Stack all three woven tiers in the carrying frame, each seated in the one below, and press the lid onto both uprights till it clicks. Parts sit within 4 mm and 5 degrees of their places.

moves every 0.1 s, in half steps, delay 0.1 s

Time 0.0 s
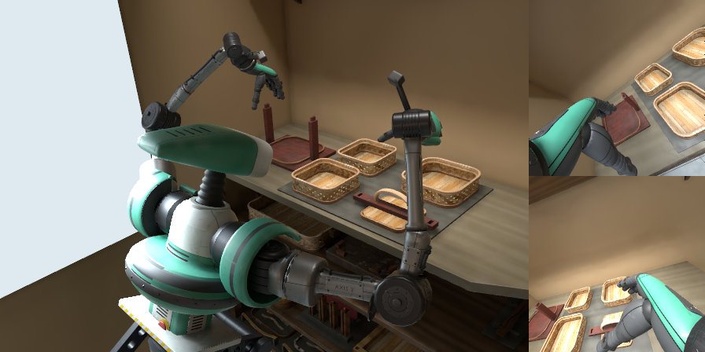C527 R573616518472558576593498536096t515488623i521606624m504606625r487607622l472604602e552665435 L494626624500600500427500432096t515512623i521394624m504394625r487393622l472396602e409630613

hold
B500499496
B499497485
R501500498 B497493470
L503498495 B496490456
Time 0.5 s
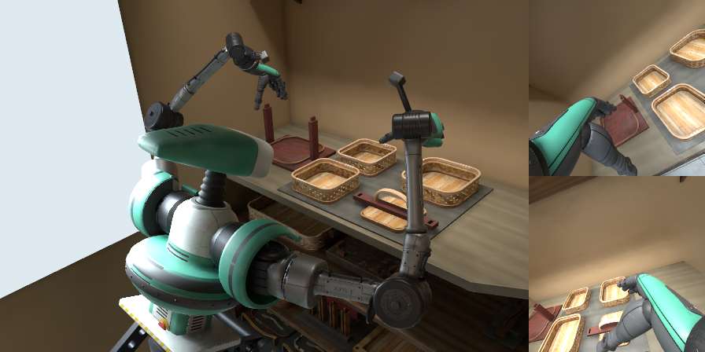C527 R574616514475558577594498533096t515488623i521606624m504606625r487607622l472604602e552665432 L498626622500600500425500434096t515512623i521394624m504394625r487393622l472396602e412630613

B495487444
B494486435
B493485428
B493484425
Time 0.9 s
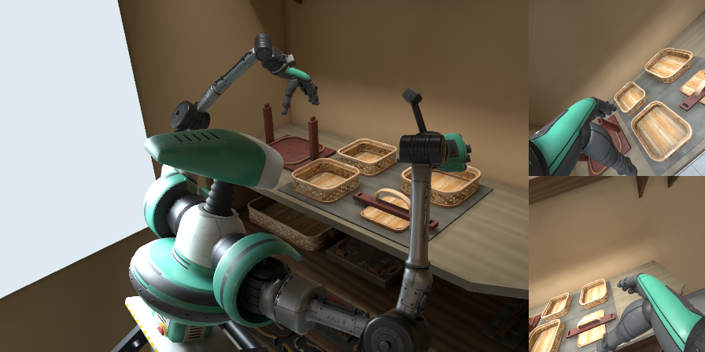C527 R578617483488558580599498516096t515488623i521606624m504606625r487607622l472604602e543665409 L522626602500600500415500448096t515512623i521394624m504394625r487393622l472396602e433630609

B493483424
B493484428
B493486434
B495488444
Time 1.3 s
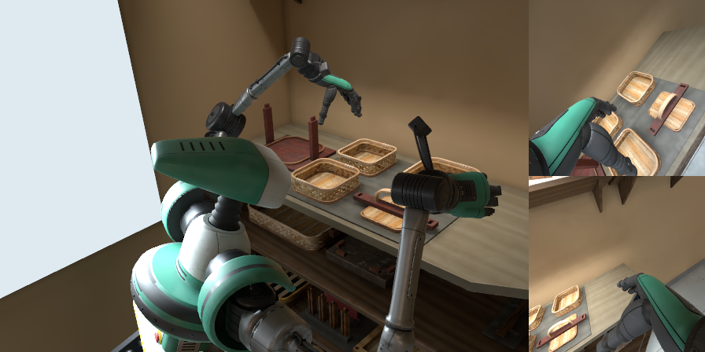C527 R575617444505558581600498495096t515488623i521606624m504606625r487607622l472604602e525665379 L546626572500600501406500467096t515512623i521394624m504394625r487393622l472396602e461630598

B496490456
B497493470
B499497484
hold
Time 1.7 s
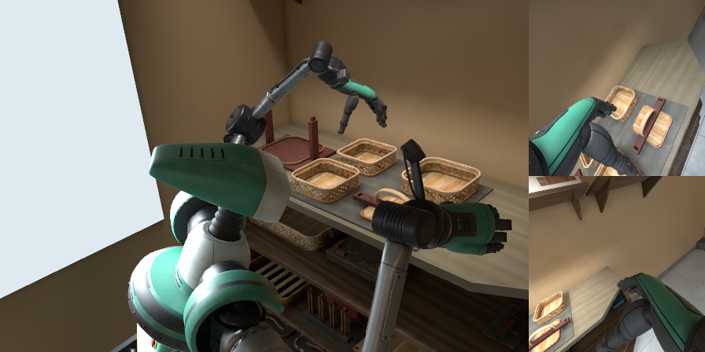C527 R570617423515558580599498483096t515488623i521606624m504606625r487607622l472604602e510665362 L556626554500600501402500478096t515512623i521394624m504394625r487393622l472396602e476630588

hold
hold
hold
hold
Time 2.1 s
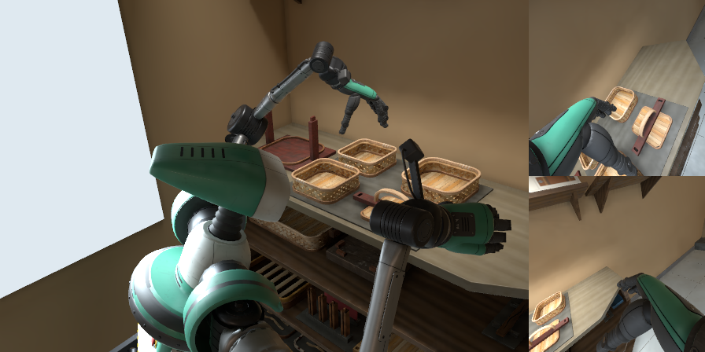C527 R570617424515558580599498483096t515488623i521606624m504606625r487607622l472604602e510665362 L556626555500600500402500479096t515512623i521394624m504394625r487393622l472396602e477630588

hold
hold
hold
R500502500 L500500500
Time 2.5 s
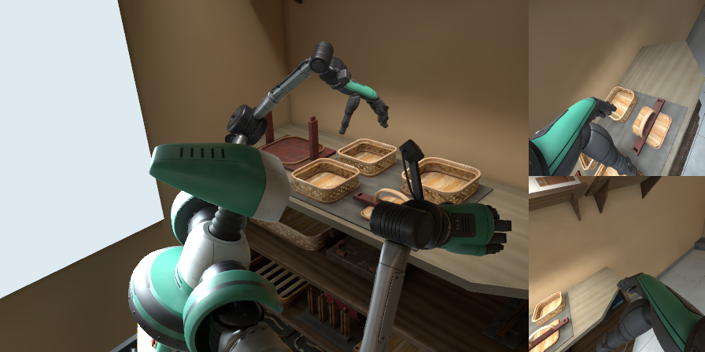C527 R570617423515558580599498483096t515488623i521606624m504606625r487607622l472604602e510665361 L556626555500600500402500479096t515512623i521394624m504394625r487393622l472396602e477630588

Re485494493 L500502500e497494503
Re475486488 Le491490505
Re464478483 Le489484506
R500502500e456474480 Le488484508
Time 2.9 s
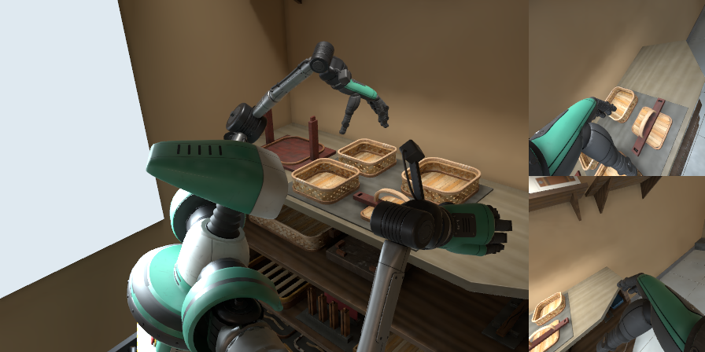C527 R570617423515558580599498483096t515488623i521606624m504606625r487607622l472604602e507664360 L556626555500600500402500479096t515512623i521394624m504394625r487393622l472396602e476629588

Re445462477 Le483478508
Re431450472 L502504501e483474508
Re419434471 Le481472507
Re409416473 Le479470508
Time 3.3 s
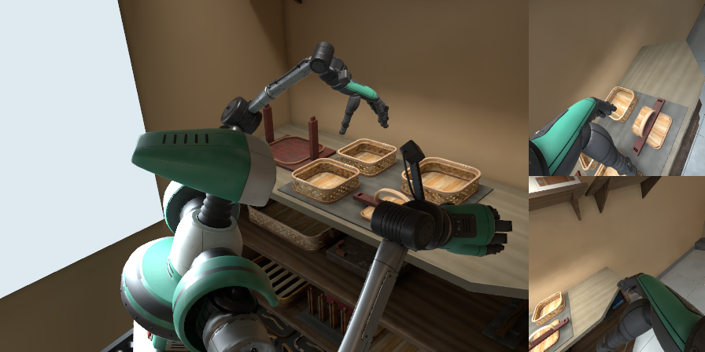C527 R570617423515558580599498483096t515488623i521606624m504606625r487607622l472604602e496657356 L556626554500600500402500479096t515512623i521394624m504394625r487393622l472396602e473625590

R500502500e413410479 Le480468506
Re429418487 Le481468507
Re445428490 L500502500e482468505
Re455434492 Le480464504
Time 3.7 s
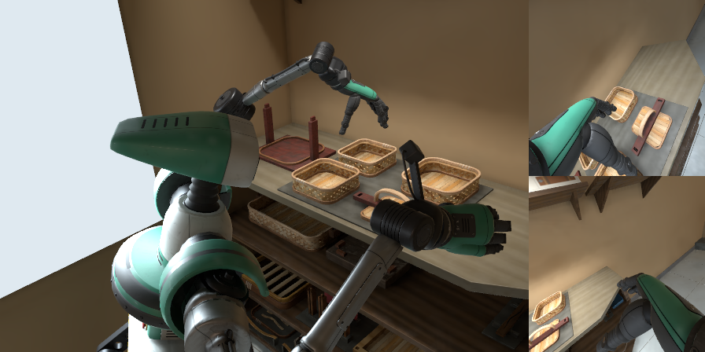C527 R570617424515558580599498483096t515488623i521606624m504606625r487607622l472604602e480640351 L556626555500600500402500479096t515512623i521394624m504394625r487393622l472396602e469618591

Re463440494 Le480464504
Re469444495 Le481464502
Re476448495 Le484466501
R500500500e480452495 L500500500e486468502
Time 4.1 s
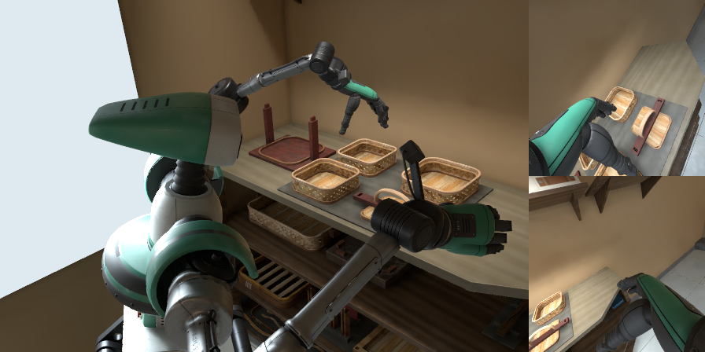C527 R570617423515558580599497483096t515488623i521606624m504606625r487607622l472604602e471627350 L556626554500600500402500479096t515512623i521394624m504394625r487393622l472396602e465610592

Re480452495 Le484464501
R498498499e482452496 L500498500e485464500
R498500499e486458496 Le488468501
Re490464498 Le489472499
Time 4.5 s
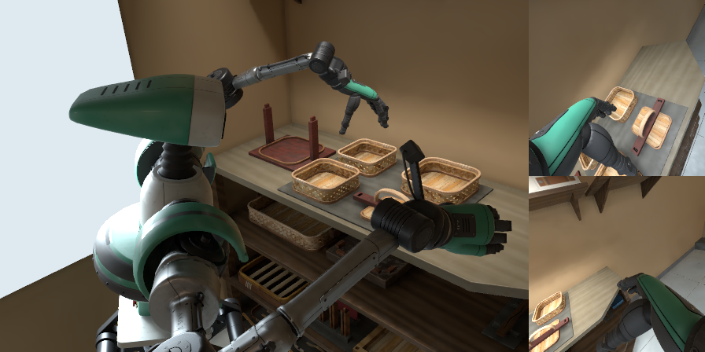C527 R570617423515558580599498483096t515488623i521606624m504606625r487607622l472604602e467617349 L556626554500600500402500479096t515512623i521394624m504394625r487393622l472396602e462603592

Re492468498 L499498502e491474500
R500502500e495476497 Le493482501
R500494500e496480498 L500494500
Re498488499
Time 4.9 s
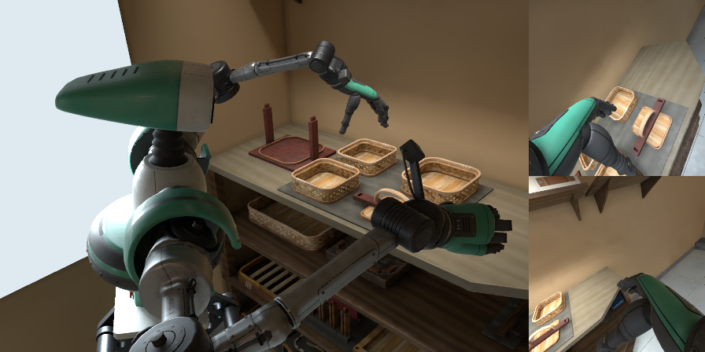C527 R570617423515558580599498483096t515488623i521606624m504606625r487607622l472604602e466610349 L556626555500600500402500479096t515512623i521394624m504394625r487393622l472396602e460598592

R498498499
R500496500
hold
hold
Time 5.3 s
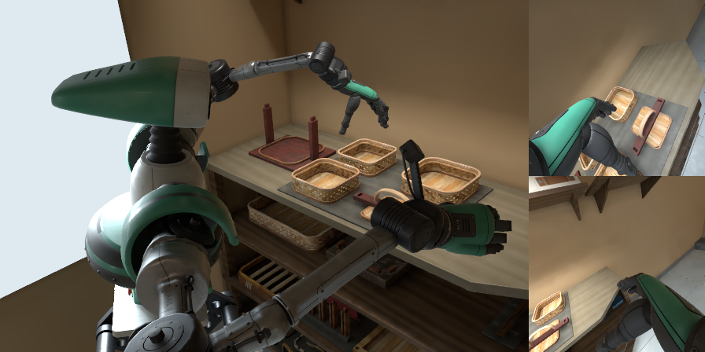C527 R570617423515558580599498483096t515488623i521606624m504606625r487607622l472604602e465608349 L556626554500600500402500479096t515512623i521394624m504394625r487393622l472396602e460597592

hold
hold
L519514507500494496500t500497501i500503501m500503500r500503500l500502501
L540534514498488490500t500492501i500508501m500509500r500509500l500506503
L559552521495484487500t500488501i500511501m500512500r500512500l500508504
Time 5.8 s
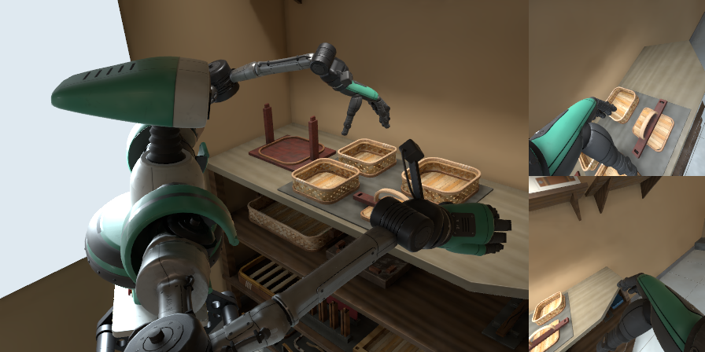C527 R570617423515558580599498483096t515488623i521606624m504606625r487607622l472604602e465608349 L559628555502600500403502476096t515511624i521396625m504396625r488395622l472397603e460597592

L570560526494482484500t500488500i500512500m500512500r500512500e526516492
L574566526495482482500t500489500i500511500m500512500r500512500l500505502
L574566526495482482500t500488500i500511500m500512500r500512500l501507503
L574568526495480482500t500487500i500511500m500512500r500512500l501512503
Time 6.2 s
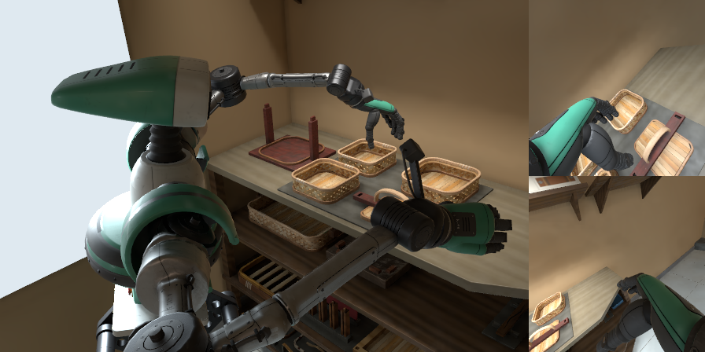C527 R570617423515558580599498483096t515488623i521606624m504606625r487607622l472604602e465608349 L573641560513599497407511464068t515495624i521412626m504412625r488411622l472405607e466601591

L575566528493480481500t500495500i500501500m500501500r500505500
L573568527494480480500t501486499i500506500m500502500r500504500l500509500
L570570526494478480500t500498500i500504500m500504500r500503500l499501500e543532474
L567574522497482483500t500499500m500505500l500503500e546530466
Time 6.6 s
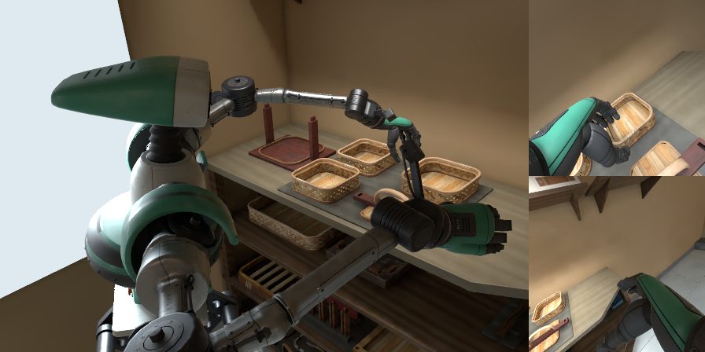C527 R570617423515558580599498483096t515488623i521606624m504606625r487607622l472604602e465608349 L589655566526597495415520451048t516482624i521420626m504418625r488420622l473419609e474608587

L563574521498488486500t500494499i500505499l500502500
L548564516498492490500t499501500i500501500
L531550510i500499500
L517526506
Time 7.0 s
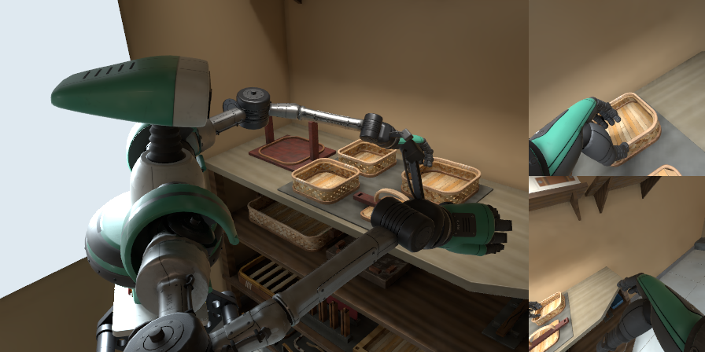C527 R570617423515558580599498483096t515488623i521606624m504606625r487607622l472604602e465608349 L601670569533594495421525444042t515480624i521424625m504422625r488422622l473420609e483615580

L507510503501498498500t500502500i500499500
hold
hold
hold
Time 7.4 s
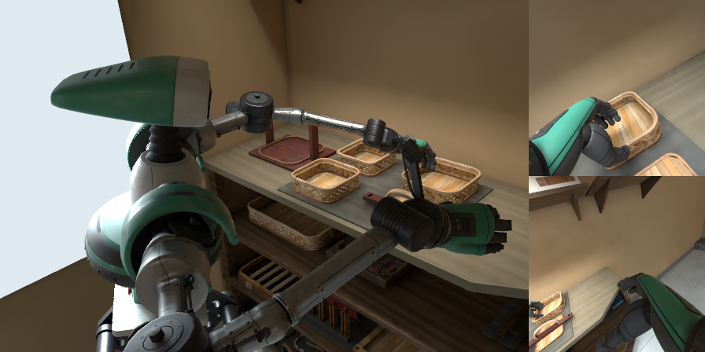C527 R570617423515558580599498483096t515488623i521606624m504606625r487607622l472604602e465608349 L603672570534594496422526443046t515483624i521423625m504422625r488422622l473420609e485617578

hold
L498514495t500494500i500506500m500506500r500506500l500505500
L498532490500502500500t500489500i500511500m500511500r500511500l500510500
L500548491t500488500i500512500m500512500r500512500l500511500
L501552494t500490500i500512500m500512500r500512500l500511500
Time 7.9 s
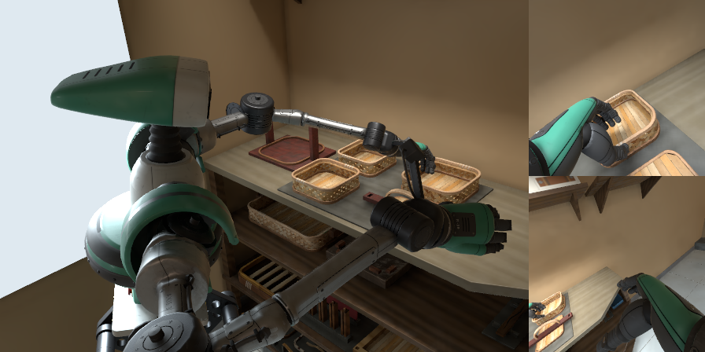C527 R570617423515558580599498483096t515488623i521606624m504606625r487607622l472604602e465608349 L602675569534594496422526444035t515478624i521428626m504428625r488428622l473426609e485619577

L500552496t500490500i500506500m500511500r500505500l500511500
L501544498t500497500i500506500m500506500r500506500l500506500e506516492
L499530502t500497500i500501500m500501500r500504500l500504500e505508494
L500520500i500502499m500501499r500506500l500504500
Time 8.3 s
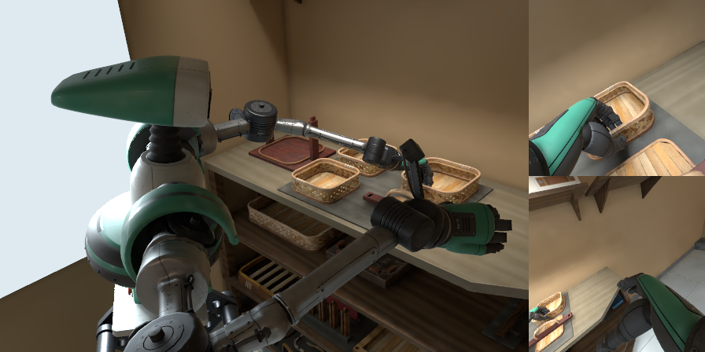C527 R570617423515558580599498483096t515488623i521606624m504606625r487607622l472604602e465608349 L603686568534594496421526444012t515467624i521438626m504441626r488438622l472439610e486624576

L500508500t501494498i500504499m500503499r500502500l500501500
L498508499t501489496i500507498m500505498
Lt500499500i500499500m500499500
Lt500497500i500500499m500499500r500503500l500503500
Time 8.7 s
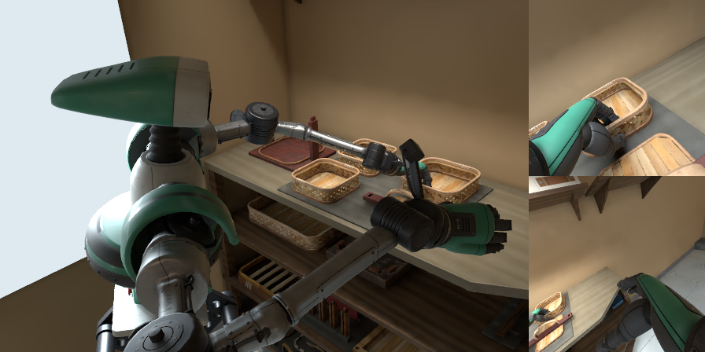C527 R570617423515558580599498483096t515488623i521606624m504606625r487607622l472604602e465608349 L603689568534594496421526444004t516462623i521443625m504444624r488443622l472441610e487625575

Lt500493498i500504499m500501500
Lt501489496i500506498
Lm500502499
Lm500501499r500501500l500502500
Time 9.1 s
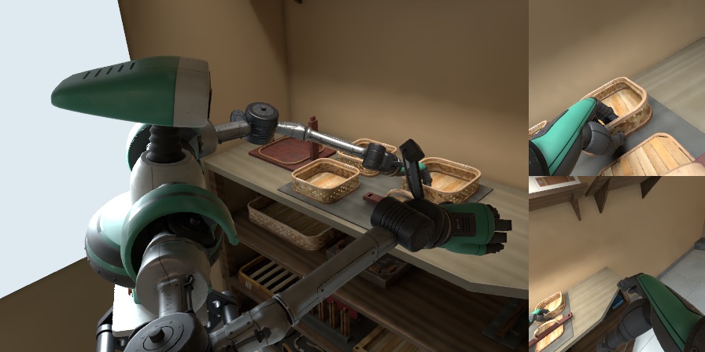C527 R570617423515558580599498483096t515488623i521606624m504606625r487607622l472604602e465608349 L603689568534594496421526444001t516460623i521443624m504445624r488446622l472444610e487625575

Lt500493498m500501500
hold
L500496500
L500496500i499505499r500501500
L500496500t500494498
Lt500495498i500504499
Lt500496499i500503499
Lt500497499m500499500
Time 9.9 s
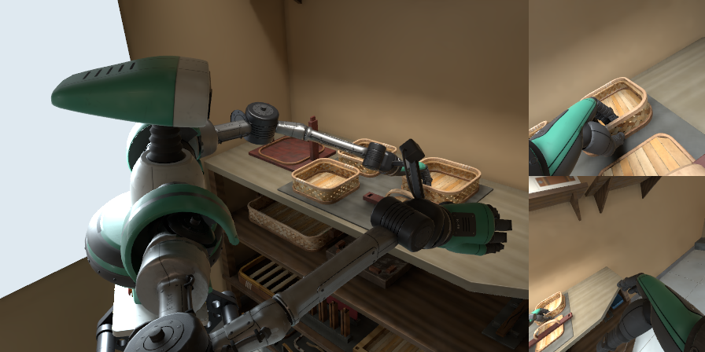C527 R570617423515558580599498483096t515488623i521606624m504606625r487607622l472604602e465608349 L603689568534594495421525444002t515461623i521443625m504445624r488447622l472445610e487625575

L498488499t500493498i500504499m500501500
L498468499t501489496i500506498
L497444503
L490422508t501489496i499508497m500501499r500501500l501501499
L471418524e465454537
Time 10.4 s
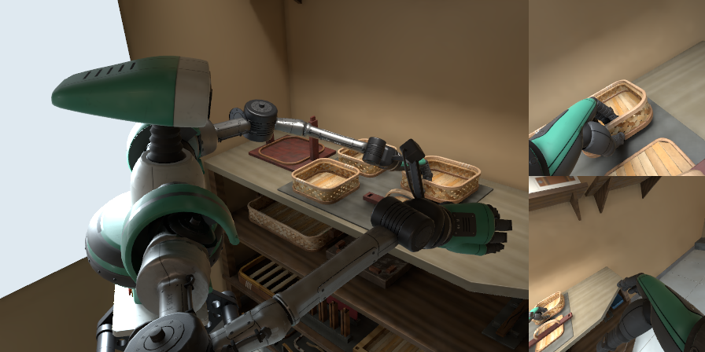C527 R570617423515558580599498483096t515488623i521606624m504606625r487607622l472604602e465608349 L602683568534594495421525444001t516461623i521442625m504446624r488447622l472445610e486622576

L448428542i499507498
L432442557l500499500
L425452562
L424456564
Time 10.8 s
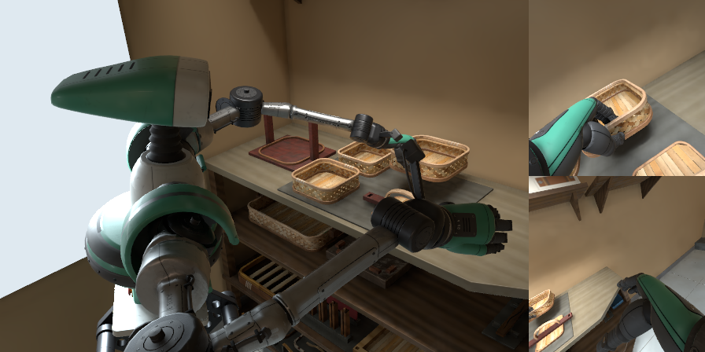C527 R570617423515558580599498483096t515488623i521606624m504606625r487607622l472604602e465608349 L593668576534594496422526444001t516460623i520442625m504446624r488448622l473445609e475614586

L422458563
L422456563
L422454563
L424456564
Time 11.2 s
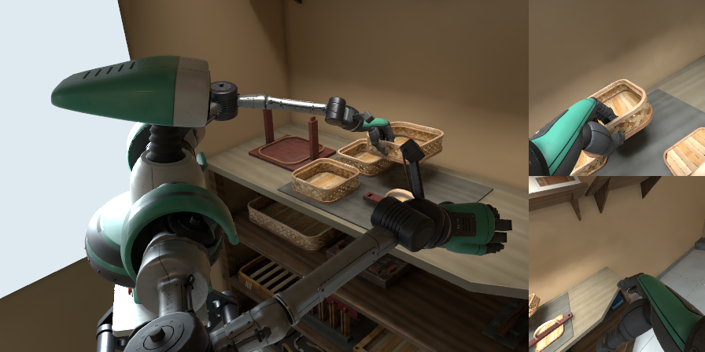C527 R570617423515558580599498483096t515488623i521606624m504606625r487607622l472604602e465608349 L577659589534594496422526444001t516461623i520442625m504446624r488448622l473444609e458613596

L424456564
L424456564
L422456563500502500500
L425456562
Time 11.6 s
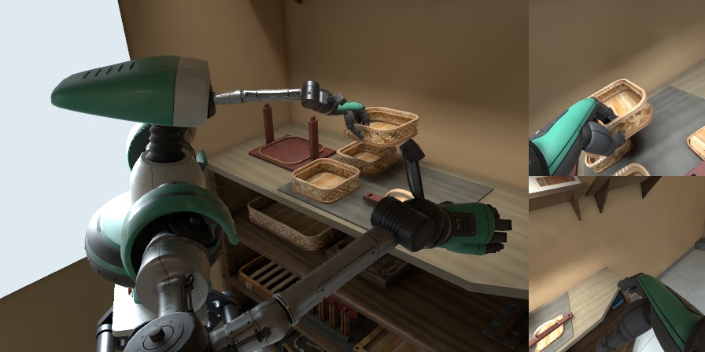C527 R570617423515558580599498483096t515488623i521606624m504606625r487607622l472604602e465608349 L562650603534594496422526444001t516460623i520442625m504446624r488448622l473444609e440613601

L426456560
L436462552
L453472540
L471482524
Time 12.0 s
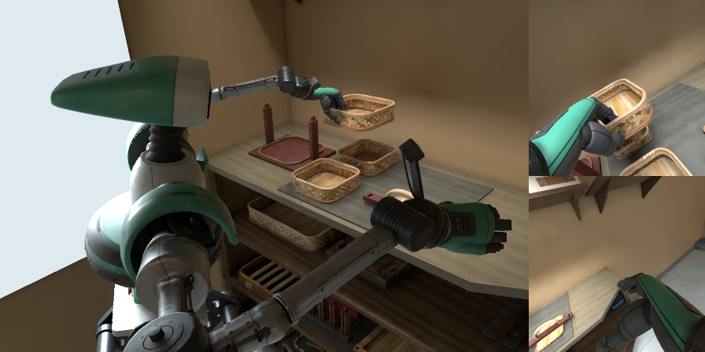C527 R570616423515558580599498483096t515488623i521606624m504606625r487607622l472604602e465608349 L547641615534594496421526444001t516460623i520442625m504446624r488448622l473444609e426616602

L485490513t500490496i500508497
L494494504
hold
hold
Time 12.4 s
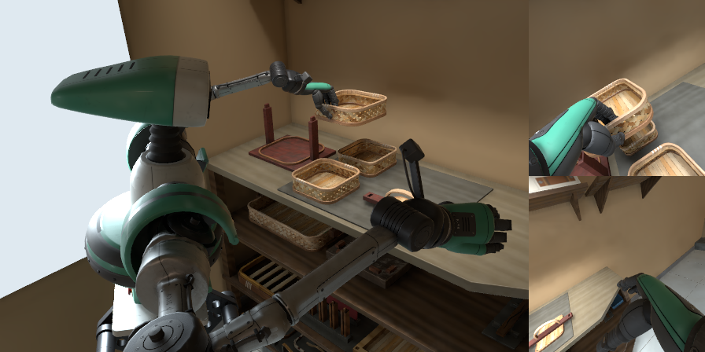C527 R570617423515558580599498483096t515488623i521606624m504606625r487607622l472604602e465608349 L542639619534594495421526444001t516461623i521443624m504446624r488448622l473444609e423616601

L500498500
hold
hold
hold
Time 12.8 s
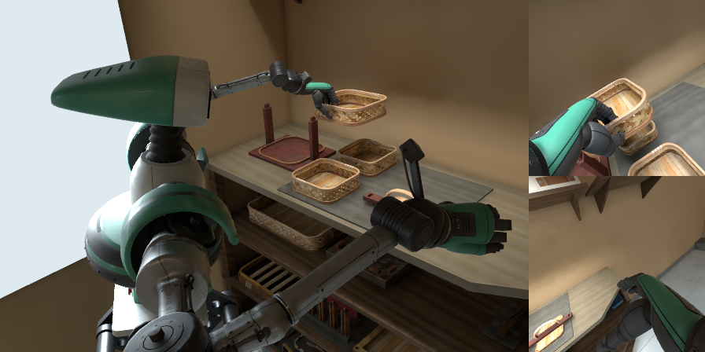C527 R570617423515558580599498483096t515488623i521606624m504606625r487607622l472604602e465608349 L542639619534594495421526444001t516461623i521443624m504446624r488448622l473444609e423616601

L500500500
Lt499490497i500507498m500500501
hold
Lm500501500
hold
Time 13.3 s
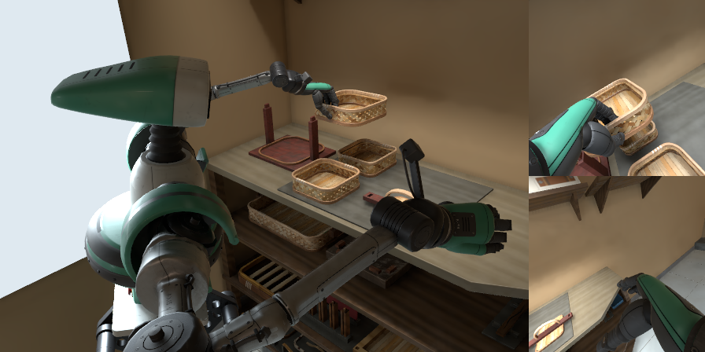C527 R570617423515558580599498483096t515488623i521606624m504606625r487607622l472604602e465608349 L543639619534594495421526444001t515461623i521443625m504446625r488448622l473444609e423616601

L495498502
L477498516501500498500
L458496533
L436496552503500497500e450520490
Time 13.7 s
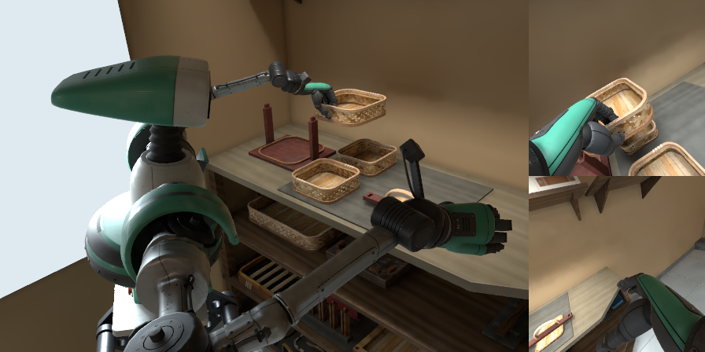C527 R570617423515558580599498483096t515488623i521606624m504606625r487607622l472604602e465608349 L541639620534594496421526444001t515461623i521443625m504446624r488448622l473444609e421617601

L423498561e444528487
Re500498500 L419498566e445530486
L421496567503500499500
L421496567503500497500
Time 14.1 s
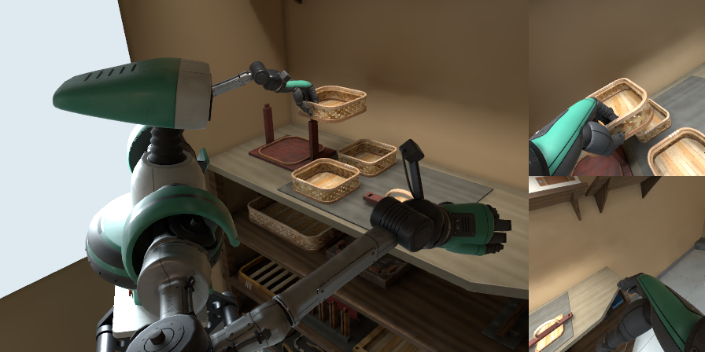C527 R570617423515558580599498483096t515488623i521606624m504606625r487607622l472604602e465609349 L526639632535594497421527444001t515461623i521443625m504446624r488448622l472444609e410622599

L416502567
L418498568503498497500t500489496
L421498567e470522484
L421508565503500499500e479520488
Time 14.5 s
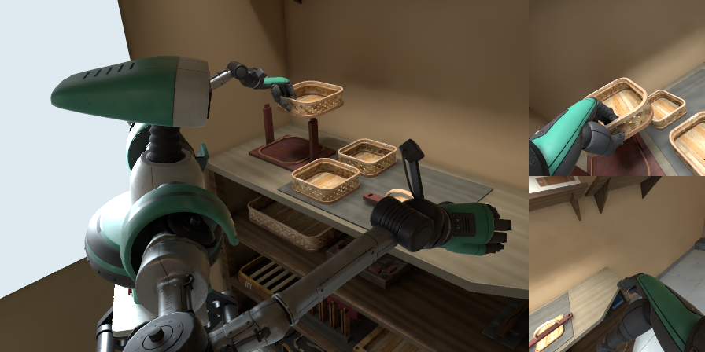C527 R570617423515558580599498483096t515488623i521606624m504606625r487607622l472604602e465608349 L509639647536593499422529444001t515461623i521443625m504446624r488448622l472444609e402625595

L427522559503500499500e481518489
L448554540e481516489
L476584520500500500500e482516487
L493600506499500502500e487516490
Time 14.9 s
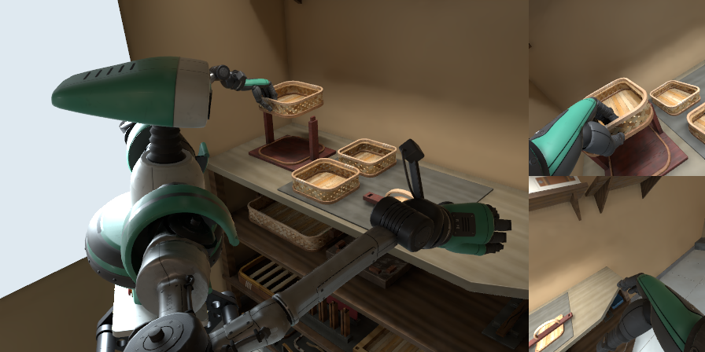C527 R570617423515558580599498483096t515488623i521606624m504606625r487607622l472604602e465608349 L495645659536593500422530445001t515461623i521443625m504446624r488448622l473444609e397630593

L497602501499500502500e494512495
L498604499498500504500e497510497
L500596500e501510498
L501576498e503510499
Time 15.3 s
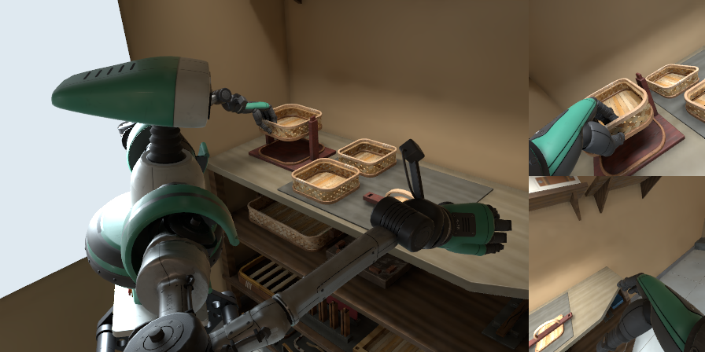C527 R570617423515558580599498483096t515488623i521606624m504606625r487607622l472604602e465608349 L494666660534594499422528444001t515461623i521443625m504446624r488448622l473444609e395632591

L498554499500498500500e501508498
L498528499
L498512499500500500500
L501500498t501489496i500508497
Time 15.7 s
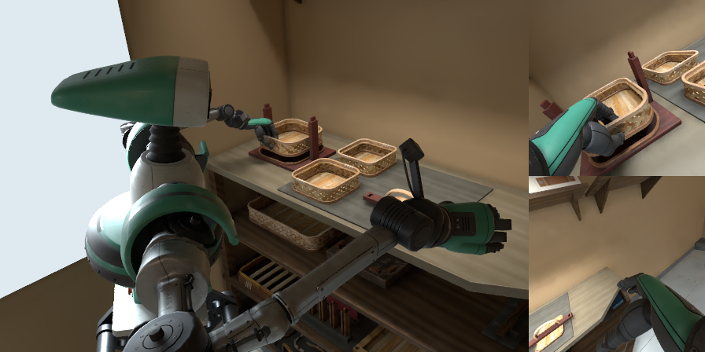C527 R570617423515558580599498483096t515488623i521606624m504606625r487607622l472604602e465608349 L494679659533594498422527444001t515461623i521443625m504446624r488448622l472444609e396633591

hold
L500498500
hold
hold
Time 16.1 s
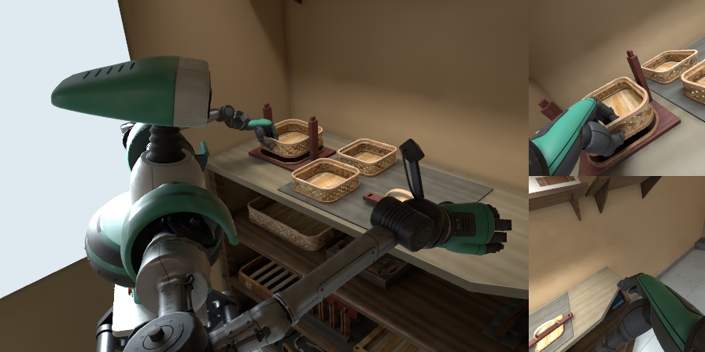C527 R570617423515558580599498483096t515488623i521606624m504606625r487607622l472604602e465608349 L494680659533594498422526444001t515461623i522444624m504446624r488448622l473444609e396633591

hold
L500506500497496501500
L500512500494494504500
L500516500494496504500
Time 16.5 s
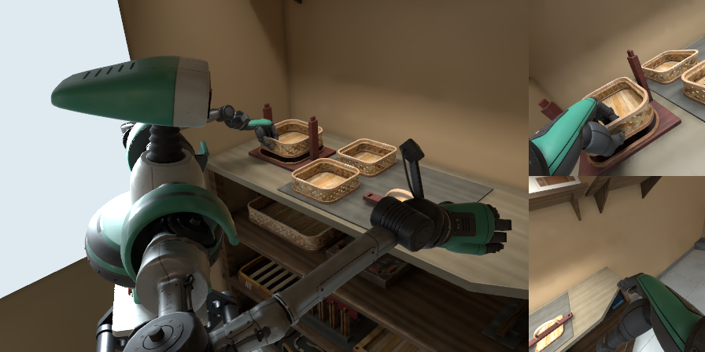C527 R570617423515558580599498483096t515488623i521606624m504606625r487607622l472604602e465608349 L494680659533594498422526443001t515461623i522444624m504446624r488448622l473444609e396633592

L500516500
L500514500
L500512500
L500508500
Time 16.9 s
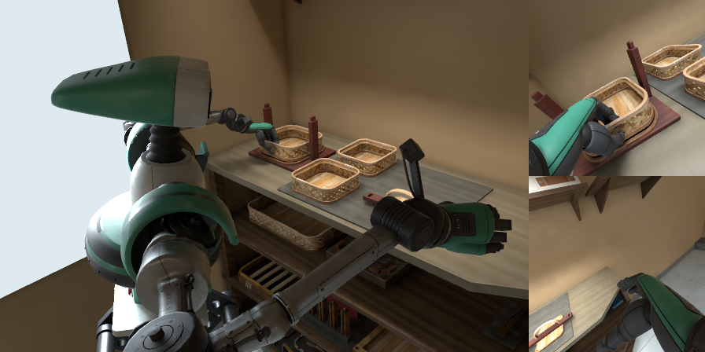C527 R570617423515558580599498483096t515488623i521606624m504606625r487607622l472604602e465608349 L494684659531595495422522441001t515461623i522444624m504446624r488448622l473444609e398633592

L502504501503500497500
L502506501
L500508500502500496500
L500506500502500496500
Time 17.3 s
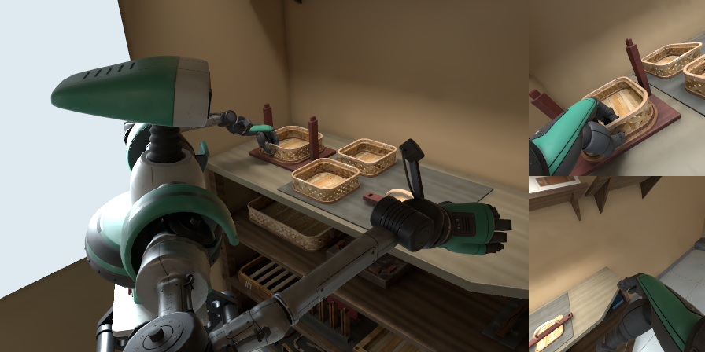C527 R570617423515558580599498483096t515488623i521606624m504606625r487607622l472604602e465608349 L494686660532595496423524441001t515461623i522444624m504446624r488448622l473444609e398633592

hold
L500500500
hold
hold
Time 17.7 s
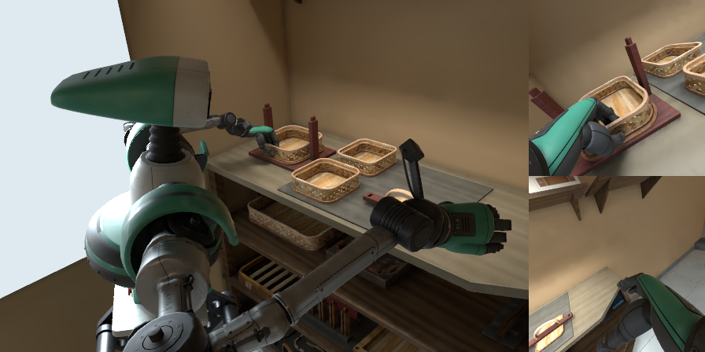C527 R570616423515558580599498483096t515488623i521606624m504606625r487607622l472604602e465608349 L494687660533594497423525441001t515461623i522444624m504446624r488448622l473444609e397634592

L500504500t501494498i499503499
Lt500501500i500501500m500501500
L502502501i500499500m500499500r500499500l500499500
L502500501t500502500i500499500m500498500r500498500l500498500
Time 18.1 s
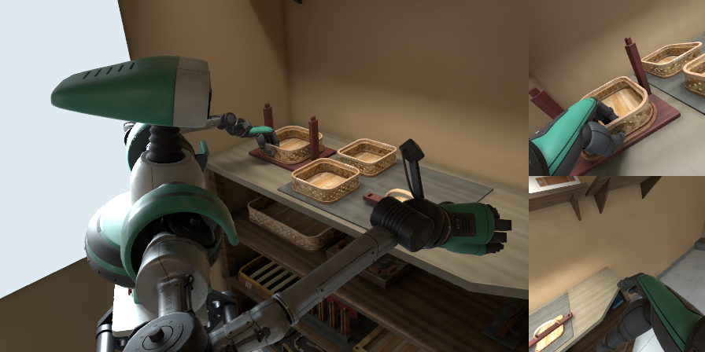C527 R570617423515558580599498483096t515488623i521606624m504606625r487607622l472604602e465608349 L494687660533594497423525441002t516461623i521443625m504446625r488448622l473444609e398634592

L504496502t500502500i500498500m500497500r500497500l500497500
L502488501t500502500i500497500m500496500r500496500l500496500
L500466500t500509500i500491500m500489500r500490500l500492500
L497444497t500516500i500485500m500487500r500485500l499488501
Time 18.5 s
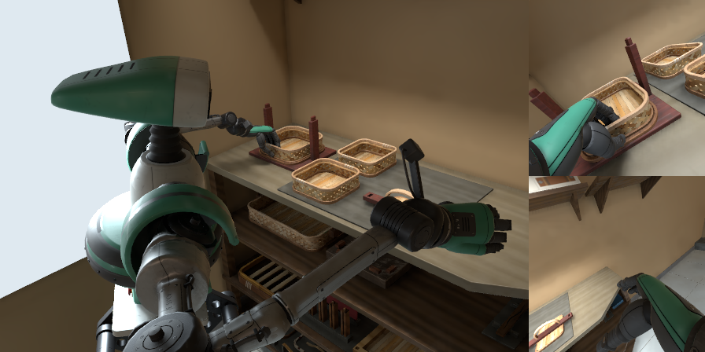C527 R570617423515558580599498483096t515488623i521606624m504606625r487607622l472604602e465608349 L495686660533594497423525441007t515465624i521441625m504443624r488445622l473441609e398633592

L494428484i500485501m500486501l500489501e482496492
L495424467i500492501m500491501r500491500l500490500e474498486
L509444438507498503500r500493500l500493499e465498480
L524468410513496506500t500501501e465492480
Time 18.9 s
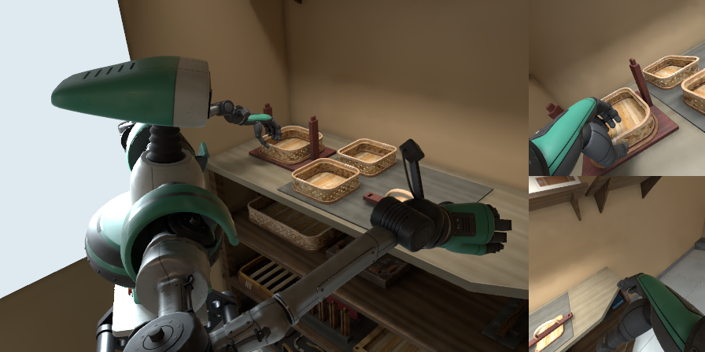C527 R570617423515558580599498483096t515488623i521606624m504606625r487607622l472604602e465608349 L494672657533594497423525441038t515480624i522425625m504427625r487430622l473428610e394632590

L535486395515496505500e471492482
L541492393514496504500e482500487
L541496393512498503500e494504495
L540494395508498502500e502502501
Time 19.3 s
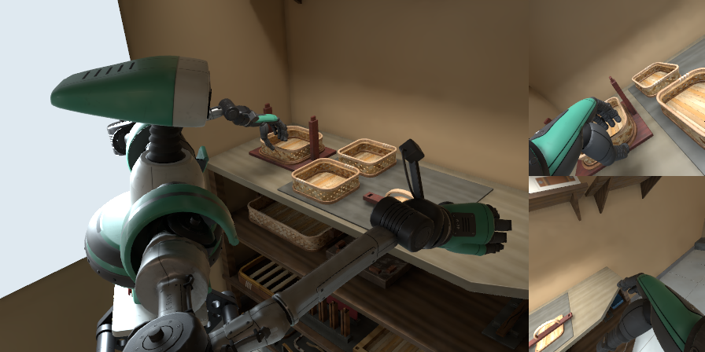C527 R570617423515558580599498483096t515488623i521606624m504606625r487607622l472604602e465608349 L500668637530595508424529442040t515481625i521425626m504426625r487425622l472423609e388631587

L537498396500502500500e509508504
L541494398490506498500e511504510
L538498399485508495500e516500512
L538504399483508494500e524496515
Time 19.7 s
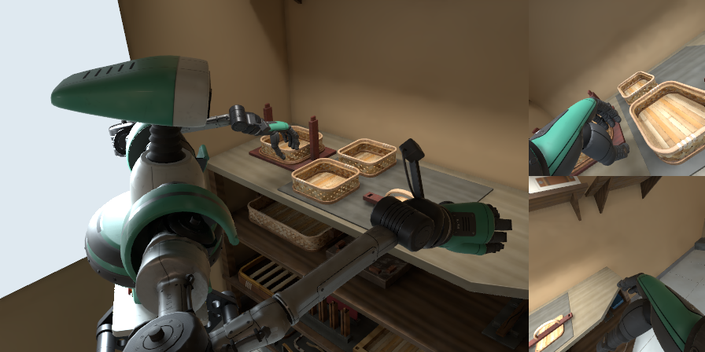C527 R570616423515558580599498483096t515488623i521606624m504606625r487607622l472604602e465608349 L508667615531595508423530443040t515481625i521425626m504426625r487425622l472423609e389632587

L538514403485506495500e529498518
L533530410488506497500
L525538432
L516540457
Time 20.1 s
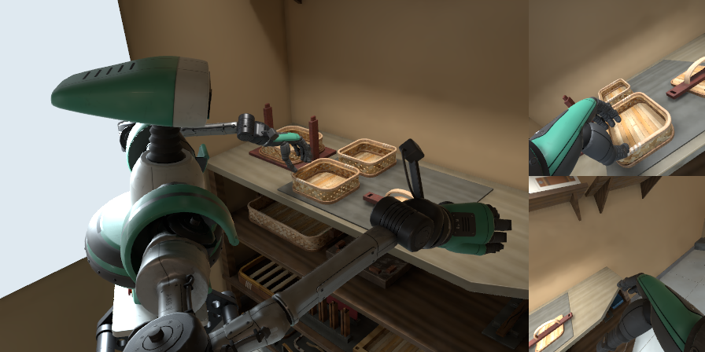C527 R570617423515558580599498483096t515488623i521606624m504606625r487607622l472604602e465608349 L516670594534594497422526444040t515481625i521425626m504426625r487425622l472423609e395632591

L507528479498500499500e513486510
L503512493e508488506
L501502498e503490503
hold
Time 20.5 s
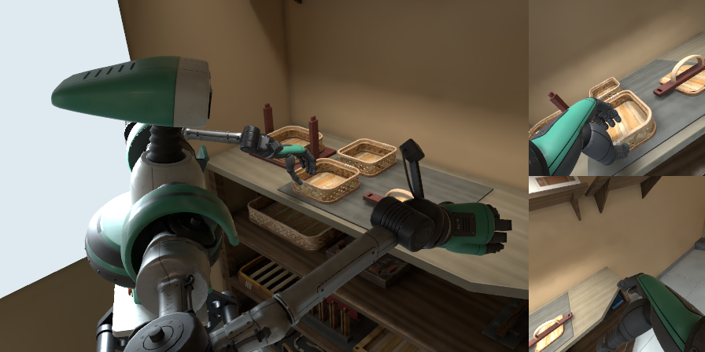C527 R570617423515558580599498483096t515488623i521606624m504606625r487607622l472604602e465608349 L518676587534594496421526444040t515481625i521425626m504426625r487425622l472423609e398629593

hold
hold
L500516500t500496500i500504500m500503500r500504500l500504500
L503534499t500490500i500509500m500509500r500509500l500509500
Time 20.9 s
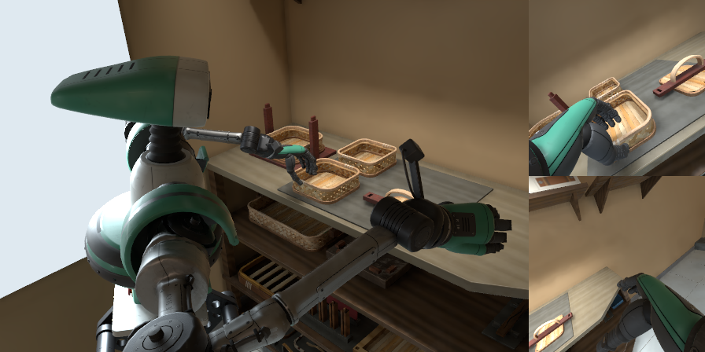C527 R570617423515558580599498483096t515488623i521606624m504606625r487607622l472604602e465608349 L518676587534594496421526444040t515481625i521425626m504426625r487425622l472423609e398629594

L503546499t500487500i500513500m500512500r500513500l500513500e517484510
L500546500t500487500i500513500m500512500r500513499l500512500e517480510
L500538500t500496499i499503499m500501499r500506499l500506500e514486509
L501524498t500494497i499504498m500501499r500504500l500504500e513492506
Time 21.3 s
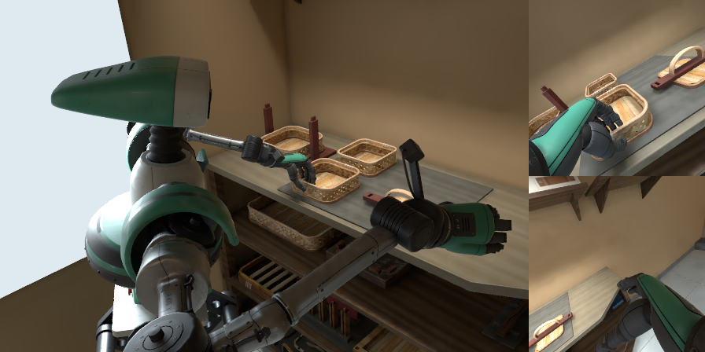C527 R570617423515558580599498483096t515488623i521606624m504606625r487607622l472604602e465608349 L518685587534594496421526444015t515468625i522437626m504438626r487438622l472436609e401626595

L498514499t501488496i499507498m500504499r500502500e509492504
L499506502
Li500505499r500504500l500504500
L502500501i500506498
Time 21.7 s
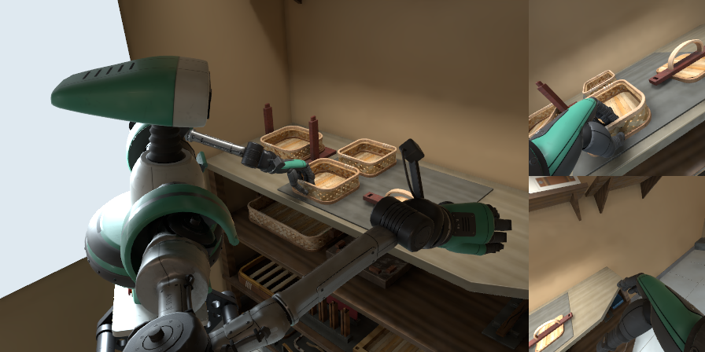C527 R570617423515558580599498483096t515488623i521606624m504606625r487607622l472604602e465608349 L518688587534594495421526444003t516460622i521442625m504442624r487442622l472440609e403625596

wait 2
Lt499495498r500501500
Li500506498
L500498500
L498482499
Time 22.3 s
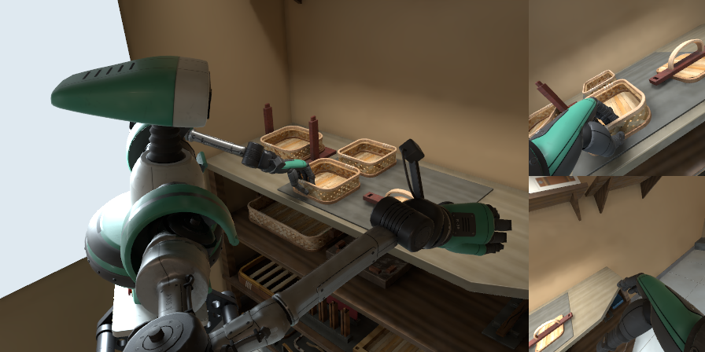C527 R570617423515558580599498483096t515488623i521606624m504606625r487607622l472604602e465608349 L519688587534594495421526444002t516460622i521442625m504443624r487446622l472443609e403625596

L500462500
L502436501
L505416504
L513406510
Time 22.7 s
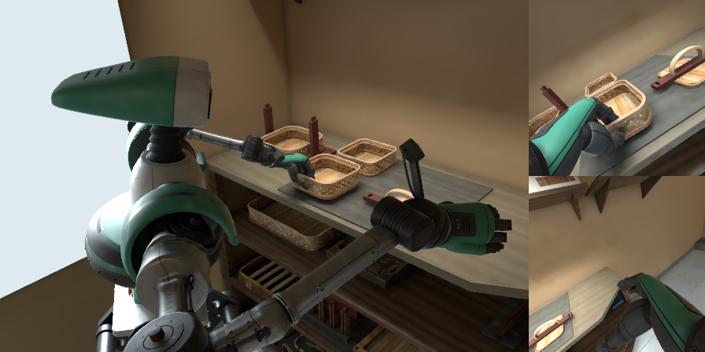C527 R570617423515558580599498483096t515488623i521606624m504606625r487607622l472604602e465608349 L519681587534594495421526444003t516460622i521442625m504443624r487446622l472443609e401624595

L518402519
L510402522e500502500
L494400522e491510496
L482400520500502500500
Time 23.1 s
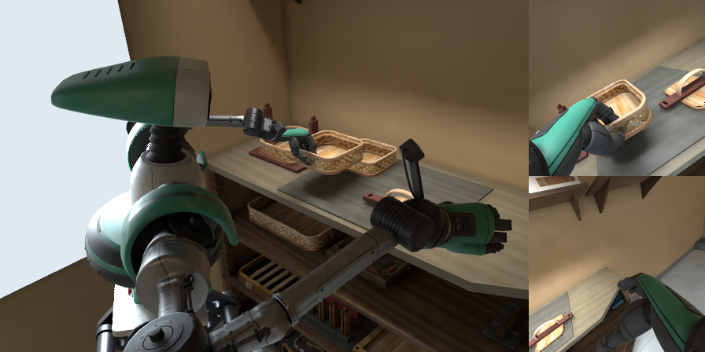C527 R570617423515558580599498483096t515488623i521606624m504606625r487607622l472604602e465608349 L521662591534594495421526444003t516460622i521442625m504443624r487446622l472443609e401623595

L476406518
L479426512
L486448507
L491470505t500494498l501501500
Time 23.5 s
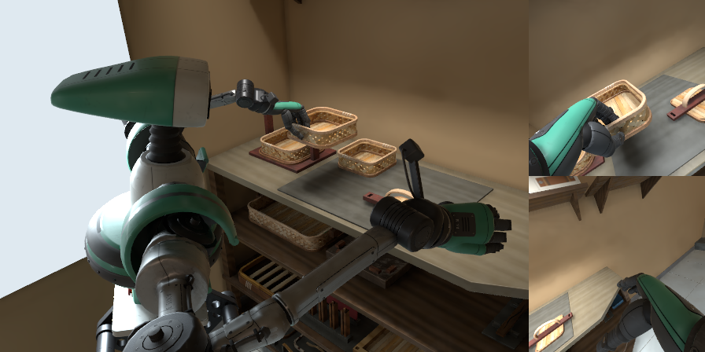C527 R570616423515558580599498483096t515488623i521606624m504606625r487607622l472604602e465608349 L517643594534594495421525444002t516460622i521442625m504443624r487446622l472443609e399624594

L497486503
L499494502
L500498500501500498500
hold
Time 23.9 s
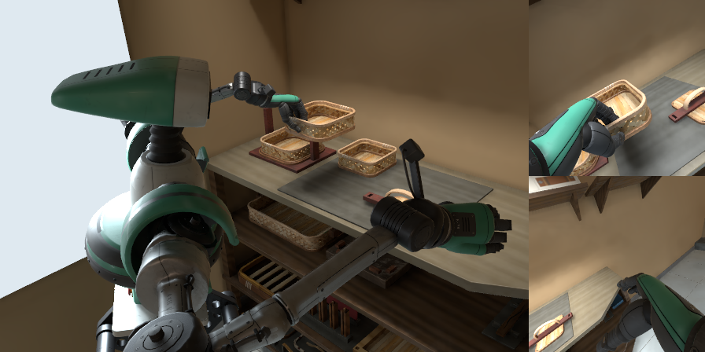C527 R570617423515558580599498483096t515488623i521606624m504606625r487607622l472604602e465608349 L516639595533594495421525444003t516460622i521442625m504443624r487446622l473444609e398624594

hold
L492498527
L482498558
L473498582501498498500e478516485
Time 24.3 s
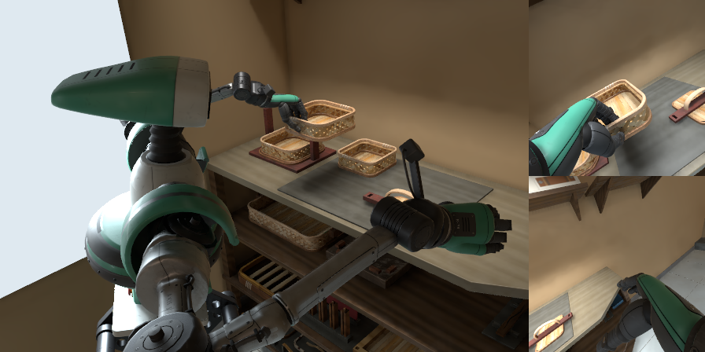C527 R570617423515558580599498483096t515488623i521606624m504606625r487607622l472604602e465608349 L516639597534594495421526445003t516460623i521442625m504443624r487446622l473444609e398624594

L469498596
L467496604
L469496605501498498500
L469498605502498496500e501508498
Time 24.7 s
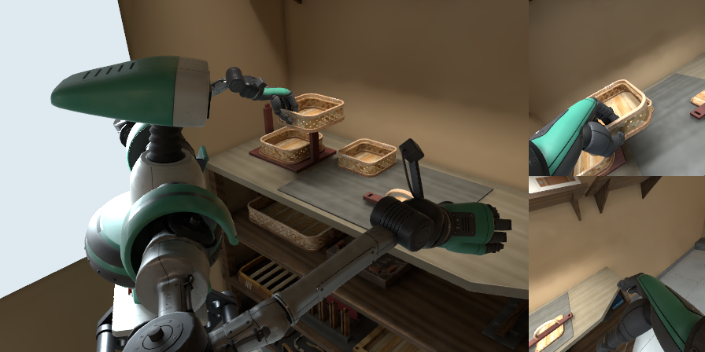C527 R570616423515558580599498483096t515488623i521606624m504606625r487607622l472604602e465608349 L510638616534594496421526444003t516460623i521442625m504443624r487446622l473444609e394627591

L467498604
L467496604
L468498602503498499500
L468506602
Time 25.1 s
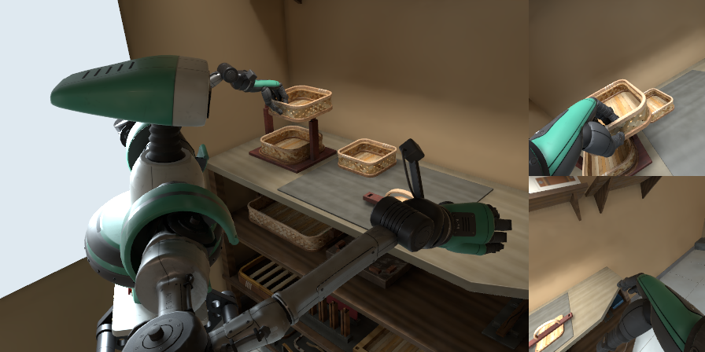C527 R570616423515558580599498483096t515488623i521606624m504606625r487607622l472604602e465608349 L503638638535593496422527443003t516460623i521442625m504443624r487446622l473444609e395627592

L471518597503498499500e523498513
L477548573501498498500e515506507
L484578548500498500500e505508503
L492598523499498502500e495510496
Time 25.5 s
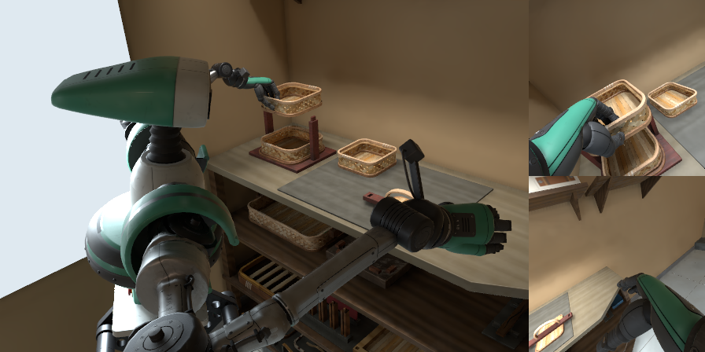C527 R570617423515558580599498483096t515488623i521606624m504606625r487607622l472604602e465608349 L497643658536593496423527443002t516460622i521443625m504443624r487446622l473444609e399627594

L495602506498498504500
L498582499
L499558497499500502500
L501532498
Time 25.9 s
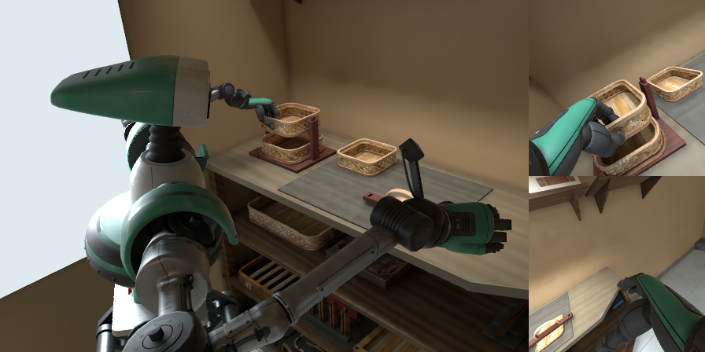C527 R570616423515558580599498483096t515488623i521606624m504606625r487607622l472604602e465608349 L496663661534594495423525442003t516460623i521442625m504443624r487446622l473444609e398628593

L501512498
hold
L500500500
hold
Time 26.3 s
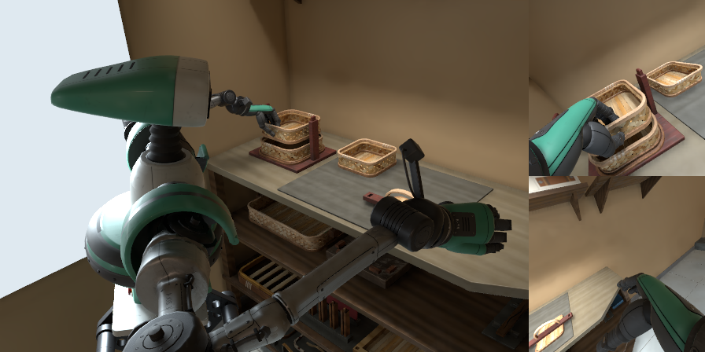C527 R570617423515558580599498483096t515488623i521606624m504606625r487607622l472604602e465608349 L496668661533594495422524442003t516460623i521442625m504443624r487446622l473444609e398628593

L500498500
hold
hold
L496506498499500502500
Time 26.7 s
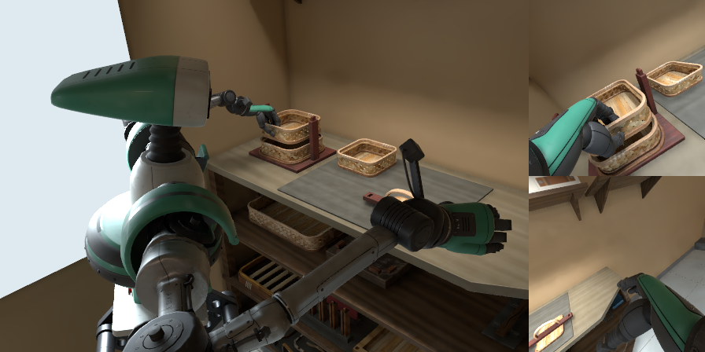C527 R570617423515558580599498483096t515488623i521606624m504606625r487607622l472604602e465608349 L496668661533594495422524442003t516460623i521442625m504443624r487446622l473444609e398628594

L496514498
L498516499
L500512500500498500500
L498512499
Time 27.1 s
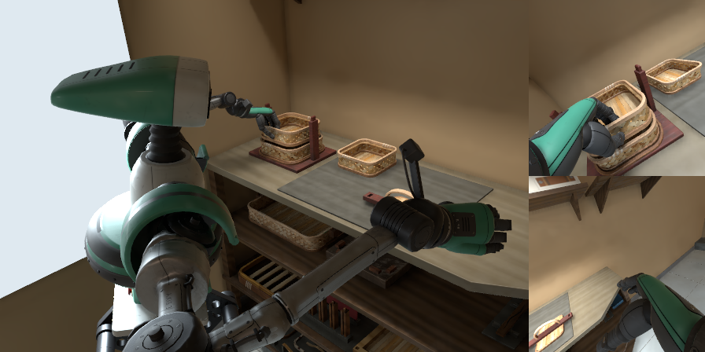C527 R570617423515558580599498483096t515488623i521606624m504606625r487607622l472604602e465608349 L496670660532595494422523442003t516460623i521442625m504443624r487446622l473444609e398628594

L498512499
L500510500
L501506503501500498500
L502506501502500496500
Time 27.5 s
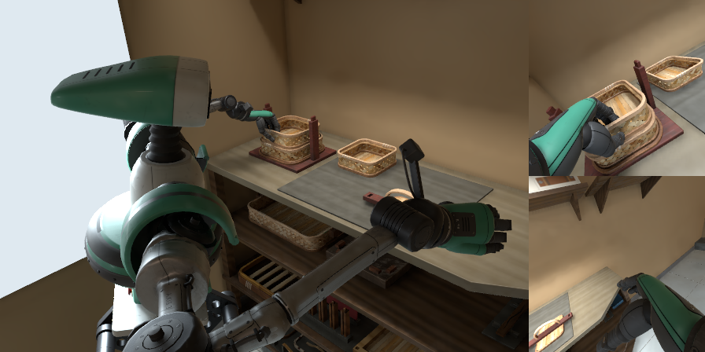C527 R570617423515558580599498483096t515488623i521606624m504606625r487607622l472604602e465608349 L496673660532595494423523441003t516460623i521442625m504443624r487446622l473444609e398628594

L500510500504500495500
L498508499
hold
L501500498
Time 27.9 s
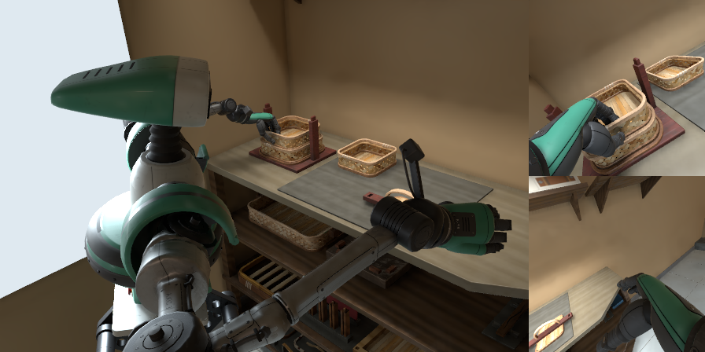C527 R570617423515558580599498483096t515488623i521606624m504606625r487607622l472604602e465608349 L496675661534594496423525441003t516460623i521442625m504443624r487446622l473444609e398629593

hold
L500500500
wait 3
L500500500t500497499i500503499
Lt500501500i500501500
Li500499500m500499500r500499500l500499500
L502498501t500502500i500498500m500498500r500498500l500498500
L504494502t500502500i500498500m500497500r500497500l500497500
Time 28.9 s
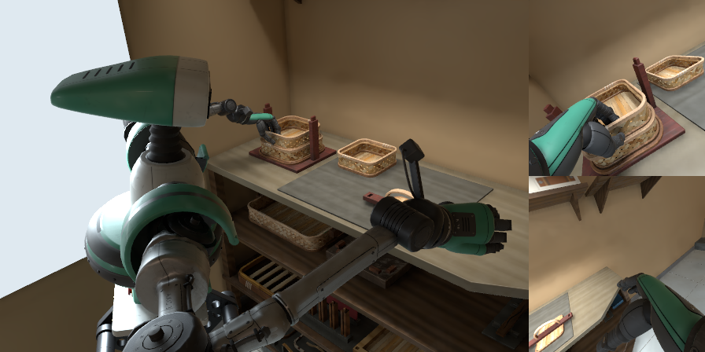C527 R570617423515558580599498483096t515488623i521606624m504606625r487607622l472604602e465608349 L496675661534594496423525441005t516462623i521442625m504443624r487446622l473444609e398629593

L504486502t500503500i500497500m500496500r500496500l500496500
L500466500t500510501i500491501m500490501r500489500l500488500
L495444497t499518501i500487501m500486501r500485500l498484500
L482424487t499514501i500489500l499487500e484504492
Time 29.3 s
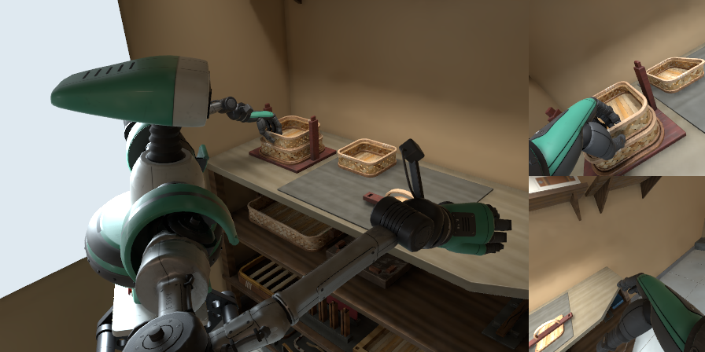C527 R570617423515558580599498483096t515488623i521606624m504606625r487607622l472604602e465608349 L496672661534594496423526441014t516466623i521437625m504437625r487440622l473437609e398628593

L472412474r500491500l500492500e474506486
L483408461502500501500e475502486
L507414452504500502500e487492494
L549444448509498504500e506488505
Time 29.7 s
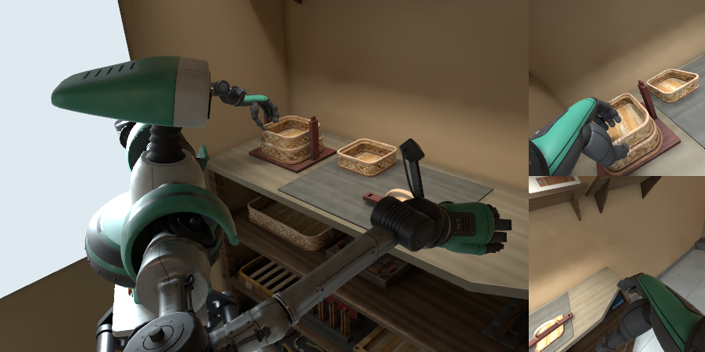C527 R570616423515558580599498483096t515488623i521606624m504606625r487607622l472604602e465608349 L493654656534594497423526441039t515480624i521426625m504426625r487426622l472424609e393629591

L585472449513496506500
L607490450515496505500
L610498454514498504500
L609498456510500502500
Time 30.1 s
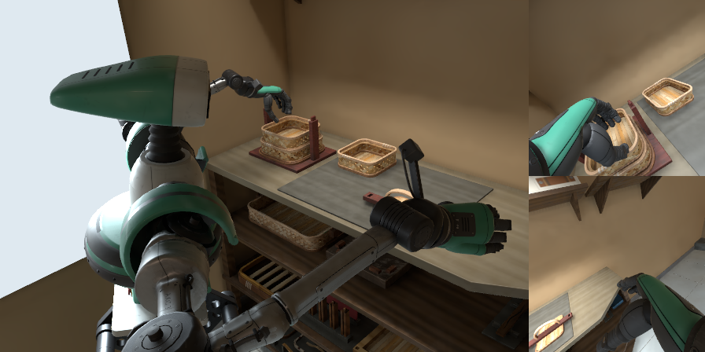C527 R570617423515558580599498483096t515488623i521606624m504606625r487607622l472604602e465608349 L507647646531595506424528442040t515481624i521426625m504426625r487425622l472423609e398624594

L607498455
L606498457496502498500
L605498458489504495500
L604508460485506493500
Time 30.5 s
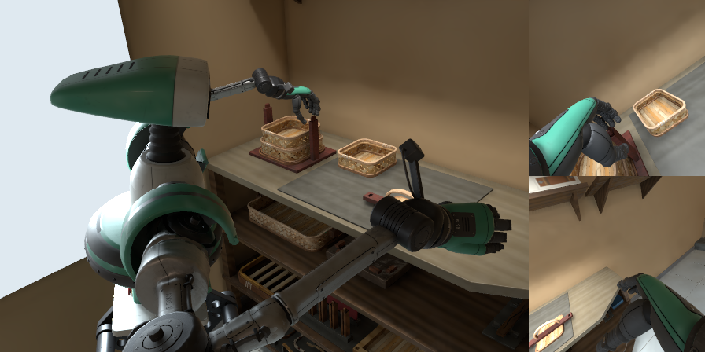C527 R570617423515558580599498483096t515488623i521606624m504606625r487607622l472604602e465608349 L530646637530595508423529443040t515481624i521426625m504426625r487425622l472423609e414619600

L602522461485508493500
L588548466488506497500
L573572472493504497500
L549594481
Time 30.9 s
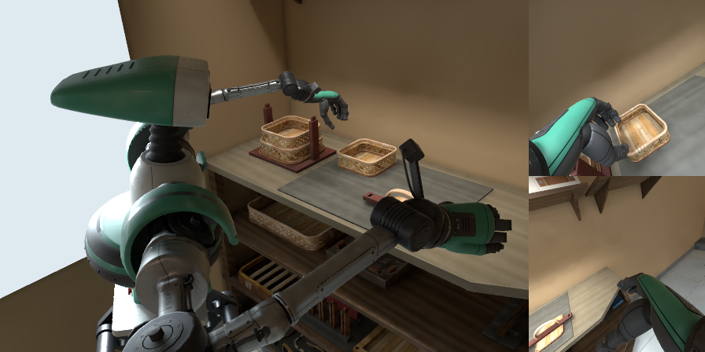C527 R570617423515558580599498483096t515488623i521606624m504606625r487607622l472604602e465608349 L551651628533594497421526444040t515481624i521426625m504426625r487425622l472423609e431616602

L530602487
L516590494e529510498
L511566496
L504534500
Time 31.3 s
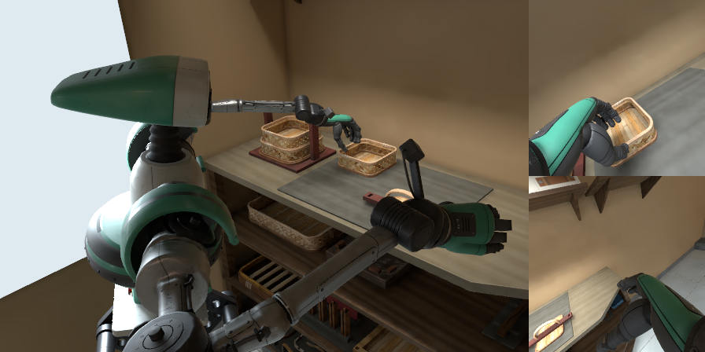C527 R570617423515558580599498483096t515488623i521606624m504606625r487607622l472604602e465608349 L559671624534594495421526445040t515481624i521426625m504426625r487425622l472423609e440618601

L500514500
hold
L499500502
hold
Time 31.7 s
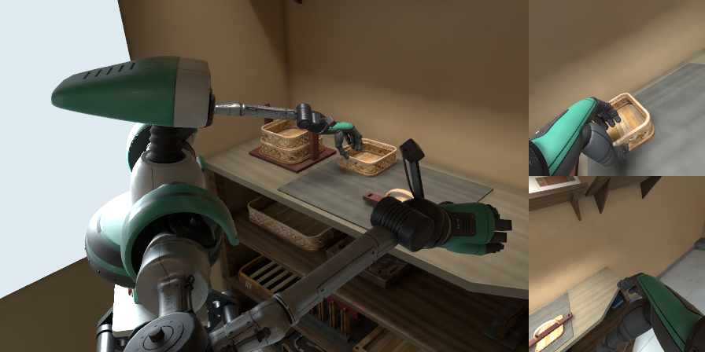C527 R570616423515558580599498483096t515488623i521606624m504606625r487607622l472604602e465608349 L560676624534594495421526445040t515481624i521426625m504426625r487425622l472423609e441619601

L500500500
L500502500t500497500i500502500m500503500r500503500l500502500
L500516500t500491500i500508500m500508500r500509500l500507500
L500534500t500488500i500511500m500512500r500512500l500511500
L501546498t500489500i500511500m500512500r500513500l500512500
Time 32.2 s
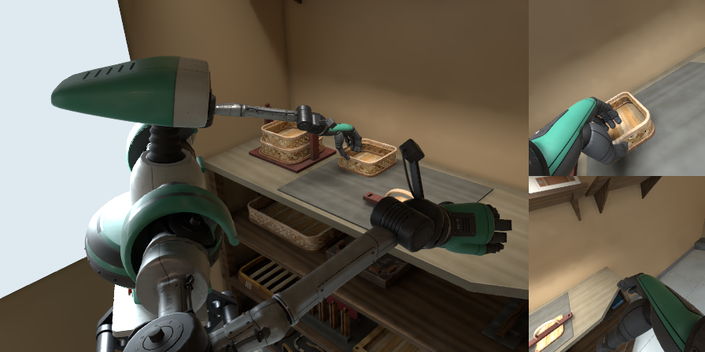C527 R570617423515558580599498483096t515488623i521606624m504606625r487607622l472604602e465608349 L560678624534594496421526445029t515475624i521431625m504431625r487431622l472428610e442619601

L503548499500498500500t500491500i500510500m500505500r500506500l501506500
L500540500t500498500i500505500m500505500r500505500l501506500
L498528499t500497500i500499500m500500499
L500514500t500498499i500502499m500502499r500503500l500505500
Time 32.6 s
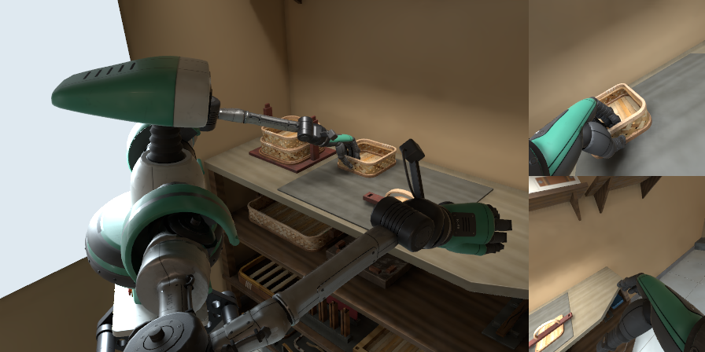C527 R570617423515558580599498483096t515488623i521606624m504606625r487607622l472604602e465608349 L560688624534594496421526444010t515466624i521441625m504441625r487441622l473438610e444622600

L500506500t501494498i500505499m500502499r500501500l500501500
Lt501492497i499507498m500503499r500504500l500504500
Lm500502500
hold
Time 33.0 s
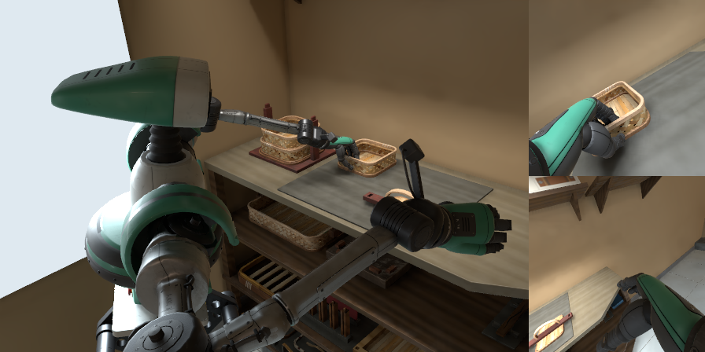C527 R570617423515558580599498483096t515488623i521606624m504606625r487607622l472604602e465608349 L560689624534594496421526444004t515462623i521444624m504443624r487445622l472442610e445622600

hold
L500480500
L500460500
L498436499
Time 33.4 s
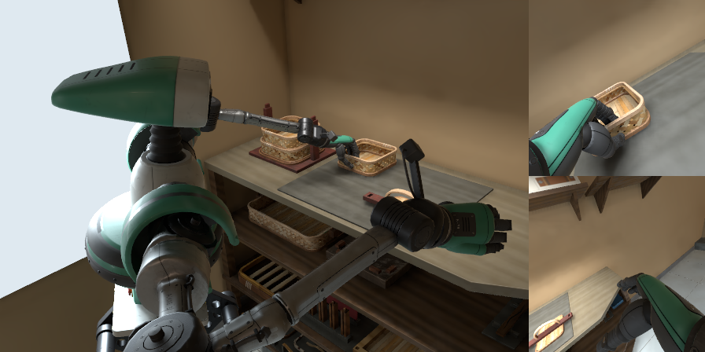C527 R570617423515558580599498483096t515488623i521606624m504606625r487607622l472604602e465608349 L560687624534594496422526444004t515462623i520443624m504443624r487446622l473444610e444622600

L496418500t500495499l500501499
L491404505
L489400506m500501500
L485400508500502500500i500504499r500501500e479478503
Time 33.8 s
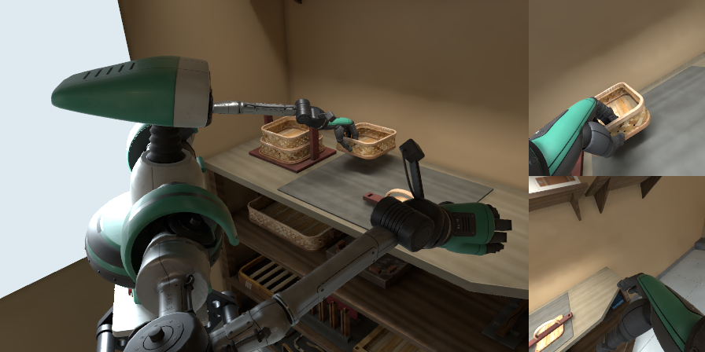C527 R570617423515558580599498483096t515488623i521606624m504606625r487607622l472604602e465608349 L559669625534594496422526444003t515462623i520443624m504443624r487446622l472445609e440619601

L482400509t500495498e481478502
L480402510t500494498i500505499
L480406510m500501500
L485424508
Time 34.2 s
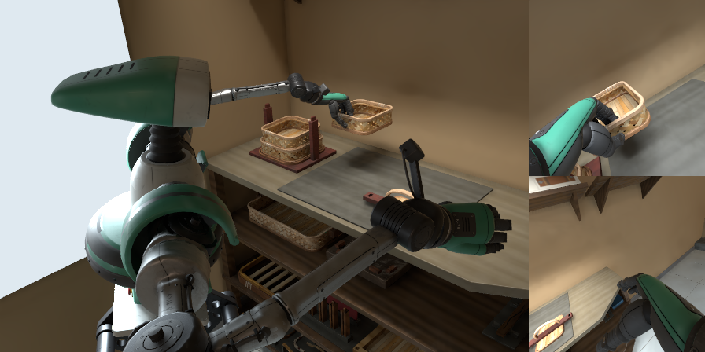C527 R570617423515558580599498483096t515488623i521606624m504606625r487607622l472604602e465608349 L555649627534594496421526444003t515462623i521443625m504444624r487447622l472445609e436615602

L491446505r500501500
L497472503
L499486502
L500494500
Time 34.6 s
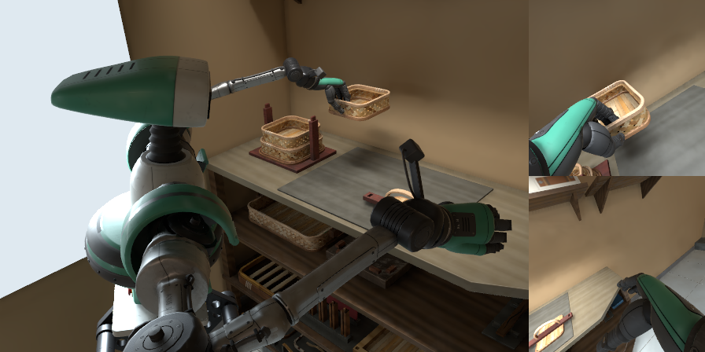C527 R570617423515558580599498483096t515488623i521606624m504606625r487607622l472604602e465608349 L554639628534594496421526444002t515462623i521444625m504445624r487448622l472445609e435613602

hold
hold
hold
L475500515
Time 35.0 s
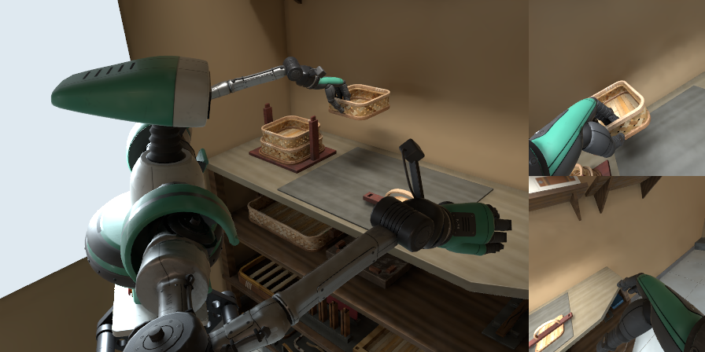C527 R570617423515558580599498483096t515488623i521606624m504606625r487607622l472604602e465608349 L554639628534594496421526444002t515462623i521444625m504445624r487448622l472445609e435613602

L451500530
L426498545
L415496551500498500500
L409498555
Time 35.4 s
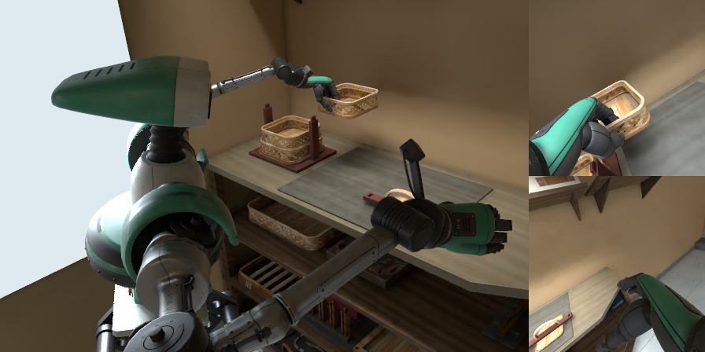C527 R570617423515558580599498483096t515488623i521606624m504606625r487607622l472604602e465608349 L543639635534594496421526444002t515462623i521444625m504445624r487448622l472445609e428615602

L409498553
L411498554501498498500
L410498555e447520486
L410498555500498500500e456520486
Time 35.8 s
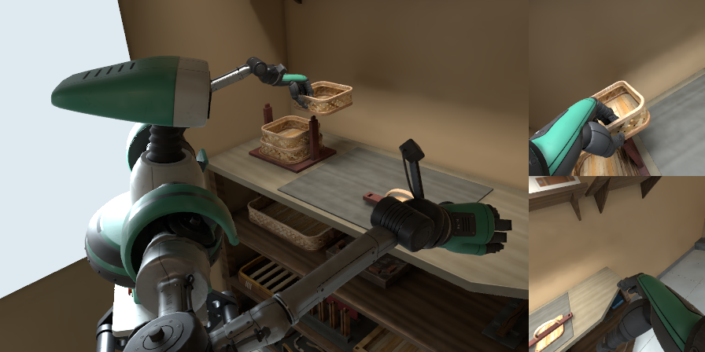C527 R570617423515558580599498483096t515488623i521606624m504606625r487607622l472604602e465608349 L524638647535594497422527443002t515462623i521444625m504445624r487448622l472445609e414618600

L409500555e461520484
L412508552500498500500e463518485
L417524550e467516487
L438552538499498502500e475516488
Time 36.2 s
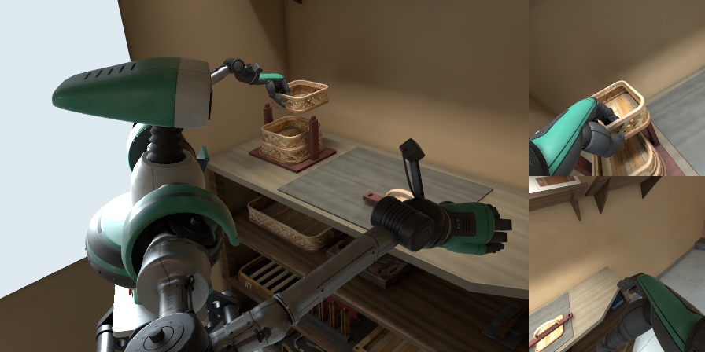C527 R570616423515558580599498483096t515488623i521606624m504606625r487607622l472604602e465608349 L505640658534594497423526442002t515462623i521444625m504445624r487448622l472445609e405623597

L460576524496500505500
L484574510496500505500
L495556502
L501530498499500502500
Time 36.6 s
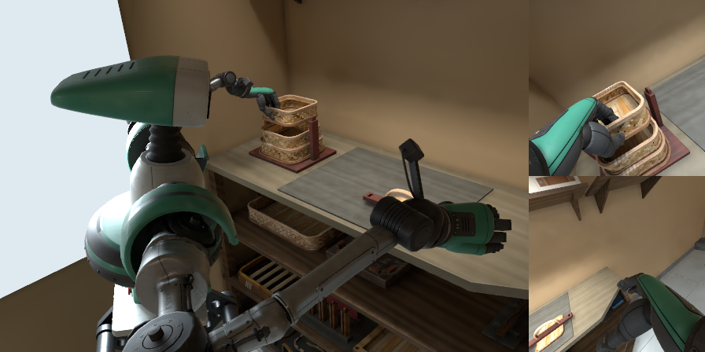C527 R570617423515558580599498483096t515488623i521606624m504606625r487607622l472604602e465608349 L498654663532595495423523441002t515462623i521444625m504445624r487448622l472445609e401625595

L499512497
hold
L500500500
hold
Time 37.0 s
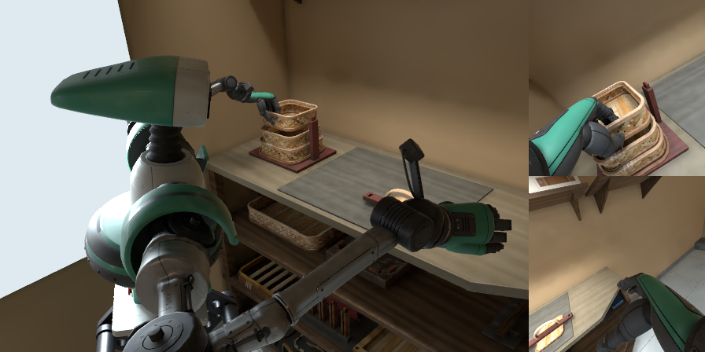C527 R570617423515558580599498483096t515488623i521606624m504606625r487607622l472604602e465608349 L498657662531595494422522441002t515462623i521444625m504445624r487448622l472445609e401625595

hold
hold
L498506499
L498514499500498500500
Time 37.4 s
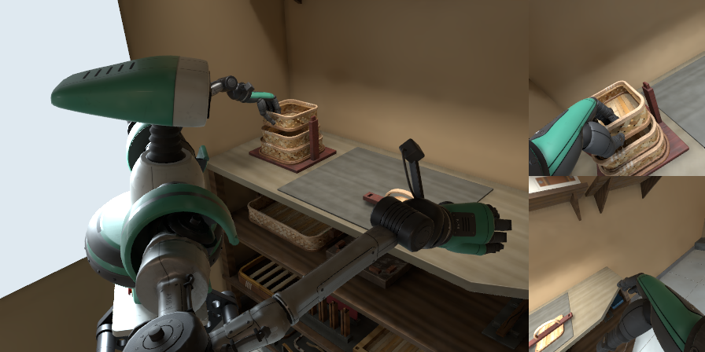C527 R570617423515558580599498483096t515488623i521606624m504606625r487607622l472604602e465608349 L498657662531595494422522441002t515462623i521444625m504445624r487448622l472445609e401625595

L500518500
L501514498
L501514498
L500512500
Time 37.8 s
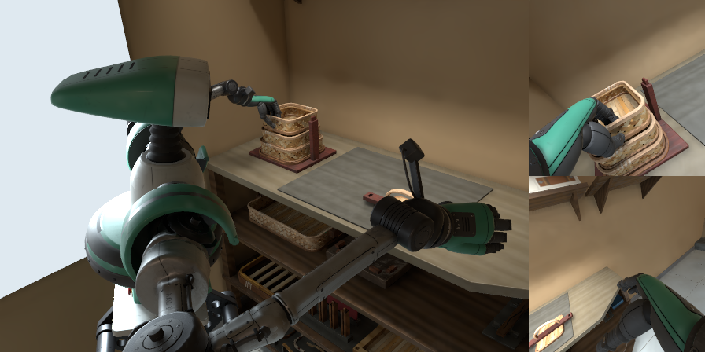C527 R570617423515558580599498483096t515488623i521606624m504606625r487607622l472604602e465608349 L498661662531595494423522440002t515462623i521444625m504445624r487448622l472445609e401625595

L499508502503500499500
L501506503
L500508500502500496500
L501510498502500496500
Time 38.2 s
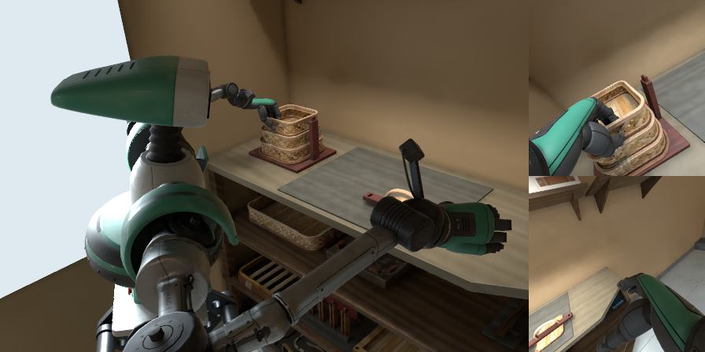C527 R570617423515558580599498483096t515488623i521606624m504606625r487607622l472604602e465608349 L498663663531595495423523440002t515462623i521444625m504445624r487448622l472445609e401625595

L498508499
hold
L500500500
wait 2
L500502500t500496499i500503499
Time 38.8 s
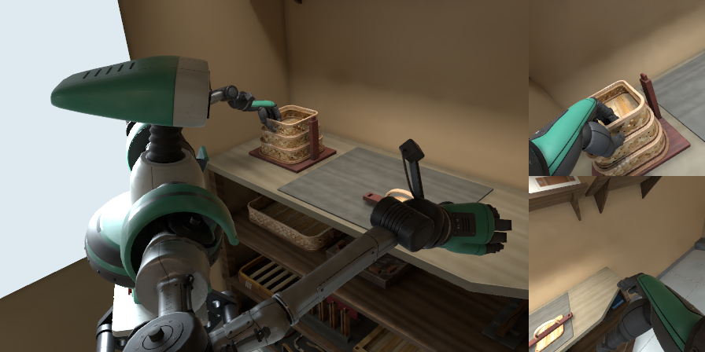C527 R570617423515558580599498483096t515488623i521606624m504606625r487607622l472604602e465608349 L498664662533594496423524441002t515462623i521444625m504445624r487448622l472445609e400626595

Lt500499500i500501500
L502502501t500501500i500499500m500499500r500499500l500499500
L501500503t500501500i500499500m500498500r500498500l500498500
L503496503t500502500i500498500m500497500r500497500l500497500
L504486502t500502500i500497500m500497500r500497500l500497500
L502466501t500506500i500494500m500493500r500493500l500493500
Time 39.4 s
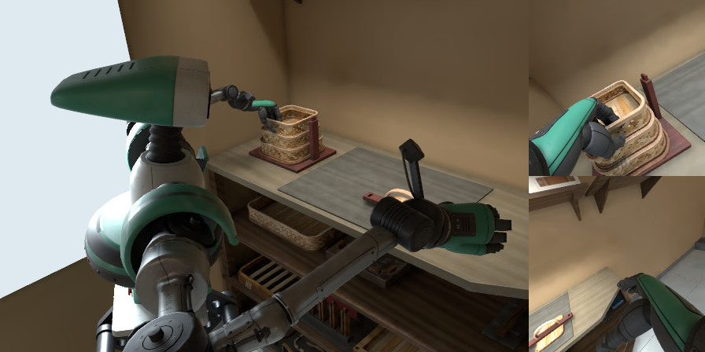C527 R570617423515558580599498483096t515488623i521606624m504606625r487607622l472604602e465608349 L498664663533594496423524441007t515465624i521442625m504443624r487446622l473442609e401626595

L499446497t500513500i500489500m500487500r500483500l500489501
L498430486t500519501i500484501m500484501r500480500l498482501
L501426470t500519501i500482501m500482501r500480500l500484500e493502497
L523448445504500502500t500518500i500482500m500484501r501487500l499480499e491504496
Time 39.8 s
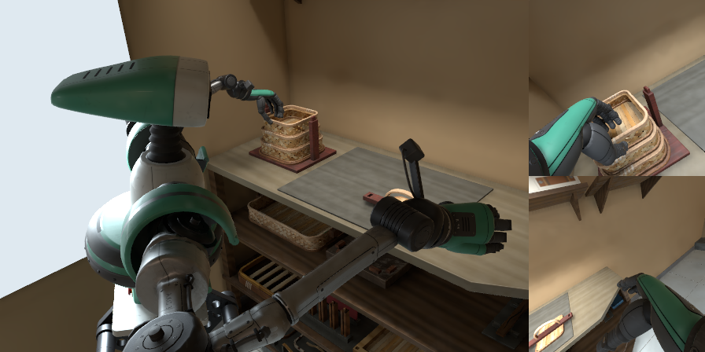C527 R570617423515558580599498483096t515488623i521606624m504606625r487607622l472604602e465608349 L498652661533594496423524441038t515480624i521427626m504428625r487427622l471427610e400625595

L551478424505498503500t500512500i500486500m500486500r500487500l501487499e495498497
L566498414505496504500r500490500l501493500e504494502
L570504411505498503500i500497500
L569508413505498503500l501499500
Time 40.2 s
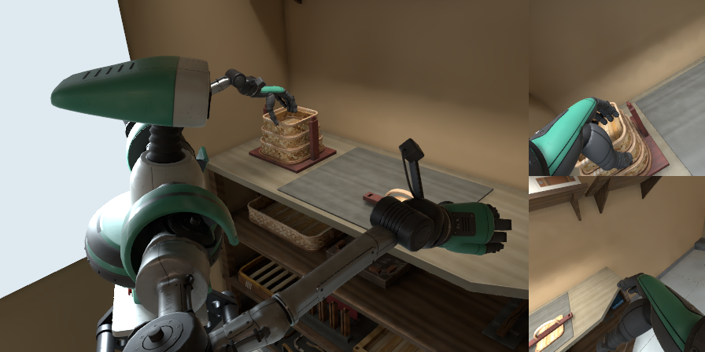C527 R570616423515558580599498483096t515488623i521606624m504606625r487607622l472604602e465608349 L509647645531595500424525440069t515495624i521411626m504412625r487411622l472411609e399625595

L569508413505498503500l500498499
L569506413505498504500
L569506413505498504500
L569506413505496503500
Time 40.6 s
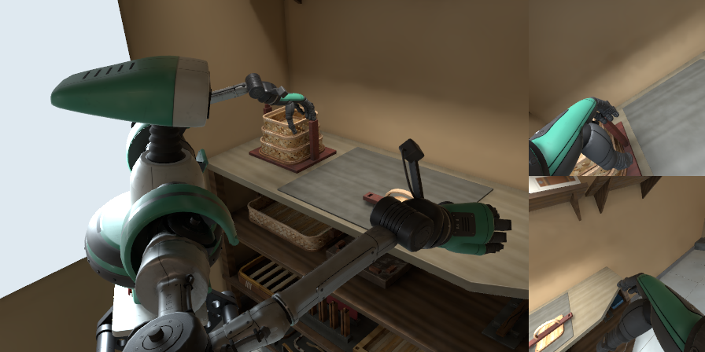C527 R570617423515558580599498483096t515488623i521606624m504606625r487607622l472604602e465608349 L523649627529596504424526440070t515496624i521411626m504411625r487410622l473412609e405622597

L569508413504496502500
L569506413503498503500
L568506415503498503500
L570506416500500504500
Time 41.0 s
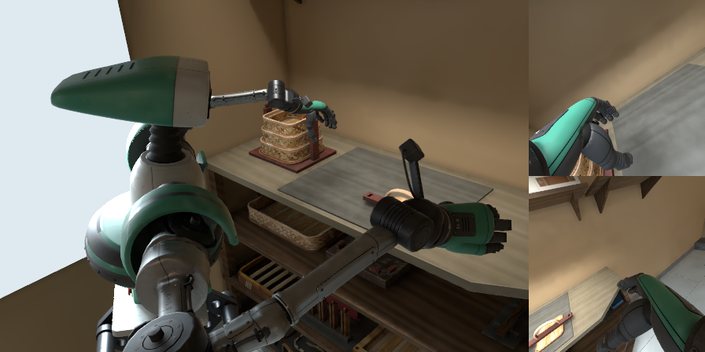C527 R570617423515558580599498483096t515488623i521606624m504606625r487607622l472604602e465608349 L537651609527596508425526439070t515496624i521411626m504411625r487410622l473412610e418618601

L570506416495500506500
L570506416495500506500e594478497
L568506415495500506500e598474488
L568504415495500506500e597478481
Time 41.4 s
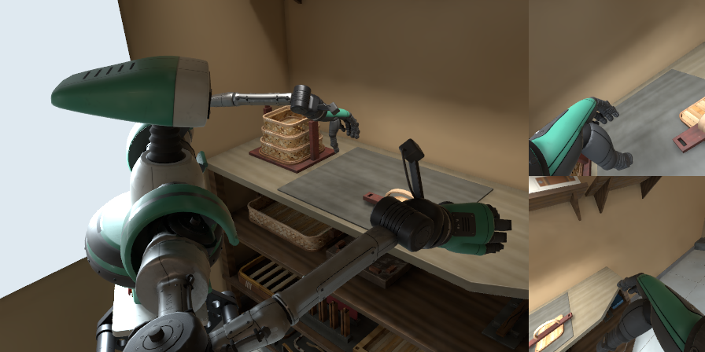C527 R570617423515558580599498483096t515488623i521606624m504606625r487607622l472604602e465608349 L552653591522597506424521438070t515496624i521411626m504411625r487410622l473412610e438614601

L568506415492500507500e596484474
L568506415492500507500e596482465
L568506415493500506500
L568510415493502506500
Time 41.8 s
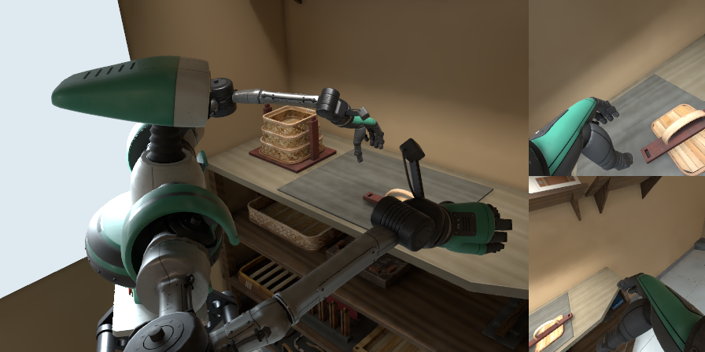C527 R570616423515558580599497483096t515488623i521606624m504606625r487607622l472604602e465608349 L566654573517599501423513437070t515496624i521411626m504411625r487410622l473412610e458610596

L567518417495502506500
L567526421495500506500e582500441
L560538427496500505500e577504439
L545542446497500503500
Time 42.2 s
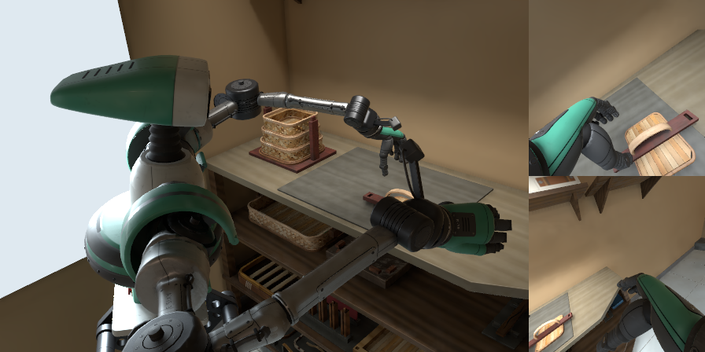C527 R570617423515558580599498483096t515488623i521606624m504606625r487607622l472604602e465608349 L580659555512599496422507437070t515496624i521411626m504411625r487410622l473412610e477609585

L527538466
L511524485
L503512495
L500502500500500500500
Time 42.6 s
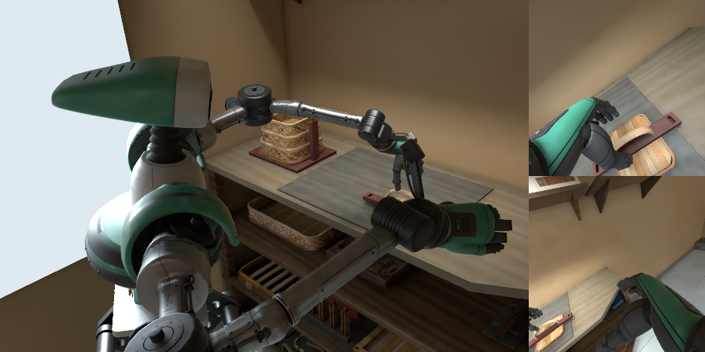C527 R570617423515558580599498483096t515488623i521606624m504606625r487607622l472604602e465608349 L585666548511599495422505437070t515496624i521411626m504411625r487410622l473412610e485612577

hold
hold
L501520498t500495500i500504500m500506500r500504500l499502500
L503544499t500489500i500509500m500511500r500510500l499508500
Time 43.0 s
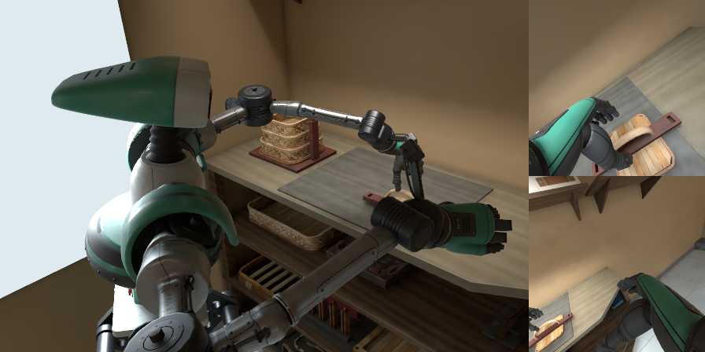C527 R570617423515558580599498483096t515488623i521606624m504606625r487607622l472604602e465608349 L585666548511599495422505437069t515495624i521411626m504411625r487410622l473412610e485612577

L502566501t500489500i500510500m500512500r500511500l499508499
L502572501t500489500i500510500m500512500r500511499
L500570500t500490500i500512500m500512500r500512499l500506499e505524494
L500560500t500490500i500513500m500511500r500512500l500511500
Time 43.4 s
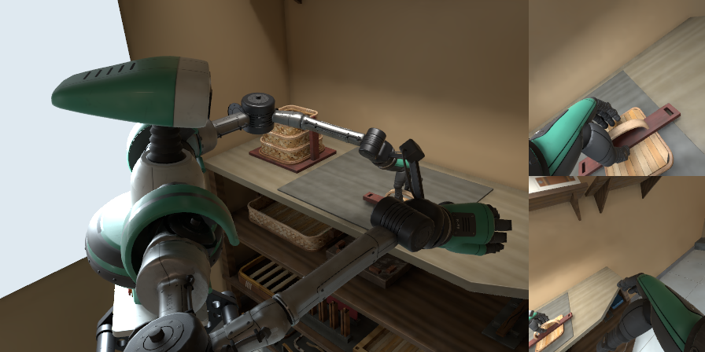C527 R570617423515558580599498483096t515488623i521606624m504606625r487607622l472604602e465608349 L586680548510599495422505437043t515482625i521423626m504426625r487423622l472422609e486618576

L498542499t500490500i500507500m500505500r500510500l500507500
L498530499t500496500i500506500m500504500r500505500l500505500
L500518500t500501500i500502500m500501500r500503500l500503500
L497518501t500495499i500505499m500502500r500505500l500507500
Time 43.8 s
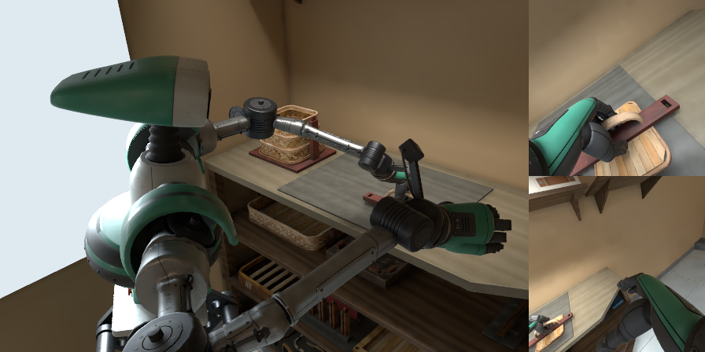C527 R570616423515558580599497483096t515488623i521606624m504606625r487607622l472604602e465608349 L586687548511599495422506437027t515475625i521433626m504433625r487435621l472431609e487621575

Lt501490498m500503499r500501500
Lt501488497i500507498m500504499l500505500
L498504499t501486497i500507498r500502499
Lt501486497i500508498r500502499
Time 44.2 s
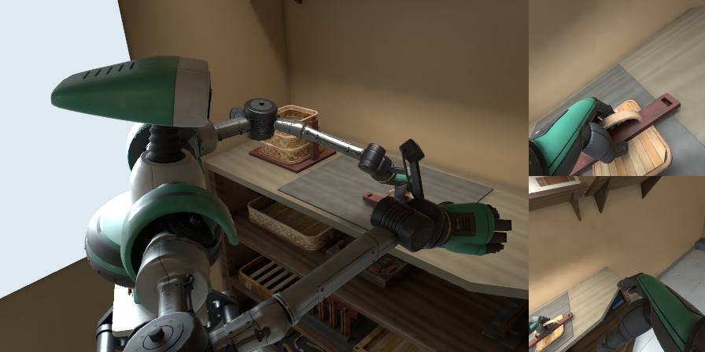C527 R570617423515558580599498483096t515488623i521606624m504606625r487607622l472604602e465608349 L585688548511599495422505437028t515476625i521433626m504434626r487434622l472438609e487622575

Lt501485497m500505499
Lt501484496i500509498
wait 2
L500484500
L497460501
L494428508
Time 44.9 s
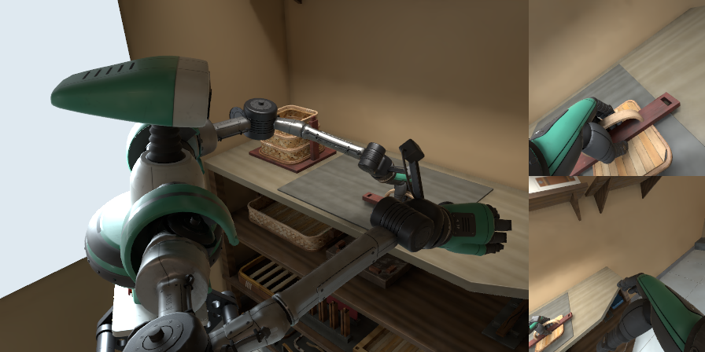C527 R570617423515558580599498483096t515488623i521606624m504606625r487607622l472604602e465608349 L585687548510599495422505438027t515476625i522433626m504434626r487435622l472439609e487622575

L485410522e477458525
L471414548e459458541
L457432573e442472553
L450444585e433480555
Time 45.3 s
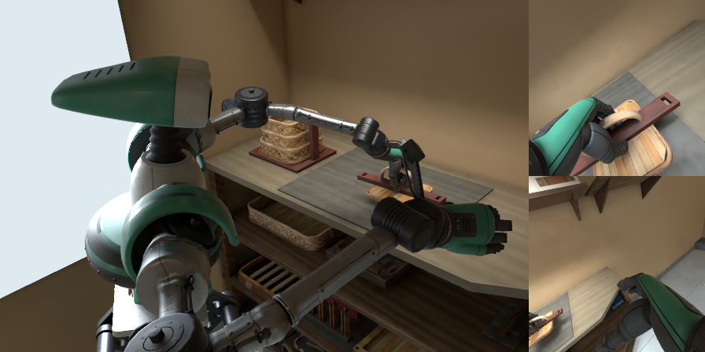C527 R570617423515558580599498483096t515488623i521606624m504606625r487607622l472604602e465608349 L581671555511599495422505437027t515476625i522433626m504434626r487435622l472439609e482614581

L449448587e431482549
L449448587
L449452587t500484496i499510497m501506497
L449450587
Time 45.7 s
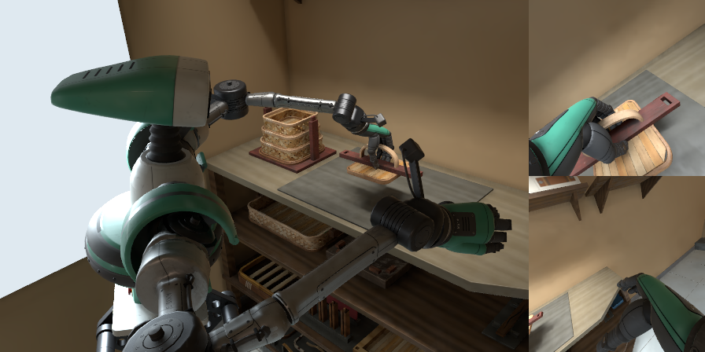C527 R570616423515558580599498483096t515488623i521606624m504606625r487607622l472604602e465608349 L571660574511599495422505437027t515476625i521433626m504434626r487435622l472439609e468611591

L448450588
L448450588
L449452587
L450450585500502500500
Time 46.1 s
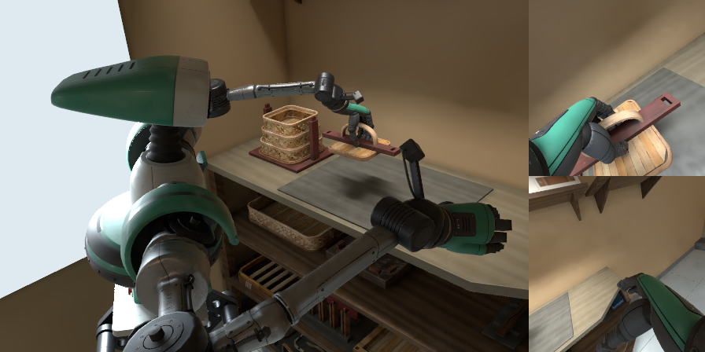C527 R570617423515558580599498483096t515488623i521606624m504606625r487607622l472604602e465608349 L560650592511599495422505437027t515476625i521434626m504434625r487435621l472439609e453611598

Re500502500 L451452583e448494511
L460462567
L473472545
L486484525
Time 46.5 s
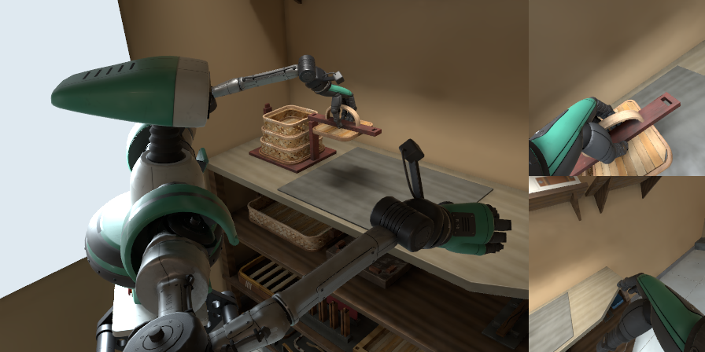C527 R570617423515558580599498483096t515488623i521606624m504606625r487607622l472604602e465608349 L551641608511599495422505438027t515476625i521434626m504434625r487435621l472439609e443610600

L493492510
hold
L500498500
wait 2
L484498526
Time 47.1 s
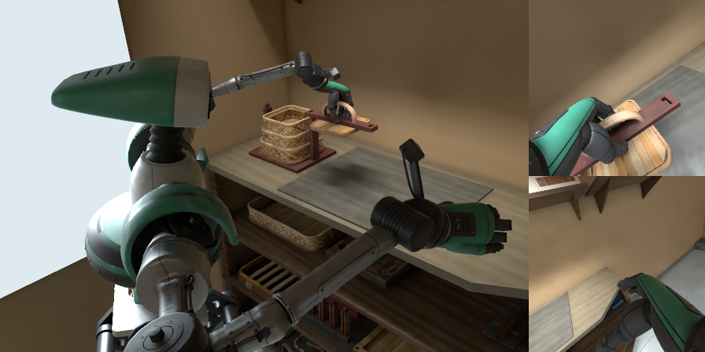C527 R570617423515558580599498483096t515488623i521606624m504606625r487607622l472604602e465608349 L550640610511599495422505438027t515476625i521434626m504434625r487435621l472439609e441611601

L466496555
L451496581
L445494594
L443496599
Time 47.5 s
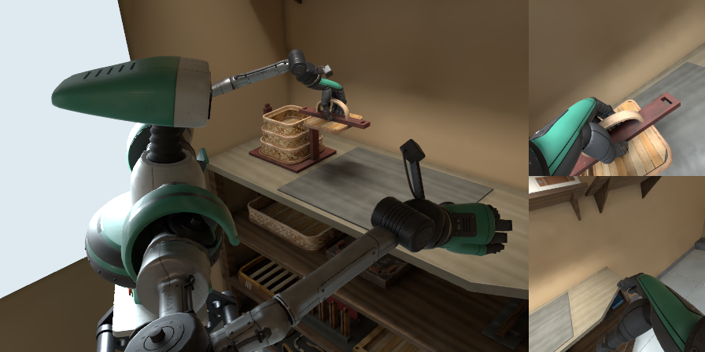C527 R570617423515558580599498483096t515488623i521606624m504606625r487607622l472604602e465608349 L544640620510599495422505438027t515476625i521434626m504434625r487435621l472439609e436612601

L443494599501502503500
L441496598
L441494598
L441496598
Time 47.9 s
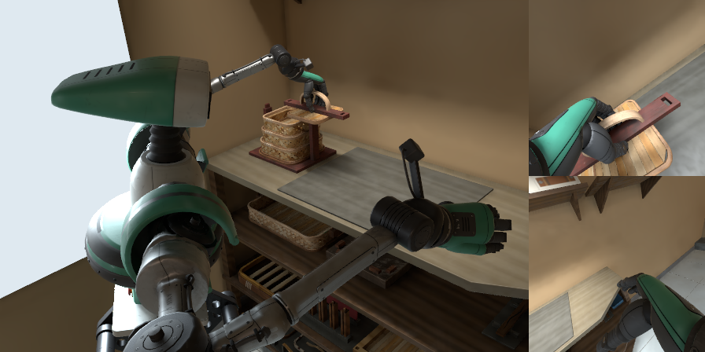C527 R570617423515558580599498483096t515488623i521606624m504606625r487607622l472604602e465608349 L532639641509599495421504439027t515476625i521434626m504434625r487435621l472439609e430614602

L443496599
L444506597
L446516592
L458526571
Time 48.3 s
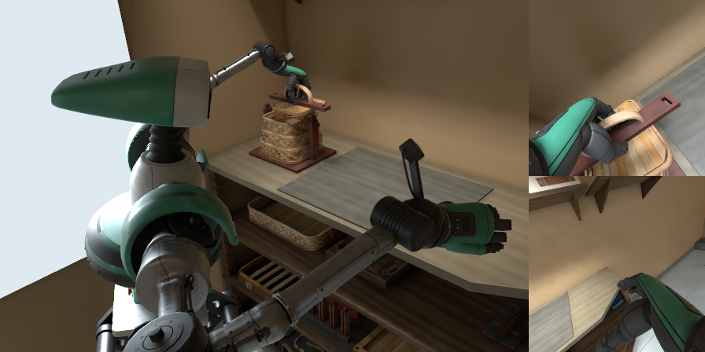C527 R570616423515558580599498483096t515488623i521606624m504606625r487607622l472604602e465608349 L520639662509599495421504439027t515476625i521434626m504434625r487435621l472439609e430614602

L474528547
L486520525
L494508508
L497500501
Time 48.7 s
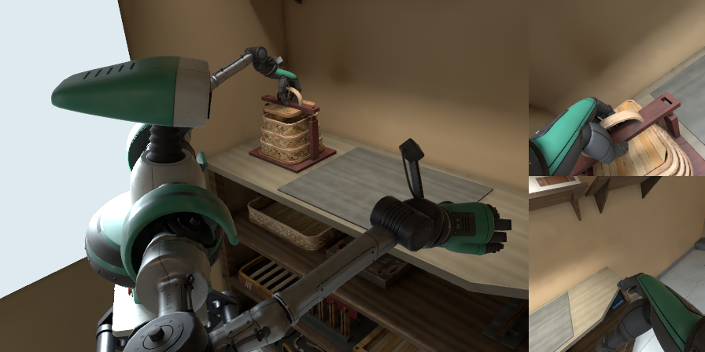C527 R570617423515558580599498483096t515488623i521606624m504606625r487607622l472604602e465608349 L514645674509599495421504439027t515476625i521434626m504434625r487435621l472439609e433614602

hold
L500498500
hold
hold
L500498500
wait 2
L498504499499502502500
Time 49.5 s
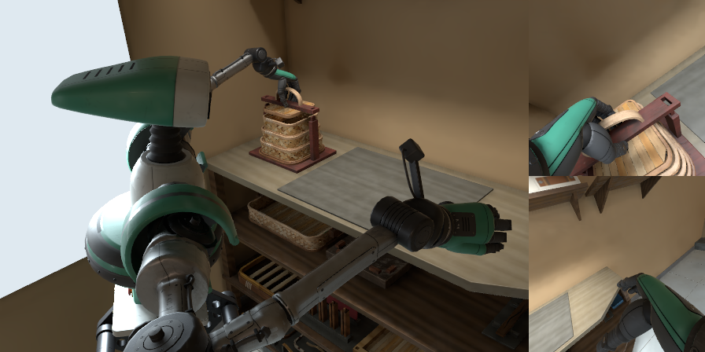C527 R570617423515558580599498483096t515488623i521606624m504606625r487607622l472604602e465608349 L513645674509600496421504438027t515476625i521434626m504434625r487435621l472439609e433614602

L498510499t499483496i500509498m500505499r501502500
L498514499
L498514499
L498514499
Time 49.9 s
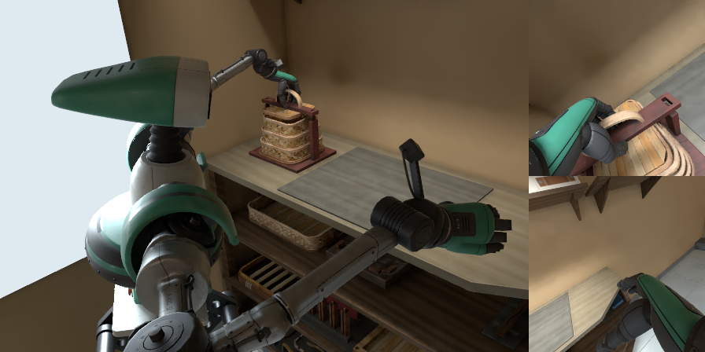C527 R570617423515558580599498483096t515488623i521606624m504606625r487607622l472604602e465608349 L513647674508600495421503439027t515476625i521434626m504434626r488434622l472439609e433614602

L501514498
L500518500
L500522500
L499524502
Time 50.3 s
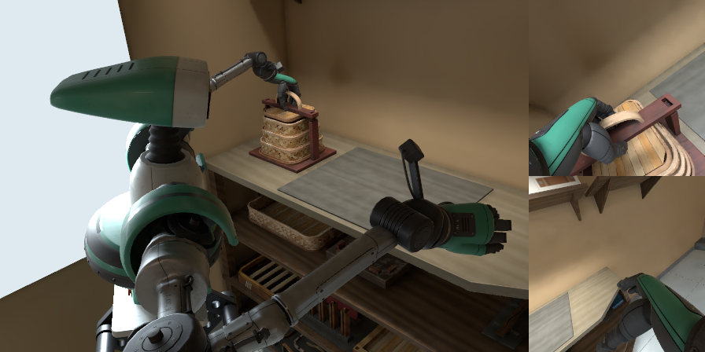C527 R570616423515558580599497483096t515488623i521606624m504606625r487607622l472604602e465608349 L513649674509599496421504439027t514476625i521434626m504434626r488434622l472439609e433615602

L499526502
L499526502498500504500t502483496i499510497r500503499
hold
hold
L499514502
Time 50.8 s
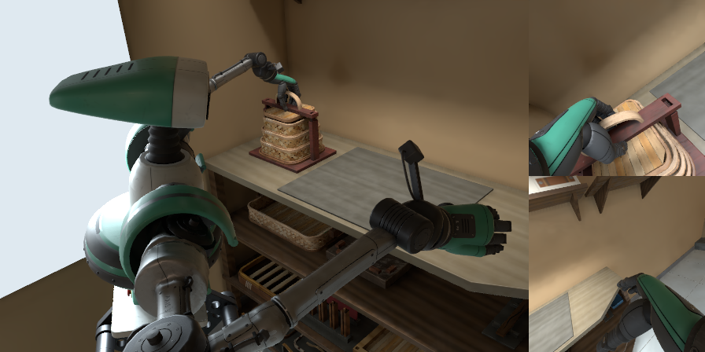C527 R570617423515558580599498483096t515488623i521606624m504606625r487607622l472604602e465608349 L513649674509600496421505439027t514476624i521434626m504434625r488435622l472439609e433615602

L499502502
L499492502
L500482500
L500480500
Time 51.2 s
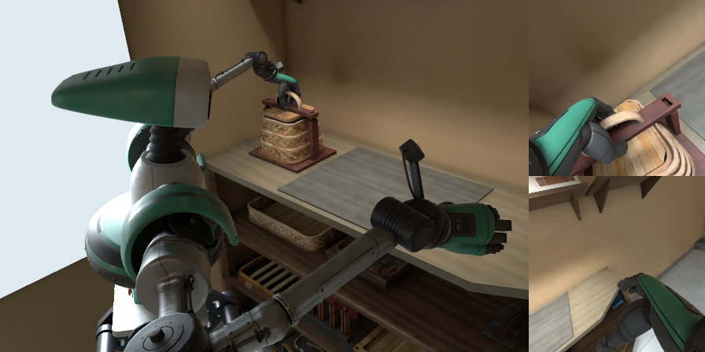C527 R570617423515558580599498483096t515488623i521606624m504606625r487607622l472604602e465608349 L513648674508600495421503439027t515476625i521434626m504434626r488435622l472439609e433615602

hold
L499496497
hold
hold
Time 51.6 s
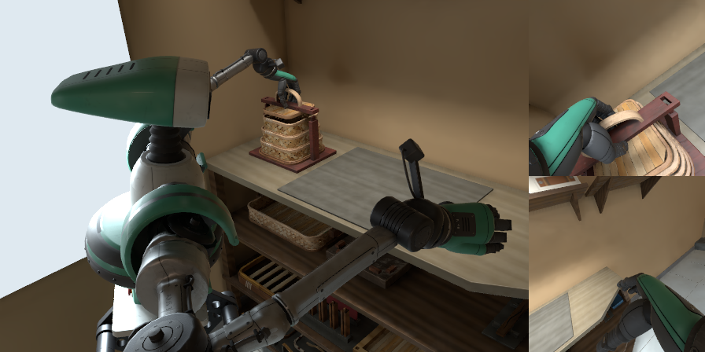C527 R570616423515558580599498483096t515488623i521606624m504606625r487607622l472604602e465608349 L513646674508600495421503439027t515476625i521434626m504434626r488435622l472439609e434614602

hold
L500500500499500506500
L501504498498498510500
L502508496
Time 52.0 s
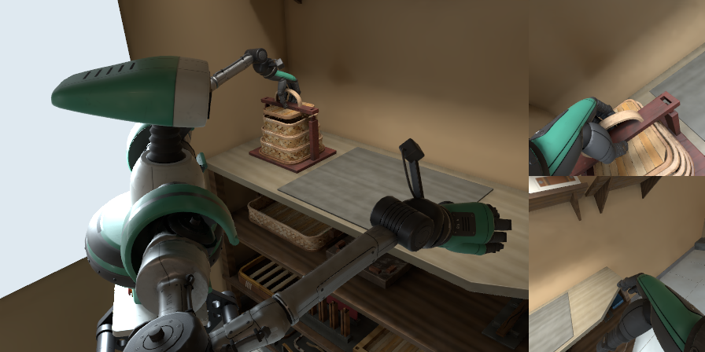C527 R570616423515558580599498483096t515488623i521606624m504606625r487607622l472604602e465608349 L513646674506600495421502439027t515476625i521434626m504434626r488435622l472439609e434614602

L501512498501500503500t500483496m500505498
L497514501
L500514500
L500514500
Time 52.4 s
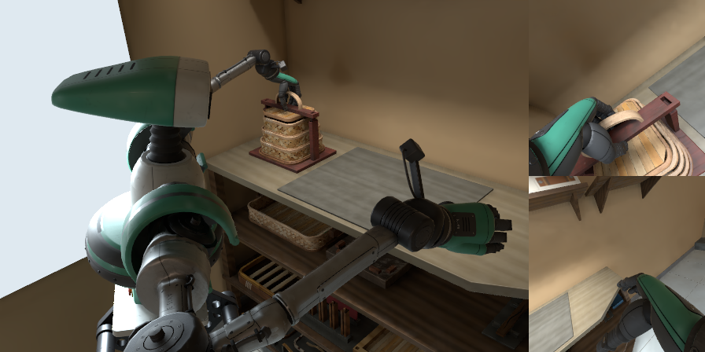C527 R570617423515558580599498483096t515488623i521606624m504606625r487607622l472604602e465608349 L513649674503600495421499439027t515476625i521434626m504434626r488435622l472439609e435614602

L500516500
L500510500
L498506499
hold
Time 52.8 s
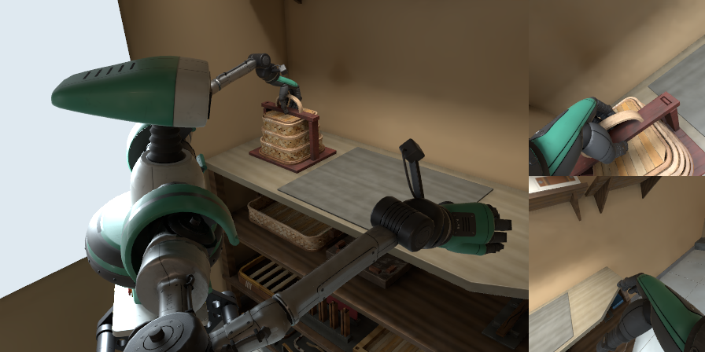C527 R570617423515558580599498483096t515488623i521606624m504606625r487607622l472604602e465608349 L513652674503600495421499439027t515476625i521434626m504434625r488435622l472439609e435615602

hold
L500504500t499483496r500501500
L498508499
L498514499
L497520501
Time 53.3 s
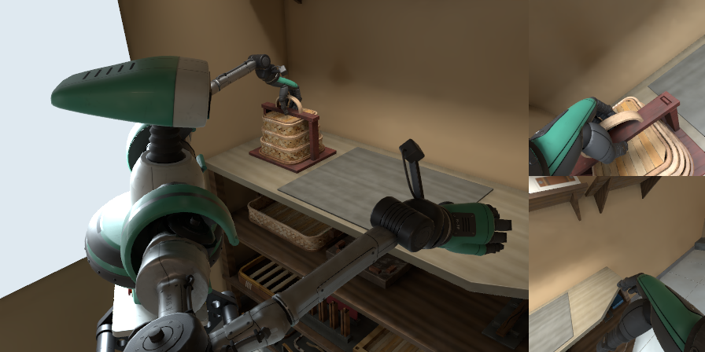C527 R570617423515558580599498483096t515488623i521606624m504606625r487607622l472604602e465608349 L513652674504600495421500439027t514476625i521434625m504434625r488435622l472439609e435615602

L499526502
L499530502
L497532501t502483496r500503499
hold
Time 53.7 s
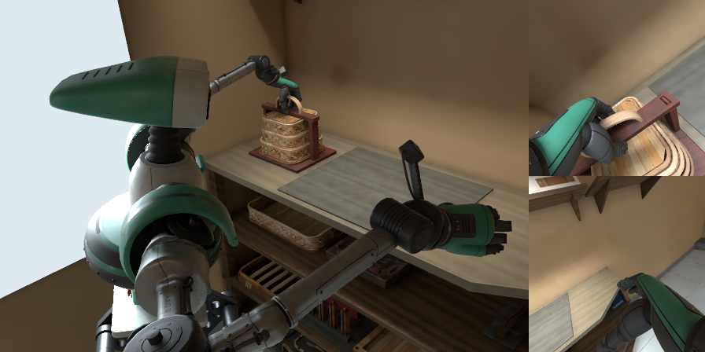C527 R570617423515558580599497483096t515488623i521606624m504606625r487607622l472604602e465608349 L513653673505600496421501438027t514476625i521434625m504434625r488435622l472439609e435616602

hold
L499522502
L499512502
L499504502
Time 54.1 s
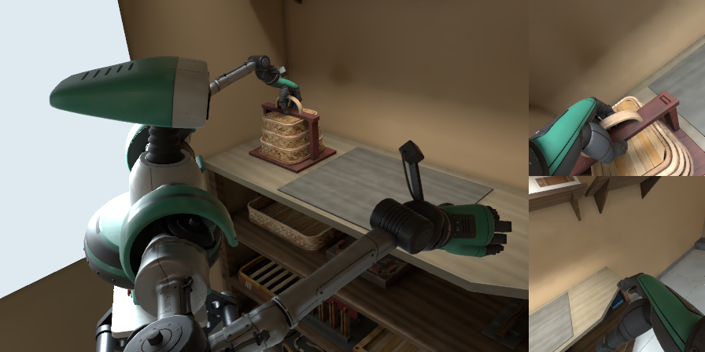C527 R570617423515558580599498483096t515488623i521606624m504606625r487607622l472604602e465608349 L513653673504600495421500439027t514475624i521433625m504434625r487435622l472439609e435616602

L497496501
L497492501
L498490499
L498490499
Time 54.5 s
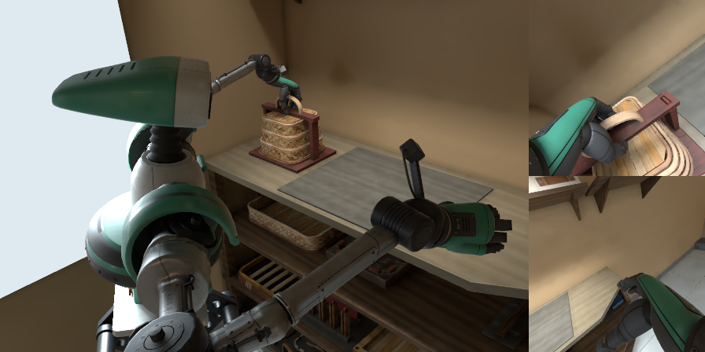C527 R570617423515558580599498483096t515488623i521606624m504606625r487607622l472604602e465608349 L513652674503600495421499439027t515476625i521434625m504434625r487435622l472439609e435616602

L498490499
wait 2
L498494499t500491498i500505499m500503499r500501500
L498496499t500499500i500500499m500501500r501500500
Lt500501500i500499500m500499500r500499500l500499500
Lt500501500i500498500m500498500r500498500l500498500
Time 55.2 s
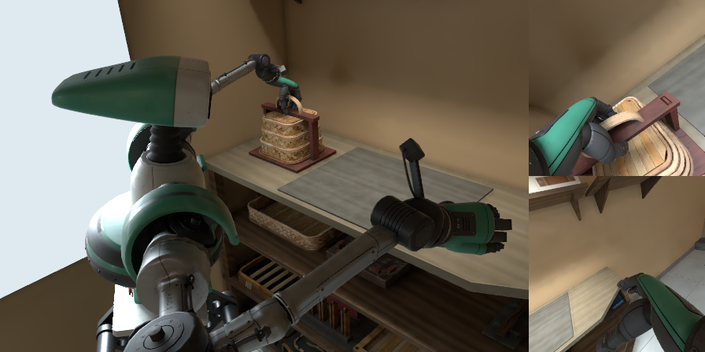C527 R570616423515558580599498483096t515488623i521606624m504606625r487607622l472604602e465608349 L513652674503600495421500439029t515477625i521432625m504433626r488434622l472439609e435615602

L501494498t500502499i500498500m500498499r500498500l500497500
L501488498t500503500i500498500m500497500r500497500l500496500
L500468500t500507500i500493500m500492500r500490500l500488500
L500444500t500511500i500488500m500487500r500489500l500484500
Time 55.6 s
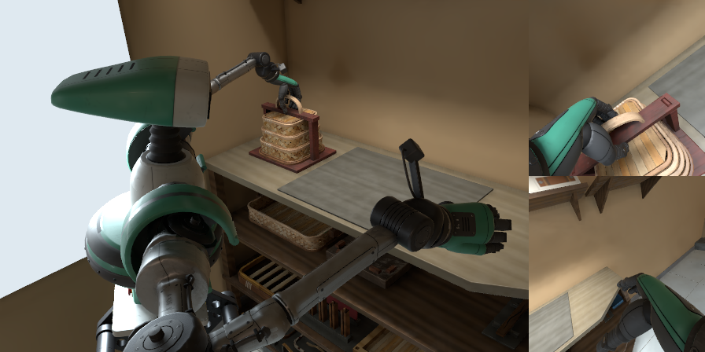C527 R570617423515558580599498483096t515488623i521606624m504606625r487607622l472604602e465608349 L513650674503600495421499439035t515480625i521430626m504430626r488431622l472435609e435615602

L501418498t500514500i500484500m500485500r500484500l498478500
L496406500t500514500i500484500m500484500r500483499l500480498
L483414508507500499500
L470432517515500496500
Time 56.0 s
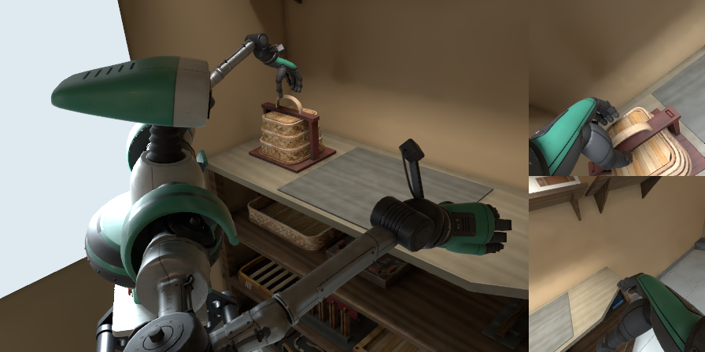C527 R570617423515558580599498483096t515488623i521606624m504606625r487607622l472604602e465608349 L513633674504600495421500439070t515496625i521411626m504411626r488411622l471408608e440611601

L452456528525498494500r500498500
L438478533530498492500
L433490535533498491500
L436492534532500493500
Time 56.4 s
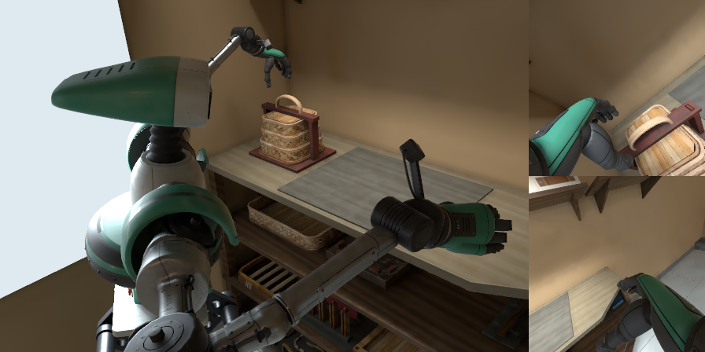C527 R570617423515558580599498483096t515488623i521606624m504606625r487607622l472604602e465608349 L502625681508599514422515439075t515499625i521408626m504408626r488407621l472406607e430612602

L449494529527500495500
L464496521520498496500
L480500510
L491500505504500500500
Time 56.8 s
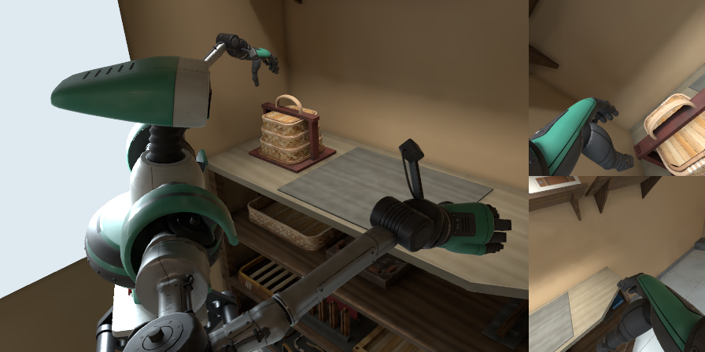C527 R570616423515558580599498483096t515488623i521606624m504606625r487607622l472604602e465608349 L493623687512594531424529442076t515499625i521408626m504408626r488407621l472406607e417616601

hold
hold
hold
hold
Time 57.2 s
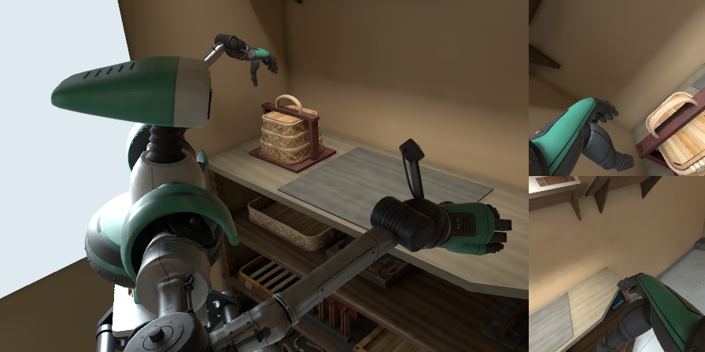C527 R570617423515558580599498483096t515488623i521606624m504606625r487607622l472604602e465608349 L492623687512594532423529443076t515499625i521408626m504408626r488407621l472406607e416616600

hold
hold
hold
hold
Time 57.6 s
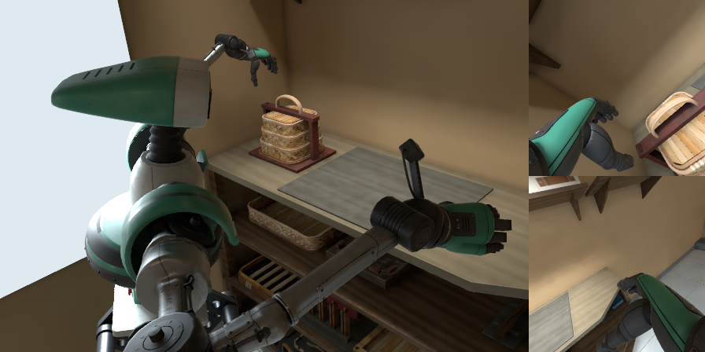C527 R570617423515558580599498483096t515488623i521606624m504606625r487607622l472604602e465608349 L492623687512594532423529443076t515499625i521408626m504408626r488407621l472406607e416616600

hold
hold
hold
hold
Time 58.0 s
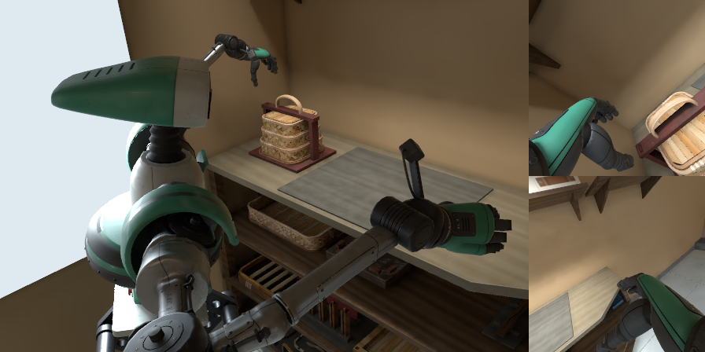C527 R570617423515558580599498483096t515488623i521606624m504606625r487607622l472604602e465608349 L492623687512594532423529443076t515499625i521408626m504408626r488407621l472406607e416616600

done
